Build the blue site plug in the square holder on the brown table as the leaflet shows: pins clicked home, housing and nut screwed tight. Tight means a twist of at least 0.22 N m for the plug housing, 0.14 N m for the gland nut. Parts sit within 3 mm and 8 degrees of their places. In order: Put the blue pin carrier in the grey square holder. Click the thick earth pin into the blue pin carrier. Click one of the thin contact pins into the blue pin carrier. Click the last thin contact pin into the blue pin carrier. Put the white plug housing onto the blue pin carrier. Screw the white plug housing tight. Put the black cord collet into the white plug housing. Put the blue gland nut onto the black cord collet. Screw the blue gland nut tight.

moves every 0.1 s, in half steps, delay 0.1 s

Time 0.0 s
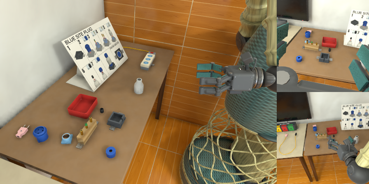C540 R551578368403517519523521595112e600475432

hold
R500504500
R500518500e500518500
R500534500e501536502
R500546500e499546498
R500552500e497546492
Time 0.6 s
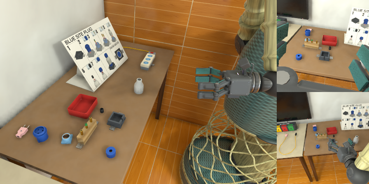C540 R551585368403517519523521595112e599481432

R500550500e498544494
R500542500e500542500
R501540502e501540502
R500536500e501540504
R499524498e502532511
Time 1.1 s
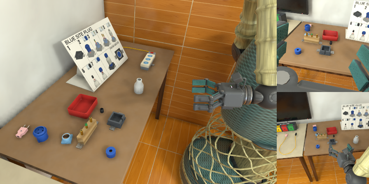C540 R551597368403517519523521595112e599493431

R500508500
hold
hold
hold
hold
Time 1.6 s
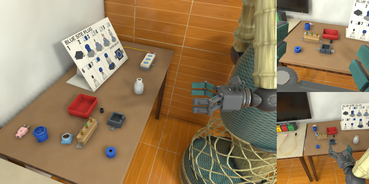C540 R551598368403517519523521595112e600495432

R483484500499498496500e454510539
R460472501502498492493e430514567
R424480506503498486500
R402496502503496486488
R387508497503496486500
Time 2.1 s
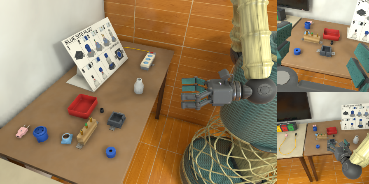C540 R536594369405526518523518596099e586498446

R378520499503496486496
R378524499502496489500
R381526496503494491497
R379530493503494491500
R377532494502496489500
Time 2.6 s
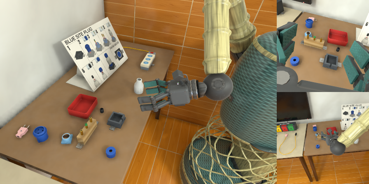C540 R503601368408536516522512597092e569508454

R379534493503494491500e448542506
R381534492504494492496
R382532491503494493500
R381534492502494492500
R379534493503494493500
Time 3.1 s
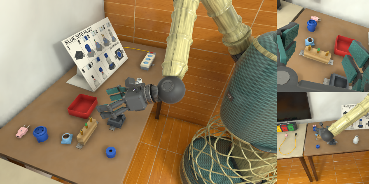C540 R470610367411543515519507598088e554521455

R381534492503494493500
R381536492503494493500
R379536493504494495497e457564483
R380536495504494495500e459566482
R383538495501494494500e459570482
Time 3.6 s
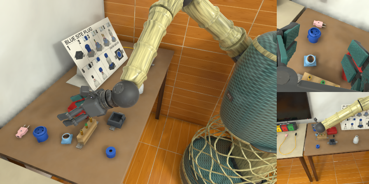C540 R437619366414549513516502599085e541539452

R392540498501494494500e460572484
R405544499502494496500
R430542500501494497500
R456538499501496497500
R480520499
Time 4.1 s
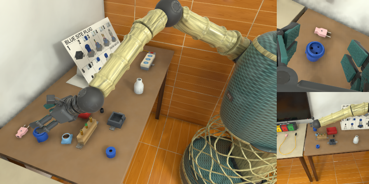C540 R414631367416553511512500599086e533556448

R495506496
R501498497498498501500
R502498499
hold
hold
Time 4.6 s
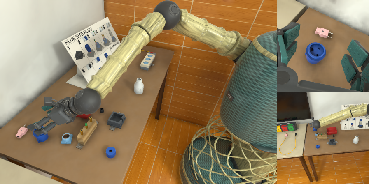C540 R414632366416553509511500599085e532557448

hold
hold
hold
R501498497
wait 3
R488518501500500500494
R474538501500500500486
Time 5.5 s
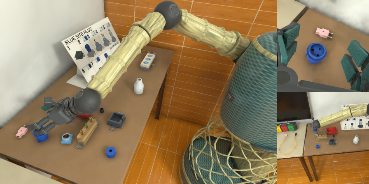C540 R413632366416553509511500599085e532558447

R467554501
R467554501500500500496
R479546502
R491534501
R497518499
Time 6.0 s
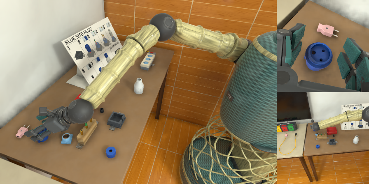C540 R406646366416553510511500599071e528569444

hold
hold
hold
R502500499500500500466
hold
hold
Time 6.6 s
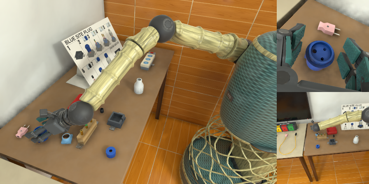C540 R406646366416553510511500599055e528570444

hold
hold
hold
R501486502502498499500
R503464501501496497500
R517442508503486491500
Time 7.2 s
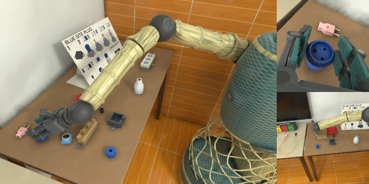C540 R406643366416554509510499600050e529568445

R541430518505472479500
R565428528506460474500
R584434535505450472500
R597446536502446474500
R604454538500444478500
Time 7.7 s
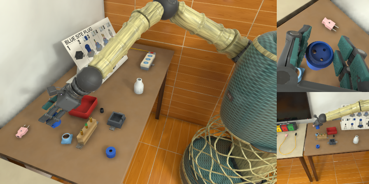C540 R424626373430570483472496596051e533550475

R608462538499444484500
R611472535497442488500
R613482534493442493500
R614492536488442496500
R613506534483442504500
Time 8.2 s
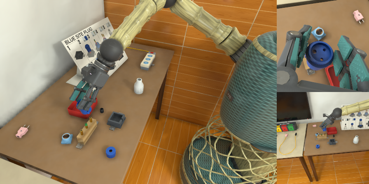C540 R455620382454573449428503569050e539553514

R612520533480442509500
R603534527479448512500
R585546522479456515500
R561552514480466514500
R534550508485474510500
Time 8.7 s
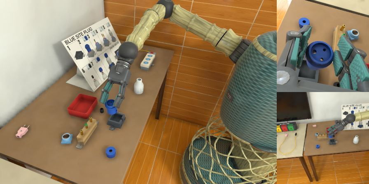C540 R479629389474557422405501532050e543580542

R517536503490484507500
hold
R502502499
hold
hold
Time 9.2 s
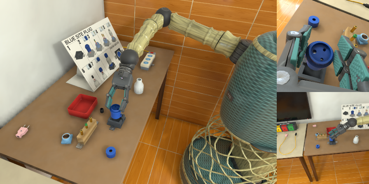C540 R481634389478553418403500526050e543589545

hold
R498508501507498488500
R494516502514496478500
R492520503516494474500
R494516502515496475500
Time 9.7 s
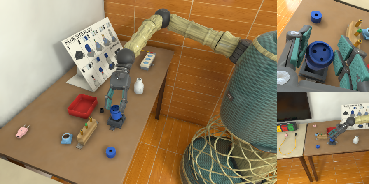C540 R480637390488561422403511523050e541591542

R497516502510498486500
R497516499
R495512496
R491504494
R496502498495500511500
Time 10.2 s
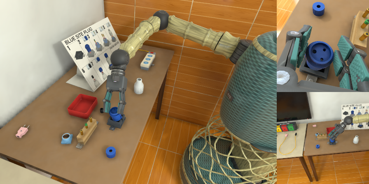C540 R478640389492565424404515523051e539592539

R505500504489500520500
R509502506487500523500
R509504506490500521500
R509506506493500515500
R506508505496502508500
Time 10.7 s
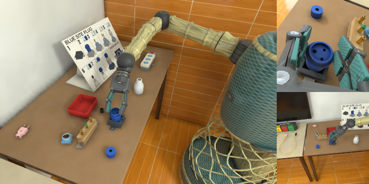C540 R480641390482556419403501523050e542594544

R504508502
R503502501
hold
hold
R501504502
R501510502501502502500
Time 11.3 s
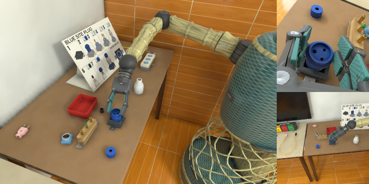C540 R481642391481555419403500523050e543594545

R501512502
R501510502502502499518
hold
hold
hold
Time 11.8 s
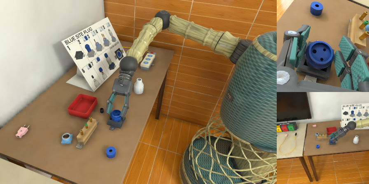C540 R481645391479556419403500525069e543594545

hold
hold
hold
R502478499
R498454497500502500491
R483438490503514501500e501444487
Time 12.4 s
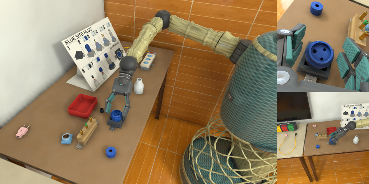C540 R481642391479556420403500525069e543591545

R465436478506528501480e496404462
R453450467506536501500e489398442
R447464461503538501500e481446443
R441476463500538500500e469502448
R434484460497540502500e462524441
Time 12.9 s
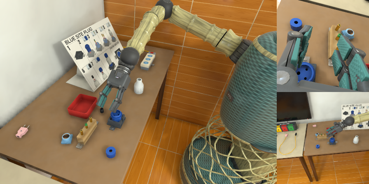C540 R470628384458558430414499550049e539576532

R431492455493542505500e460528435
R446504460493536505497e464538444
R465516473493526505497e473542460
R480516489495514503500e485532481
hold
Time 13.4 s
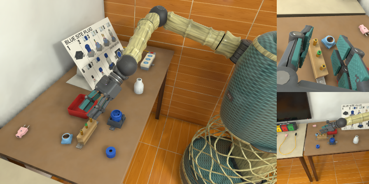C540 R456629375438553443433500574046e531583520

hold
hold
hold
hold
hold
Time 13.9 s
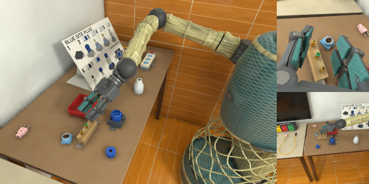C540 R456629375437553443433500574046e531584520

hold
hold
R500502500
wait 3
R494512495500502500490
R488526489500502500482
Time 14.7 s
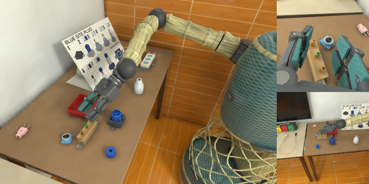C540 R455629375437553443433500574046e531585520

R484538487
R486538490
R493532493
R498524497
hold
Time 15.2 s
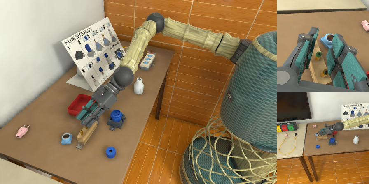C540 R452639373437553444434500575028e529591517

R500504500
hold
hold
R502500499500500500473
hold
hold
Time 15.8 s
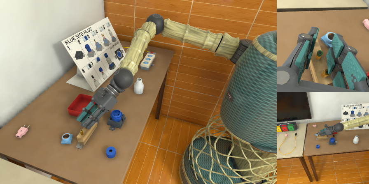C540 R452640372437553444434500575024e528591517

R500498500
hold
hold
R500498500
R500490500
R500480500
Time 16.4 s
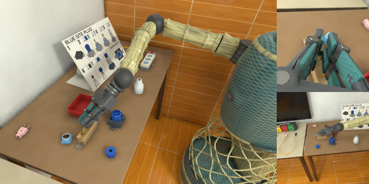C540 R452639373437553444434500575010e529590517

R502468499
R502460499
R500452500
R502448499
R514448500500504500500
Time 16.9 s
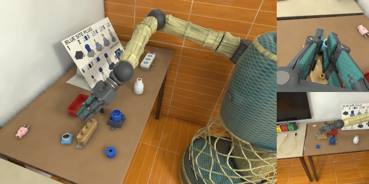C540 R452628373436553444434500575010e530583517

R532454505499510498500
R556468515501516497500
R574480527501518497500e512492525
R585490539500518500500
R583498547501518502500
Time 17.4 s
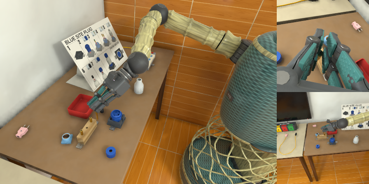C540 R468620378430553452444501583010e533578522

R573504542503518501500
R558510535503516501500
R540520523502512499500
R522526514500508500500
R509518506
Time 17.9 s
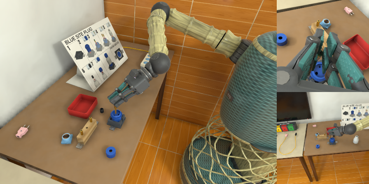C540 R482623386424553462455500589010e535578527

R503508501500502500500
hold
R500500500
R501500502
R506502513
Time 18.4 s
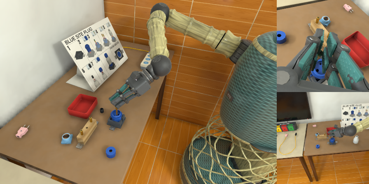C540 R482624387424553462456500590010e535579527

R509508523
R506514520
R504520509
R501518502502500499500
R500512500
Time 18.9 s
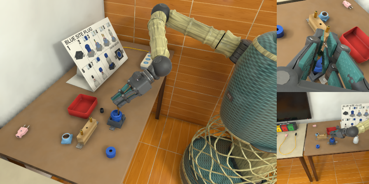C540 R484628390424553463456500590010e537581531

R500508500
R502508499
hold
hold
hold
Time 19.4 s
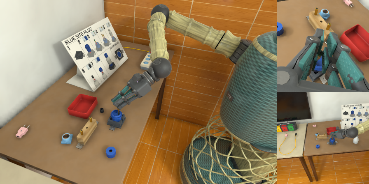C540 R484630390424553463456500590010e536581530

hold
R500508500
R500518500
R500524500
R500524500
R500524500
R499522498
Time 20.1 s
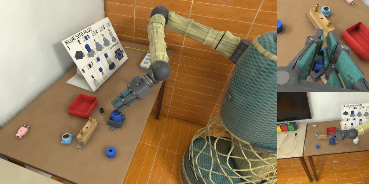C540 R484634391424553463456500590010e536585530

R499524498
R499522498
R500516500
R499514498
R499512498
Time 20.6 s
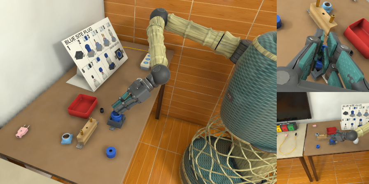C540 R484638391424553463456500590010e535587530

hold
hold
R499506498501500497515
R499502498
R499498498
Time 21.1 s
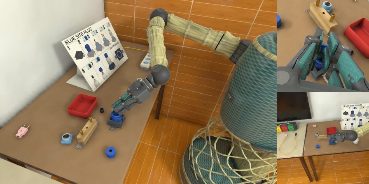C540 R484639390424554463456500590025e535587530

hold
hold
hold
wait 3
R499474498
R491448497500500500517e506476501
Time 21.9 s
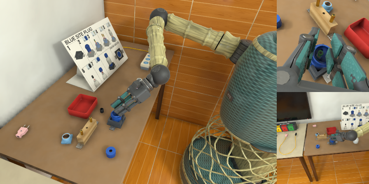C540 R484638390424554463456500590025e535585530

R459444487
R423460475500502500516
R397478466
R394496466500502500483
R415530471
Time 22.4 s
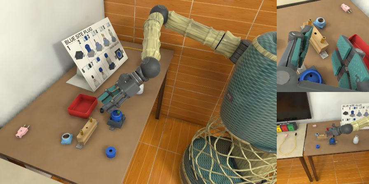C540 R466627385424554464457500590046e532581521

R444558478499502503484
R472560488
R489546495
R499524498500500500500
R499510498
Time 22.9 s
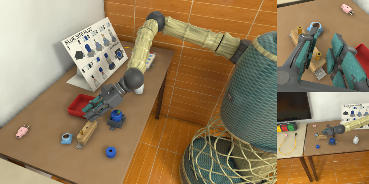C540 R455639381423553464458500591026e529588516

hold
hold
R501500502500500500474
hold
hold
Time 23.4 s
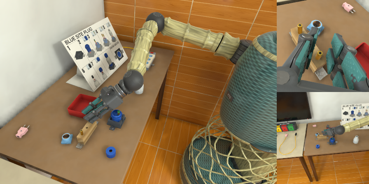C540 R455640381423554464458500591018e529589516

hold
R501498497
R502490499
R500478500
R500466500
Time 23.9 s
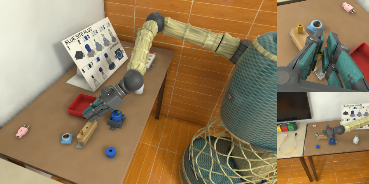C540 R455638381423554464458500591010e529587516

R500460500e504484502
R500454500
R503450501
R518452502
R536460507
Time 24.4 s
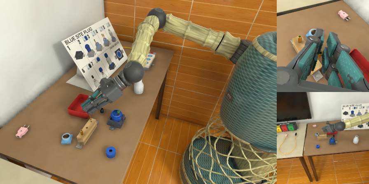C540 R456626381423554464458500591010e531581517

R557468512500498500500
R572478514
R572488514
R564496512
R547508509
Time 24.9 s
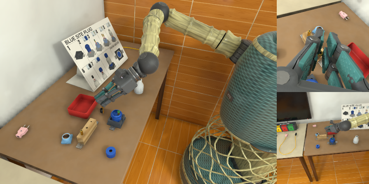C540 R472620384424553464457500590010e535576524

R529516507
R513514501
hold
hold
R500500500
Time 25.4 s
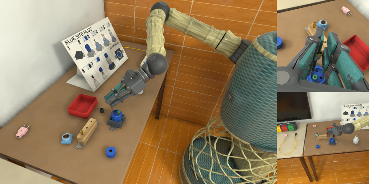C540 R478622385424554464457500590010e535576525

R501502502
R506512515503498501500
R511520527
R509528520502500499500
R503532508e496524505
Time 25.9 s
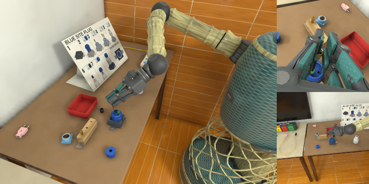C540 R479626390424554464456499590010e536578528

R499524498
R500512500
R501506502
R500508500
hold
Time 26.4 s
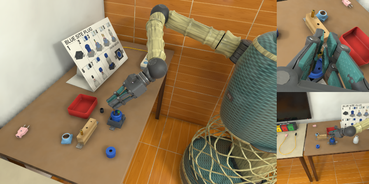C540 R479630390424554464457499590010e535581528

hold
hold
R502500499
hold
R500508500
R500516500
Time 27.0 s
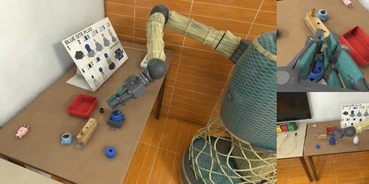C540 R479631390424555464457499590010e535582528

R500518500
R502514499501500502510
hold
R499504498
hold
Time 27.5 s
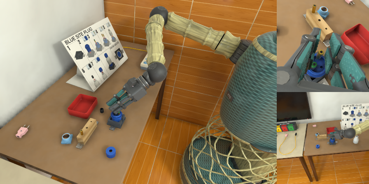C540 R479634389424554465457498590020e535584528

R500496500
R503480501499498498500
R504466502496498498500
R504472502
hold
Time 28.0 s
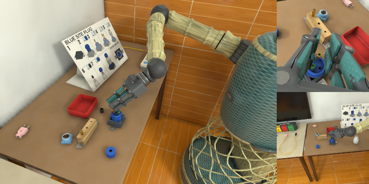C540 R480629390425554463456500590020e536581529

hold
R499500498500500500480
hold
hold
hold
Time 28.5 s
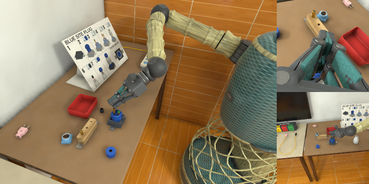C540 R479629390425554463456500590000e536581529

R502502499
R502512499
R500522500
R500524500
R500522500
R500526500
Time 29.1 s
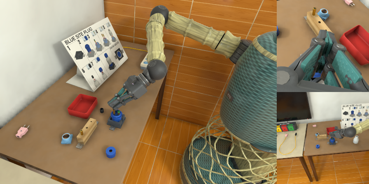C540 R480633390424554463456500590000e535583529

R499524498
R500516500
hold
hold
R496488498501500497506
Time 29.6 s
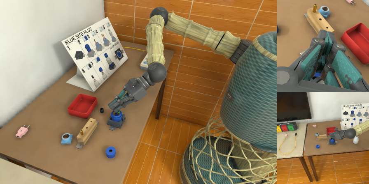C540 R480635390424554463456500590000e535585529

R492464491502500499522
R470452470500498500500
R444458446500498500527
R424472431500496500500e473492432
R418484423498496501507e470504424
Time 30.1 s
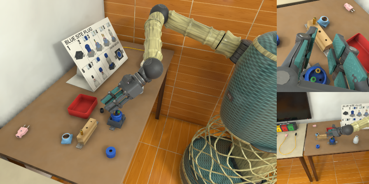C540 R471627382425554462455500589044e532579519

R419502424e470514424
R424522431499498503482e471526425
R439544450
R459558472499498503480
R476554490
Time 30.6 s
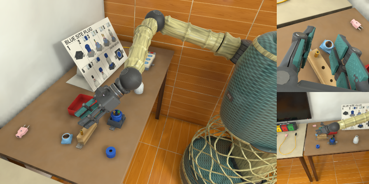C540 R451632365426554460453500588026e525586502

R491540497498500501500
R499522498
hold
hold
hold
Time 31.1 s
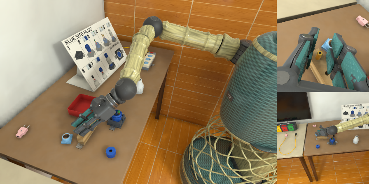C540 R449639364425553460453500588026e524590501

R500500500500500500474
hold
R500500500
hold
hold
R500490500
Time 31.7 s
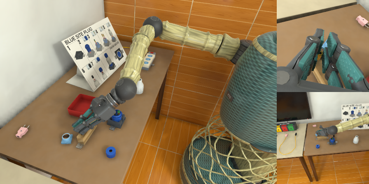C540 R449639364425553460453500588010e524590501

R500480500
R502468499
R500460500
R500452500
R503448501
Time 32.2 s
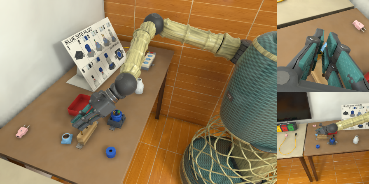C540 R449631364425553460453500588010e525584502

R515448511500506500500
R528450527502512499500
R549460547502518499500
R567472563501520497500
R578484572502522499500
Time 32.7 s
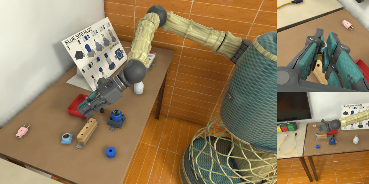C540 R459619373422554469463500593010e529575508

R580490574502524499500e520482547
R572498567500522500500
R558506557500520500500
R541520539501516502500
R524528520501512502500
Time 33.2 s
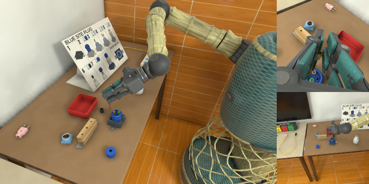C540 R477619390417553483480500598010e533572518

R510522508
hold
hold
hold
hold
hold
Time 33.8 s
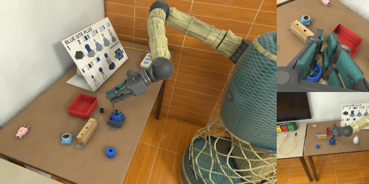C540 R478622391416553486483500599010e533573517

R511510512502500499500
R519522524
R514530520
R503532508
R499524498
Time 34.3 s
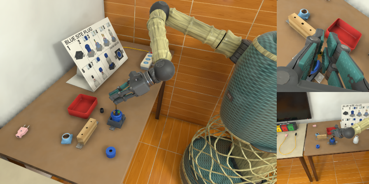C540 R481628394417553486483499599010e533576520

R501512497
R503508501
R500508500
R500506500
hold
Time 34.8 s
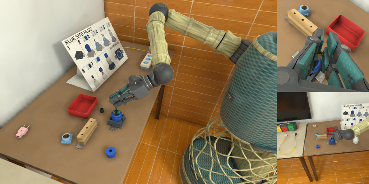C540 R481631394417553486483499599010e533577520

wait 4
R499498498
hold
hold
hold
R502508499
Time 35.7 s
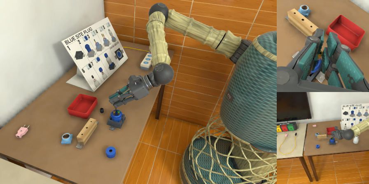C540 R481630394417553486483499599010e533577520

R502516499
R500518500
R500514500500500500510
hold
R500504500
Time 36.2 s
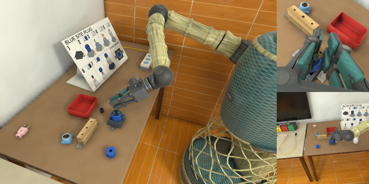C540 R481634394417553486483499599020e532579520

hold
R500496500
R503482501
R506468501499500498500
R504474499
hold
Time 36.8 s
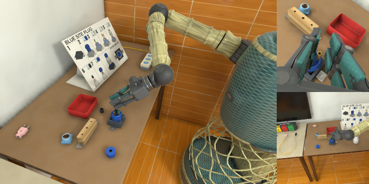C540 R481630394417554486483500599020e533576520

hold
R500500500500500500480
hold
hold
hold
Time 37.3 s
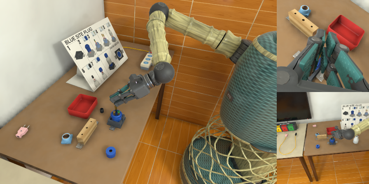C540 R481629394417554486483500599000e533576520

R500502500
R500510500
R500520500
R502524499
R500524500
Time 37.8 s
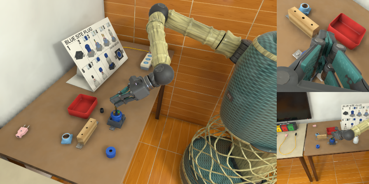C540 R481632394417554485483500599000e532578520

R499524498
R499524498
R500516500
hold
hold
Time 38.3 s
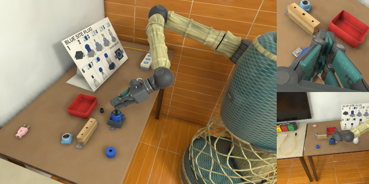C540 R481635394417553485483500599000e532580520

R498486501505498497500
R502464506513492494517
R511448527527482486500e529442529
R522452550542470476540e543430546
R531466571550462471530e552430559
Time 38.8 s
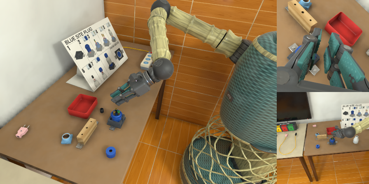C540 R484627400424564486469484594040e538569525

R538480583552456469525e557442565
R542490590550450466500e557462570
R543494592546448464516e555478569
R543496594542446462500e550492565
R543500592536444461505e543504560
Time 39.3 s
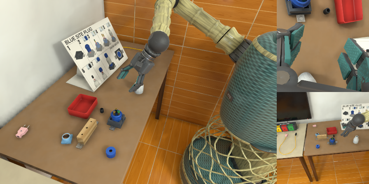C540 R495624424454588492425466557074e552560544

R542504590531442460500e536516556
R541510586528442459500
R536518574522444461500
R529526560517448464500
R518534541512460472500
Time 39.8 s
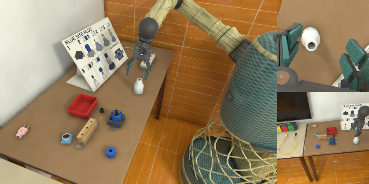C540 R505627445490599497401490503079e560565556

R511538524508472480500
R507524510504484488500
R502508503
hold
hold
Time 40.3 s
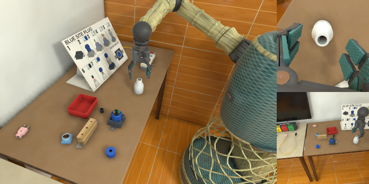C540 R507632448500600500401500490079e559568556

R499500498
hold
R502514499500500500497
R502536499
R500558500500500500492e491530504
R500572500e488534501
R503568501e491534504
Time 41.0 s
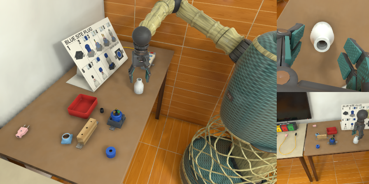C540 R507642448500600500401500490070e557574556

R503550498e493522500
R502530499e496512501
R502512499
R500502500
hold
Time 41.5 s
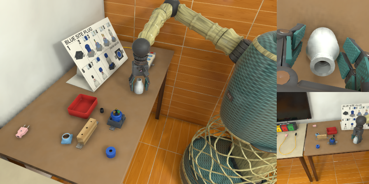C540 R507652448500600500401500489070e555577556

hold
R500498500500500500469
hold
hold
hold
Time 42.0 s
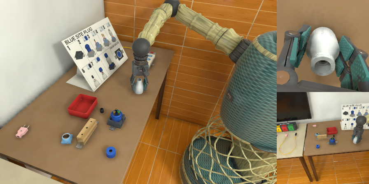C540 R507651448500600500401500489048e556577556

hold
hold
R501486497500496500500
R499462496500490500500
R492440481500470500500
R481432458500440500500
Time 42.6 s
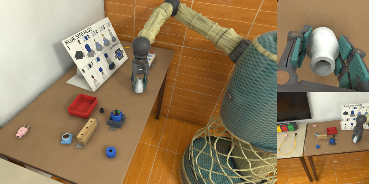C540 R507646447500600500401500483048e555574555

R467438433501418502500e459482441
R460448416501410502500e446490425
R456456407500406500500e441496414
R454460401500404500500
R453466399500406500500
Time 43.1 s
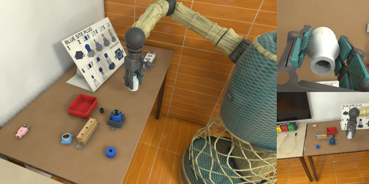C540 R497631427501600500443501418048e542571534

R453468399499406503500
R453474399499404503500
R454478401498404501500
R457490408498410501500
R463502421499418503500e470528424
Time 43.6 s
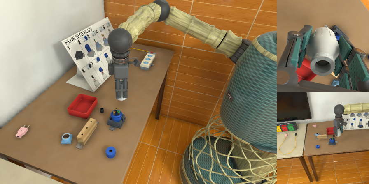C540 R484624400501600500528500404048e530572507

R473516443499432503500e477532445
R484530465498448501500e486526469
R494528485498468501500
R498514497
R500504500
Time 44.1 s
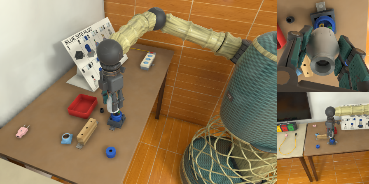C540 R479629389500600500570500429048e526578499

R500500500500500500500
hold
hold
R512510511
R521522520
R516530516
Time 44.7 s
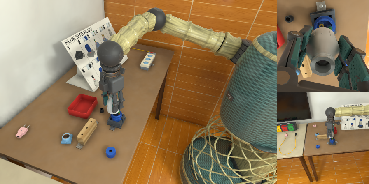C540 R480631390500600500570500429048e526579502

R506532505
R502526499
R500514500
R500506500
R500506500
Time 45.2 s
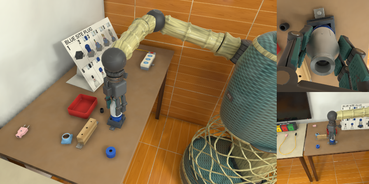C540 R481637391500600500570500429048e526582503

hold
hold
R500504500500534500500
R500504500500570500500
R500504500500590500500
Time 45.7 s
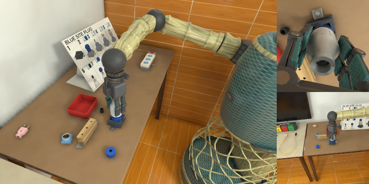C540 R481637391500600500551500414048e526580503

R500504500500598500500e503490501
R500504500500604500500
R500504500500604500500
R502504499500604500500
R502504499500604500500
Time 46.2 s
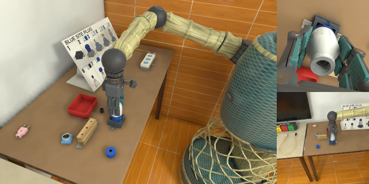C540 R481638391500600500460500409048e527575502

R502504499500604500500
R500504500500606500500e504484499
R500504500500606500500
R500504500500604500500
R502504499500604500500
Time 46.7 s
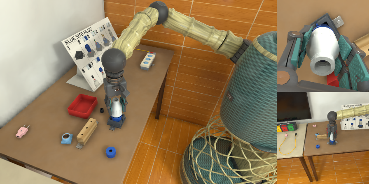C540 R481638391500600500402500482048e529569501

R502504499500604500500
R502504499500604500500
R502504499500604500500
R502506499502604499500
R500506500502606499500
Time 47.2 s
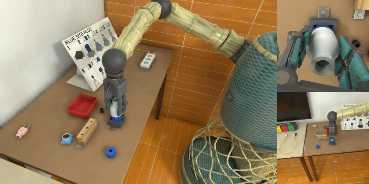C540 R481638391500600500430500571048e531561499

R502506499500606500500e509474492
R502506499500606500500
R502506499501608497500
R502506499501610497500
R502506499500610500500
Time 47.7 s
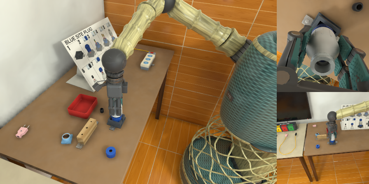C540 R481638391500600500522500598048e535552495

R502506499500610500500
R502506499500600500500
R502506499500572500500
R502506499500548500500
R502506499500540500500
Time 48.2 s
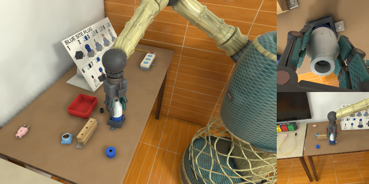C540 R481638391499600500584501554048e538543491

R500506500500538500500
R500506500500536500500
R502506499500542500500
R502506499502558499500
R500506500502564499500e509482482
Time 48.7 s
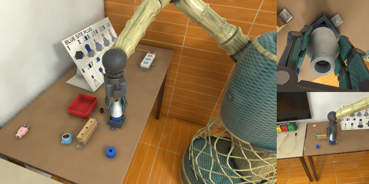C540 R481638391500600500599500516048e541538487

R500506500500540500500
R500506500500514500500
hold
hold
R500504500500500500514
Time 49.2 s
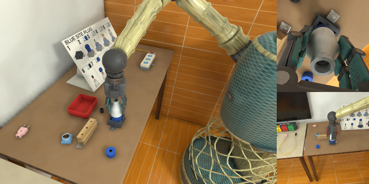C540 R481638391499600500600501498048e542537486

R500500500500494500500
R500498500500466500500
R502496499500434500500
R502498499500410500500
R499502498500396500500
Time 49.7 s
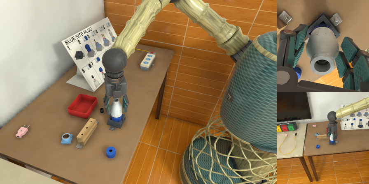C540 R482637391500600500591500541062e539542490

R500500500500392500500
R500500500500392500500
R500500500500392500500
R500500500500392500500
R500500500500394500500
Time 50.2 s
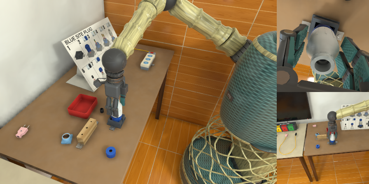C540 R481638391500600500513500599062e534553496

R501500497500396500500
R500500500500396500500
R500500500500396500500
R500500500500396500500
R502500499500396500500
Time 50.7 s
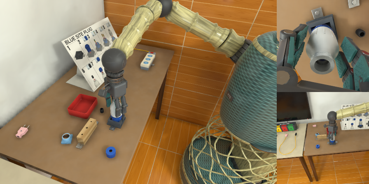C540 R481637392500600500425500566062e531562499

R501500497500398500500
R500500500500398500500
R500500500500396500500
R500500500500396500500e491534508
R500500500500396500500
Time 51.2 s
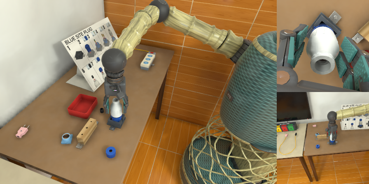C540 R481637391500600500403500474062e529570501

R500500500500396500500
R502500499500398500500
R501500497500398500500
R500500500500396500500
R500500500500396500500
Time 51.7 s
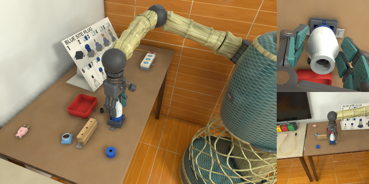C540 R481638391500600500467500406062e527576502

R500500500500396500500
R502500499500396500500
R500500500500400500500e495524503
R500500500500408500500
R499500498500422500476
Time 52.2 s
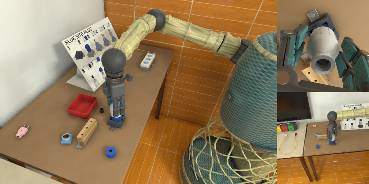C540 R481637391500600500557500418062e526582503

R502500499501456502500
R502498499500486500500
R500498500500498500500
hold
hold
R500498500500534500500
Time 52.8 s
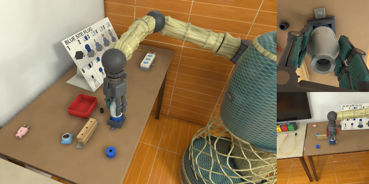C540 R481638391500600500572500431048e526582503

R500500500500570500500
R502500499500590500500
R502500499500600500500e503488501
R502500499500604500500
R500500500500604500500
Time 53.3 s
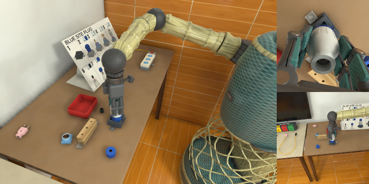C540 R481638391500600500508500400048e527578503

R500500500500604500500
R500500500500604500500
R502500499500604500500
R502500499500602500500e505482497
R501500497500602500500
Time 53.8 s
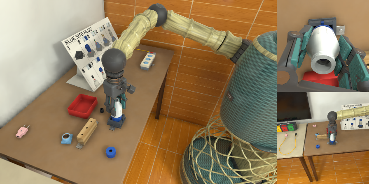C540 R481638392500600500422500437048e528572502

R499500498500604500500
R499500498500604500500
R500500500500604500500
R500500500500604500500
R500500500500604500500e507478495
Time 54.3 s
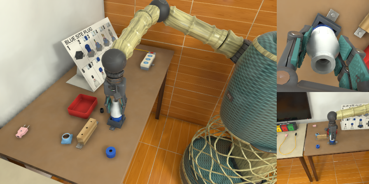C540 R481638391500600500404500529048e530565500

R500500500500604500500
R500500500500604500500
R502502499500604500500
R501502497500604500500
R499502498500604500500
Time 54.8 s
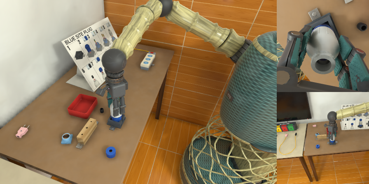C540 R481638392500600500471500596048e533557497

R500502500500606500500
R500502500500600500500
R500502500500576500500
R500502500500550500500
R500502500500538500500e502494496
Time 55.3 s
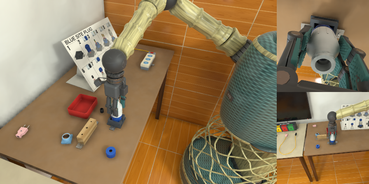C540 R482638391500600500552500585048e536548494

R500502500500536500500
R500502500500534500500
R500502500500540500500
R500502500499566498500
R500502500500590500500
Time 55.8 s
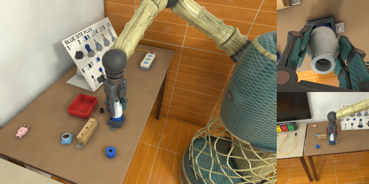C540 R481638391500600500580500560048e538545491

R500502500500594500500
R500502500500582500500
R501502502500550500500
hold
hold
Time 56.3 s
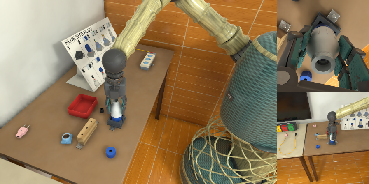C540 R481638391500600500600500497048e541538487

hold
R500500500502498499514
R500498500502494499500
R500498500500466500500
R500498500500432500500
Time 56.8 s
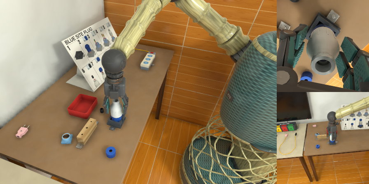C540 R482638391500600500600500508062e540539488

R500500500500408500500
R500500500500396500500
R500498500498392501500
R500498500498392501500
R500500500500392500500
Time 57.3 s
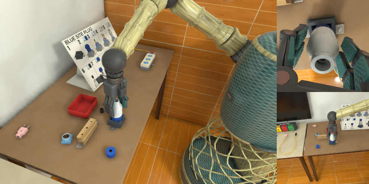C540 R481637392500600500552500586062e536549494

R501500497500392500500
R502500499500394500500
R500500500500396500500
R500500500500396500500
R500500500500396500500
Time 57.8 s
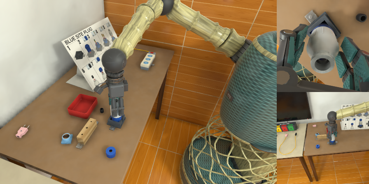C540 R481638391500600500456500590062e532559498

R500500500500396500500
R500500500500398500500
R501500497500398500500e490536510
R500500500500396500500
R500500500500396500500
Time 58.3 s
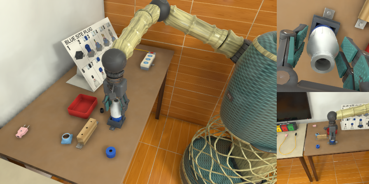C540 R481638391500600500401500513062e529568501

R500500500500398500500
R502500499500396500500
R500500500500396500500
R500500500500396500500
R501500497500396500500
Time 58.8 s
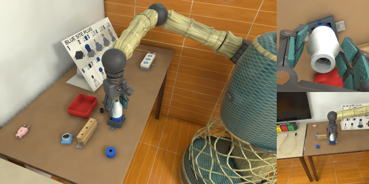C540 R481637392500600500433500425062e528574502

R502500499500396500500
R500500500500398500500
R500500500500398500500e494526502
R502500499500396500500
R500500500500398500500
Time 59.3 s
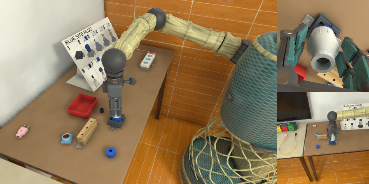C540 R481638391500600500525500403062e526580503

R500498500500406500500
R500500500500422500476
R500502500500456500500
hold
hold
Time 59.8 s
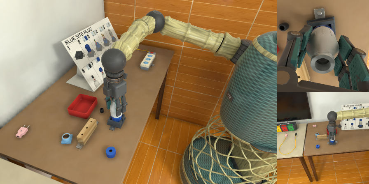C540 R481638392500600500572500431049e526583503

hold
hold
R499498498500534500500
R499498498500570500500e502492499
R502498499500590500500
R502500499500600500500
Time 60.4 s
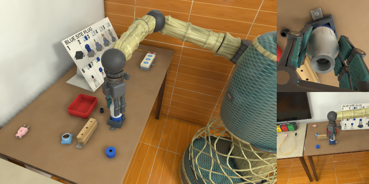C540 R481638391500600500545500410049e526581503

R502500499500604500500
R502498499500604500500e503482498
R500498500500604500500
R500500500500604500500
R500500500500604500500
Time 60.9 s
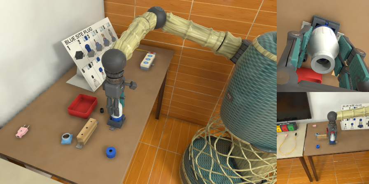C540 R481638391500600500451500413049e527575502

R500500500500604500500e505480497
R500500500500604500500
R500500500500604500500
R500500500500604500500
R502500499500604500500e505478494
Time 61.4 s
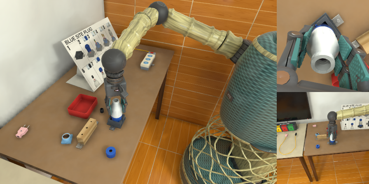C540 R481638391500600500400500492049e529569501

R500500500500604500500
R500500500500604500500
R500500500502604499500
R500500500502604499500
R500500500500604500500
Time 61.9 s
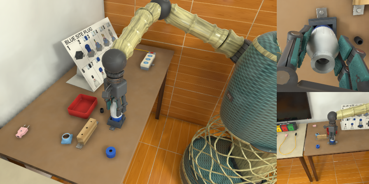C540 R481638391500600500438500578049e531561499

R500500500500604500500e509472489
R502500499502606499500
R502500499502604499500
R502500499500602500500
R500500500500596500500
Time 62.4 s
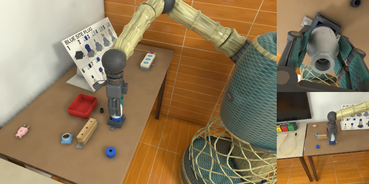C540 R481638391500600500530500595049e535552495

R500500500500582500500
R500500500500550500500
hold
R500500500500496500500
hold
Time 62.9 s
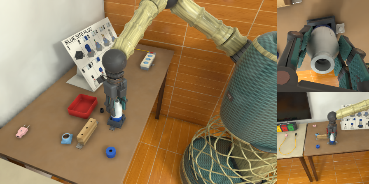C540 R481638391500600500570501571048e536548493

hold
hold
hold
R500500500500500500521
hold
hold
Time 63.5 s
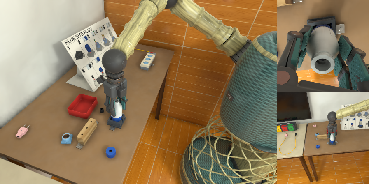C540 R481638391500600500569501572060e536548493

hold
hold
hold
R500476500
R500450500
R498432501496492505500
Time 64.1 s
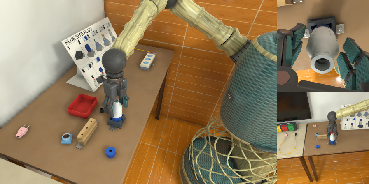C540 R481635391500600500569500573069e538546494

R493430507491478508497
R478444525482460517500
R463466542476446526496
R458484553475438534500
R458492555478438539500
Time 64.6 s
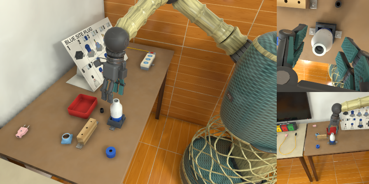C540 R476621398487598484540520589063e542548514

R463500552482440544500
R467508547486442546500
R471516539489444551500
R479526529493446553497
R488534518495448557500
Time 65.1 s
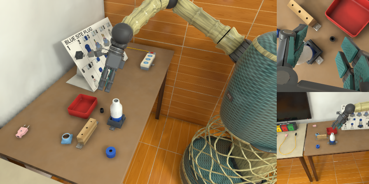C540 R466623411463583457474535590063e548563540

R493540507498452557500e515562558
R498546497501458555500
R501546487502464552500
R502540482502472542500
R501532484501482530500
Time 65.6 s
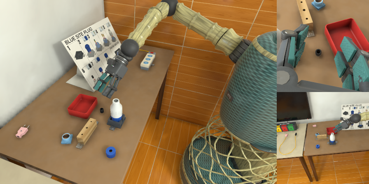C540 R465634411448560440429508570060e550577550

R500520490500490517500
hold
hold
hold
R494516492500502500488
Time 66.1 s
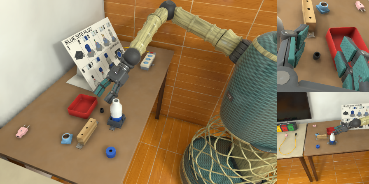C540 R465638409446555436424500565060e550580550

R488532486500500500475
R486544483
R487546485500500500496
R492540491
R497530495
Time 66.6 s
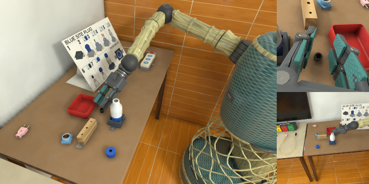C540 R462647406446555436424500565034e545587547

R501514497
R502506499
hold
hold
R500498500500500500475
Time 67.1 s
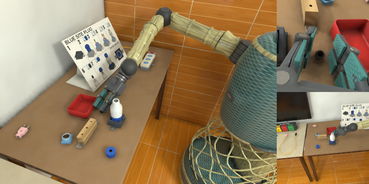C540 R462650406446555436424500565034e545589547

hold
hold
hold
R500496500
R500476500500502500500
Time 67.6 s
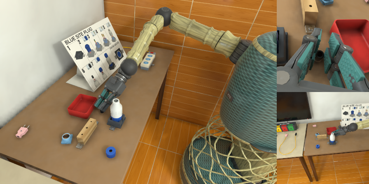C540 R462650406446555436424500565017e545589547

R499450498
R498424497502504499500e508454497
R498404494502506499500e511442495
R505394487500510500500
R517390476498510501500
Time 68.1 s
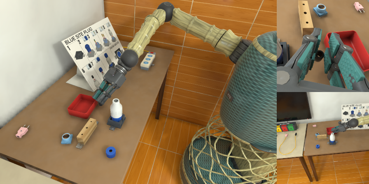C540 R461632405443555439427500568017e547576545

R536400461500510500500
R553418449501510502500
R565446443501508502500
R563474447500508500500
R549504462500506500500
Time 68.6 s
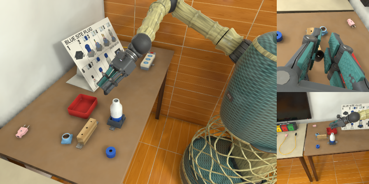C540 R474610393438554444433500574017e546564538

R530522477500504500500
R514518488
hold
R500500500
hold
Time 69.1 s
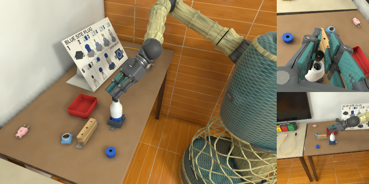C540 R480613388436554446435500576017e544566535

hold
hold
R505504507
R508510516499500498500
R507512514
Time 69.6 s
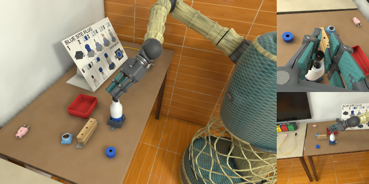C540 R481614390436555446435500576017e545566537

R503514508
R501512502
R501510502
R501508502
R500508500
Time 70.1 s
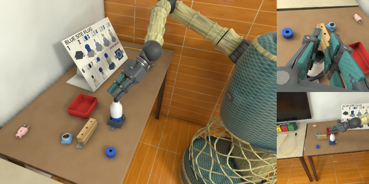C540 R481617391437555445435501576017e545568538

R501506497
hold
R500500500
hold
R500500500
R502506499
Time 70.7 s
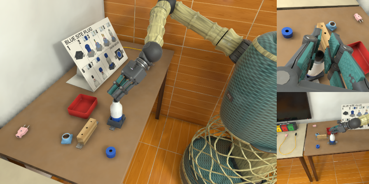C540 R481618391437555445435501576017e545569538

R502512499500500500515
hold
hold
R500500500
hold
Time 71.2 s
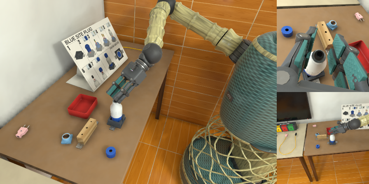C540 R481620391437555445435501576032e545570538

hold
hold
R501476497503498501500e504484495
R499454496511494502508e510458490
R501456484531482506500e511422463
R501474470547468509515e508404437
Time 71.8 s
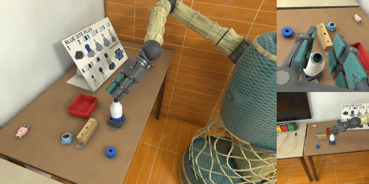C540 R481614391438557447432495573040e546561535

R498494455557458509500e499410416
R498508448562454509509e488432404
R498520443561450507500e478460401
R498526441557446505506
R498530441553442500500
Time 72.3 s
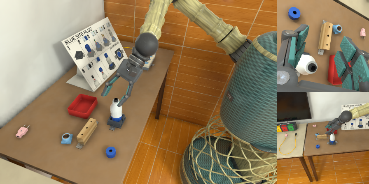C540 R480615378453579460412461527062e542546510

R499532438552438498503
R498536436550434495500
R498540436548432492500
R497542439541432489500
R498542443537430487500
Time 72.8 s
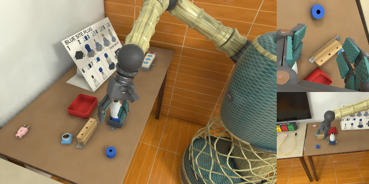C540 R480625361477595480416470455068e532553482

R498546451533432485500
R498548458528438484503
R500546471519450485500
R499540484514462488500
R498524494508478494500
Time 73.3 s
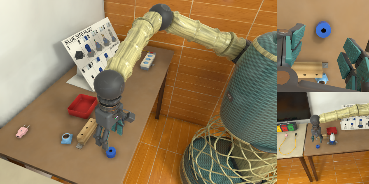C540 R479637350498600498452497413071e527567460

hold
hold
R501498502
hold
hold
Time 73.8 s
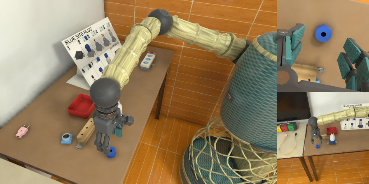C540 R479639349500600500457500410071e526568459

hold
R500522500500500500492
R502544499500500500484
R502560499
R502560499
R502550499
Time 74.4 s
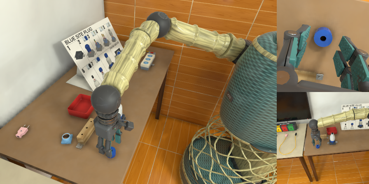C540 R480649349500600500457500410055e525574459

R500536500
R500520500
hold
hold
hold
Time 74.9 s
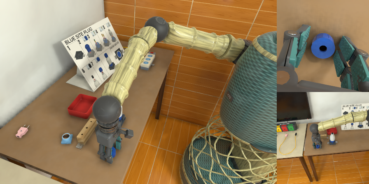C540 R480656349500600500457500410055e524576459

R500498500500500500471
hold
hold
hold
hold
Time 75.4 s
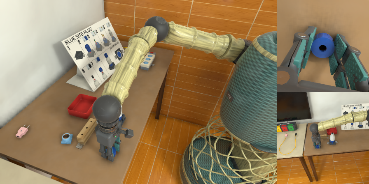C540 R480655349500600500457500410036e524576459

hold
R500488500500498500500
R501466502500496500500
R500440507500484500500
R498422518500468500500
R496412534502454499500
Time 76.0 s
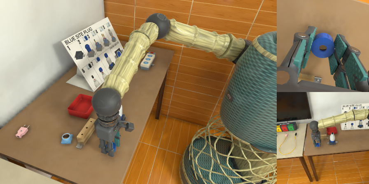C540 R479644351500600500469500405036e525572461

R496408551502444499500
R497410563501438497500
R496414573501436497500
R496422580502436499500
R499434588500434500500
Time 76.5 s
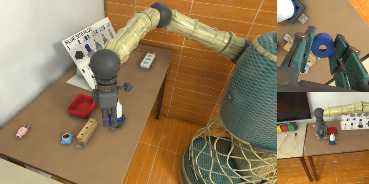C540 R479620369500600501526501403036e527564478

R500450589500436500500
R500472585500440500500
R499498566500448500500
R501522540502462499500
R501526519502478499500
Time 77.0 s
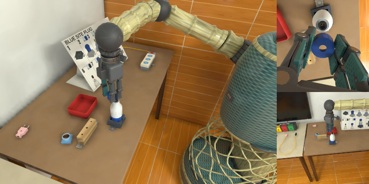C540 R479615388500600500570500428036e529565497

hold
R500502500
hold
hold
R510508508
R518514516
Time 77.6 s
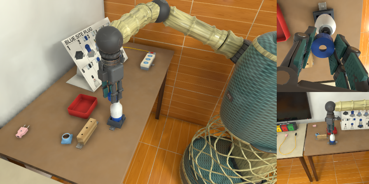C540 R479617389500600500572500431035e529567498

R516520516
R507522507
R503520501
R502512499
R500506500
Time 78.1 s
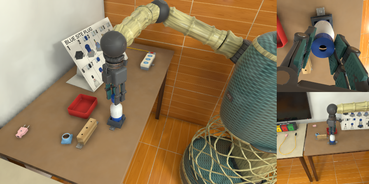C540 R482623391500600500572500431035e529569501

R500506500
hold
hold
R500502500500534500500
R500502500500570500500
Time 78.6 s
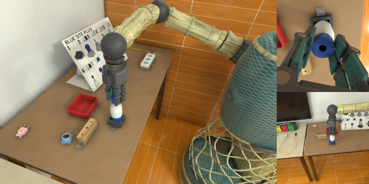C540 R482623392500600500570500429035e529568502

R502502499500590500500
R502504499500600500500
R500504500499604498500
R500504500499604498500
R500504500500604500500
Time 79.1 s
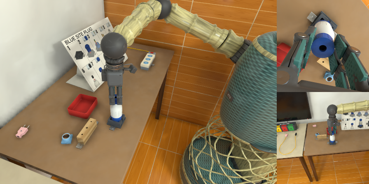C540 R481623392500600500489500401035e532561500

R502504499502606499500
R500504500499606498500
R500504500500604500500
R503504501502604499500
R502504499502604499500
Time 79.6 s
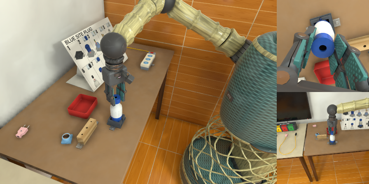C540 R481623391500600500407500463035e535552498

R500504500500606500500
R501504502500608500500
R503504501501610497500
R502506499501610497500
R500506500502608499500
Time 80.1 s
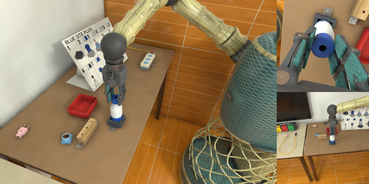C540 R481623391500600500414500551035e540542494

R501506502502610499500
R501506502502610499500e526454470
R501506502502610499500
R501506502502610499500
R501506502502610499500
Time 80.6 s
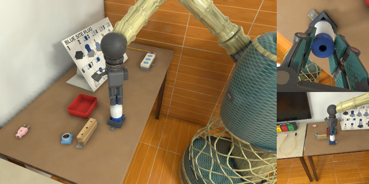C540 R481623391500600500500500600035e547530486

R501506502502610499500
R500508500502610499500e533454449
R500508500502610499500e537454444
R501508502502608499500e537460441
R501508502502602499500e523478463
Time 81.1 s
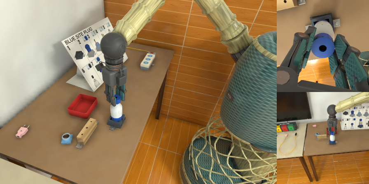C540 R481623391500600499586500552035e556518473

R501508502502592499500e499502498
R501508502502568499500e492508506
R501508502502532499500e496504501
hold
hold
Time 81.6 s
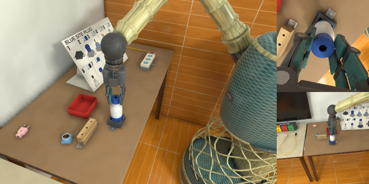C540 R482623391499600500600501495035e556518473

R501504502502500499514
R501500502502494499500
R500500500502464499500
R500498500500432500500
R500498500500408500500
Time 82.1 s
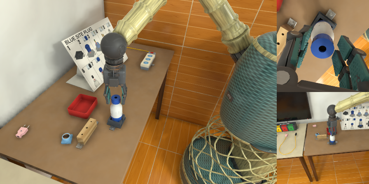C540 R482623391500600500599500513050e554520476

R500498500500396500500
R501500497499392498500
R499500498499390498500
R500500500500390500500
R502500499498390501500
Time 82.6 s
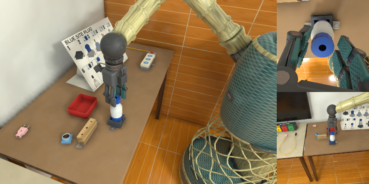C540 R481623391500600500544500590050e545533488

R502500499498390501500
R500500500500390500500e478540525
R500500500500392500500
R501500497500392500500
R500500500500390500500
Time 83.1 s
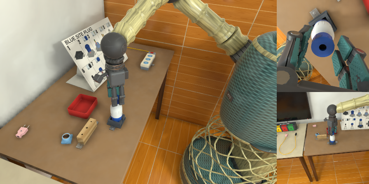C540 R482623391500600500446500584050e539544495

R500500500500390500500
R502500499500392500500
R500500500500394500500
R500500500500396500500
R501500497500396500500
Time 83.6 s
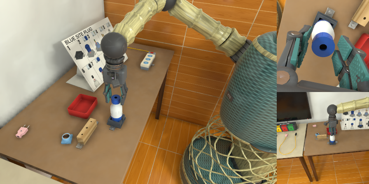C540 R481623392500600500400500498050e534555499

R502500499500396500500
R500500500500396500500
R500500500500396500500
R500500500500396500500
R500500500500402500500
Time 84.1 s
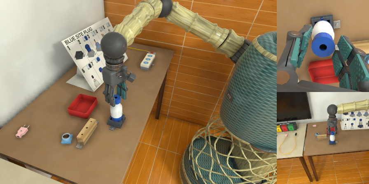C540 R482623391500600500446500416050e531563501

R500500500500410500476
R502500499500438500500
R501500497500472500500
hold
hold
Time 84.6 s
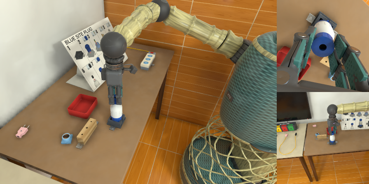C540 R482623391500600500500500400035e530567501

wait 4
R500502500
hold
hold
R500502500500536500500
R500502500500572500500
R502502499500590500500
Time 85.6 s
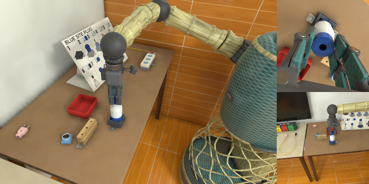C540 R481623391500600500474500403035e530565501

R502502499500600500500
R500502500500604500500
R500504500500606500500
R500504500500606500500
R500504500500604500500
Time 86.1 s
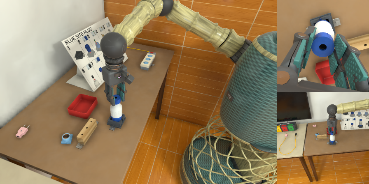C540 R482623391500600500409500457035e533556499

R500504500500604500500
R502504499500604500500
R502504499502604499500
R502504499502606499500
R500504500500606500500
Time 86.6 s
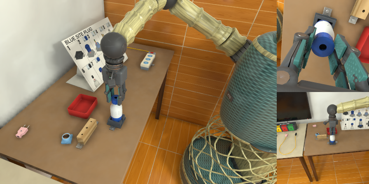C540 R481623391500600500414500552035e538547496

R501504502500608500500
R501504502502610499500
R502504499502610499500
R502504499502610499500
R501506502502610499500
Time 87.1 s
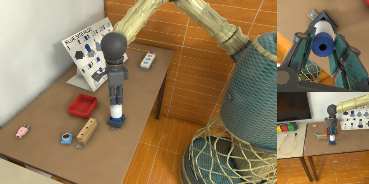C540 R482623391500600500500500600035e543535490

R501506502502610499500
R501506502502610499500
R501506502502610499500
R501506502502610499500
R501506502502604499500
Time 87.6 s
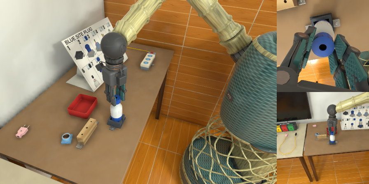C540 R482623391500600499586501551035e551524480

R501506502502594499500
R501506502502568499500
R501506502502532499500
hold
hold
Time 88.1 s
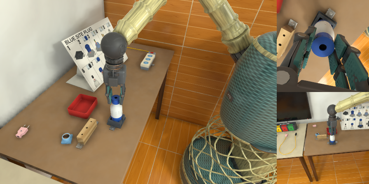C540 R482623391499600499600500493035e556518474

R501504502502498499514
R501502502502492499500
R500500500502464499500
R501498497500432500500
R500498500500408500500
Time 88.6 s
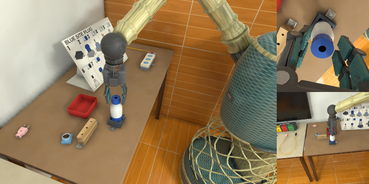C540 R482623391500600500599500512050e553521477

R500500500500396500500
R500500500500392500500
R502500499500392500500
R502500499500390500500
R500500500499390498500
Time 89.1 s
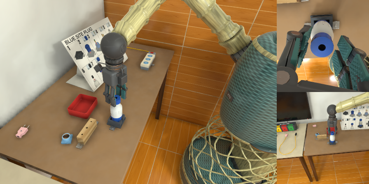C540 R482623392500600500545500589050e545533488

R499500498499390498500
R499500498498392501500
R502500499498392501500
R503500501500390500500
R500500500500390500500
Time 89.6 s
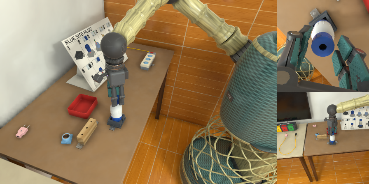C540 R482623392500600500447500585050e538545496

R499500498500392500500
R500500500500394500500
R500500500500394500500
R500500500500394500500
R502500499500396500500
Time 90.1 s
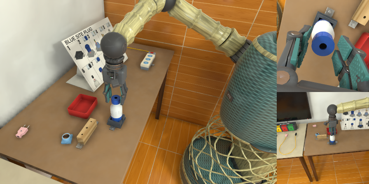C540 R482623392500600500400500499050e534556499

R502500499500396500500
R500500500500396500500
R499500498500396500500
R500500500500396500500
R502500499500402500500
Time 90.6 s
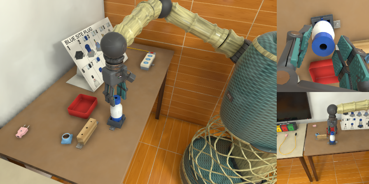C540 R482623392500600500445500416050e531564501

R500500500500412500476
R501500497500438500500
R500500500500472500500
R500500500
hold
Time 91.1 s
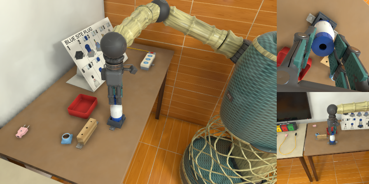C540 R482623392500600500498500400035e530568502

hold
R502500499500534500500
R502500499500570500500
R502500499500592500500
R500500500500600500500
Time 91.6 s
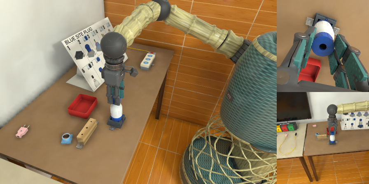C540 R482623391500600500456500410035e531564501

R500500500500604500500
R500502500500604500500
R500502500500604500500
R500502500500604500500
R500502500500604500500
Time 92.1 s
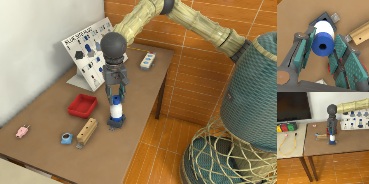C540 R482623391500600500401500487035e534555499

R500502500502604499500
R500502500502606499500
R502502499500608500500
R503502501500610500500
R500502500502610499500
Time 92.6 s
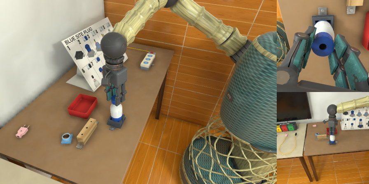C540 R482623391499600499436500577035e538545496

R500502500502610499500
R500502500502610499500
R501502502502610499500
R501504502502608499500
R500504500502590499500
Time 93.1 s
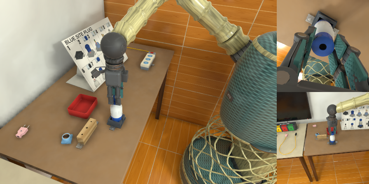C540 R482623391500600500533500595035e544534489

R500504500502562499500
R501504502500542500500
R501504502500536500500
R500504500502536499500
R500504500502536499500
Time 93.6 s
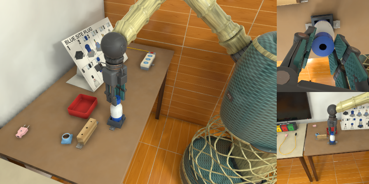C540 R482623391500600500571500570035e548528485

R501504502502554499500
R501504502502584499500
R501504502502596499500
R500504500502590499500
R501504502502562499500
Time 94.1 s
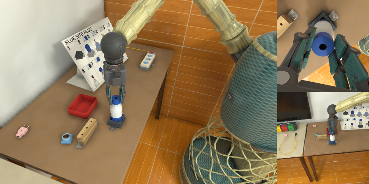C540 R482623391500600499600500506035e554520477

R501504502502528499500
hold
hold
R500502500502498499514
R500502500502492499500
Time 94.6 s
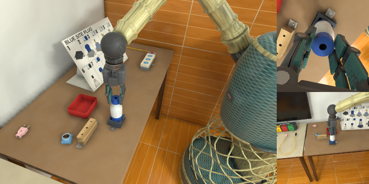C540 R482623391500600499600500493037e555519475

R500500500502464499500
R502498499500432500500
R502498499500408500500
R500500500500396500500
R500500500500392500500
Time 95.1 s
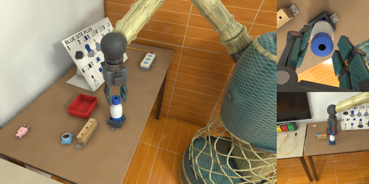C540 R482623391500600500583500555050e549527483

R500500500500390500500
R502500499498390501500
R502500499498392501500
R500500500500392500500
R499500498500390500500
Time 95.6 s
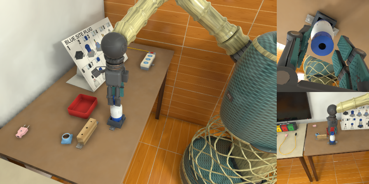C540 R482623392500600500496500600050e541539492

R499500498499390498500
R500500500500390500500
R502500499500390500500
R502500499500392500500
R500500500500394500500
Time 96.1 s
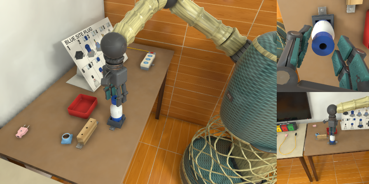C540 R482623391500600500412500547050e536550498

R500500500500394500500
R501500497500394500500
R502500499500396500500
R500500500500396500500
R500500500500396500500
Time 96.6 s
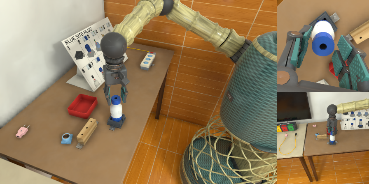C540 R482623392500600500412500452050e532560500

R500500500500396500500
R500500500500396500500
R502500499500402500500
R502500499500412500476
R501498497500438500500
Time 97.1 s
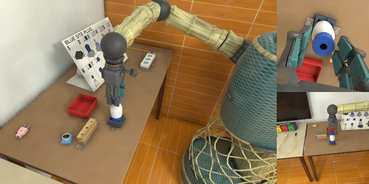C540 R482623392500600500486500401048e530567502

R500500500500472500500
hold
hold
hold
R500500500500534500500
R500500500500570500500
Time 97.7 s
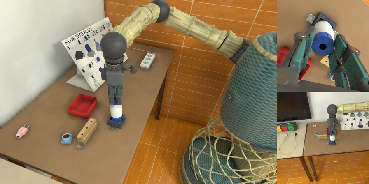C540 R482623392500600500495500400035e530567502

R502500499500592500500
R502500499500602500500
R500500500500604500500
R500500500500604500500
R500500500502606499500
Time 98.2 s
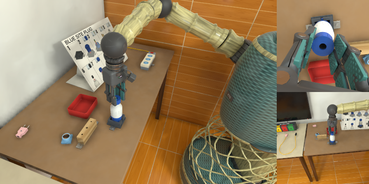C540 R482623391500600500419500442035e532559500

R500502500502606499500
R500502500500604500500
R501502502500604500500
R501502502502606499500
R502502499502606499500
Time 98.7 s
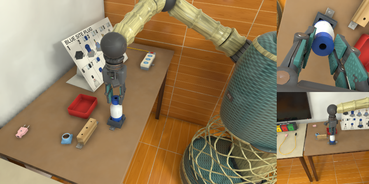C540 R482623391500600499407500536035e536550497

R502502499502606499500
R500502500500608500500
R501502502500610500500
R501502502502610499500
R500502500502610499500e519464478
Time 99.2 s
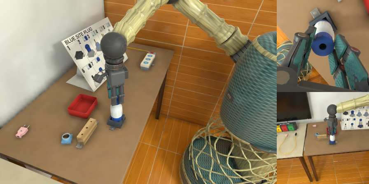C540 R482623391500600500481500598035e542539492

R500504500502610499500
R500504500502604499500
R503504501502594499500
R501504502502568499500
R501504502503532501500
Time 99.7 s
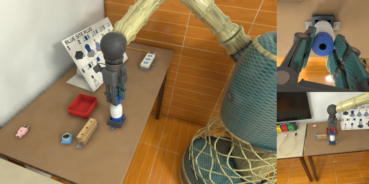C540 R482623391500600499568500573035e547530486

hold
hold
R500500500500500500500
hold
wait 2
R500500500500500500521
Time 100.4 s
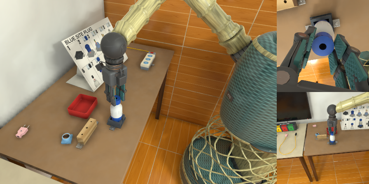C540 R482623391500600500574500568035e547529485

hold
R501500502
hold
hold
hold
R501480497500502500505
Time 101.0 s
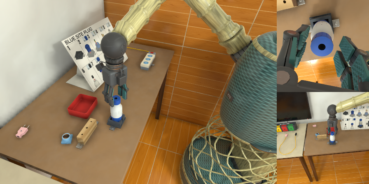C540 R482623392500600500574500568056e547529486

R502456499500502500515
R500434500
R500424500502498499512
R500422500
R499424498500500500506
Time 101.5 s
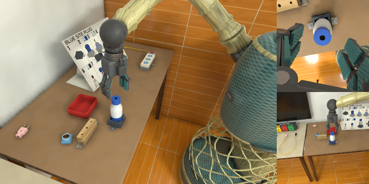C540 R482608392500600500574500568080e552524486

R500436500
R500454500
R500476500
hold
hold
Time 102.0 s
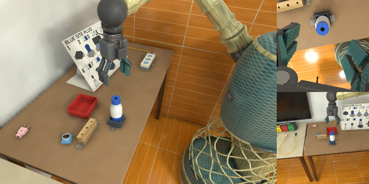C540 R482595392500600500574500567085e554521486

hold
hold
hold
hold
hold
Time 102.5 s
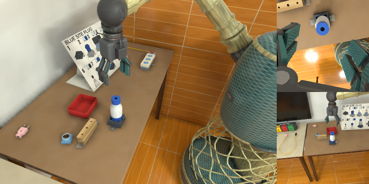C540 R482596392500600500574500567085e554521486

hold
hold
hold
hold
hold
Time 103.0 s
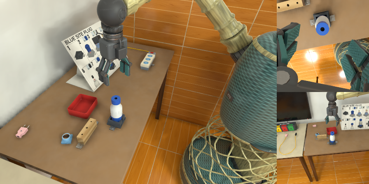C540 R482596392500600500574500567085e554521486

done
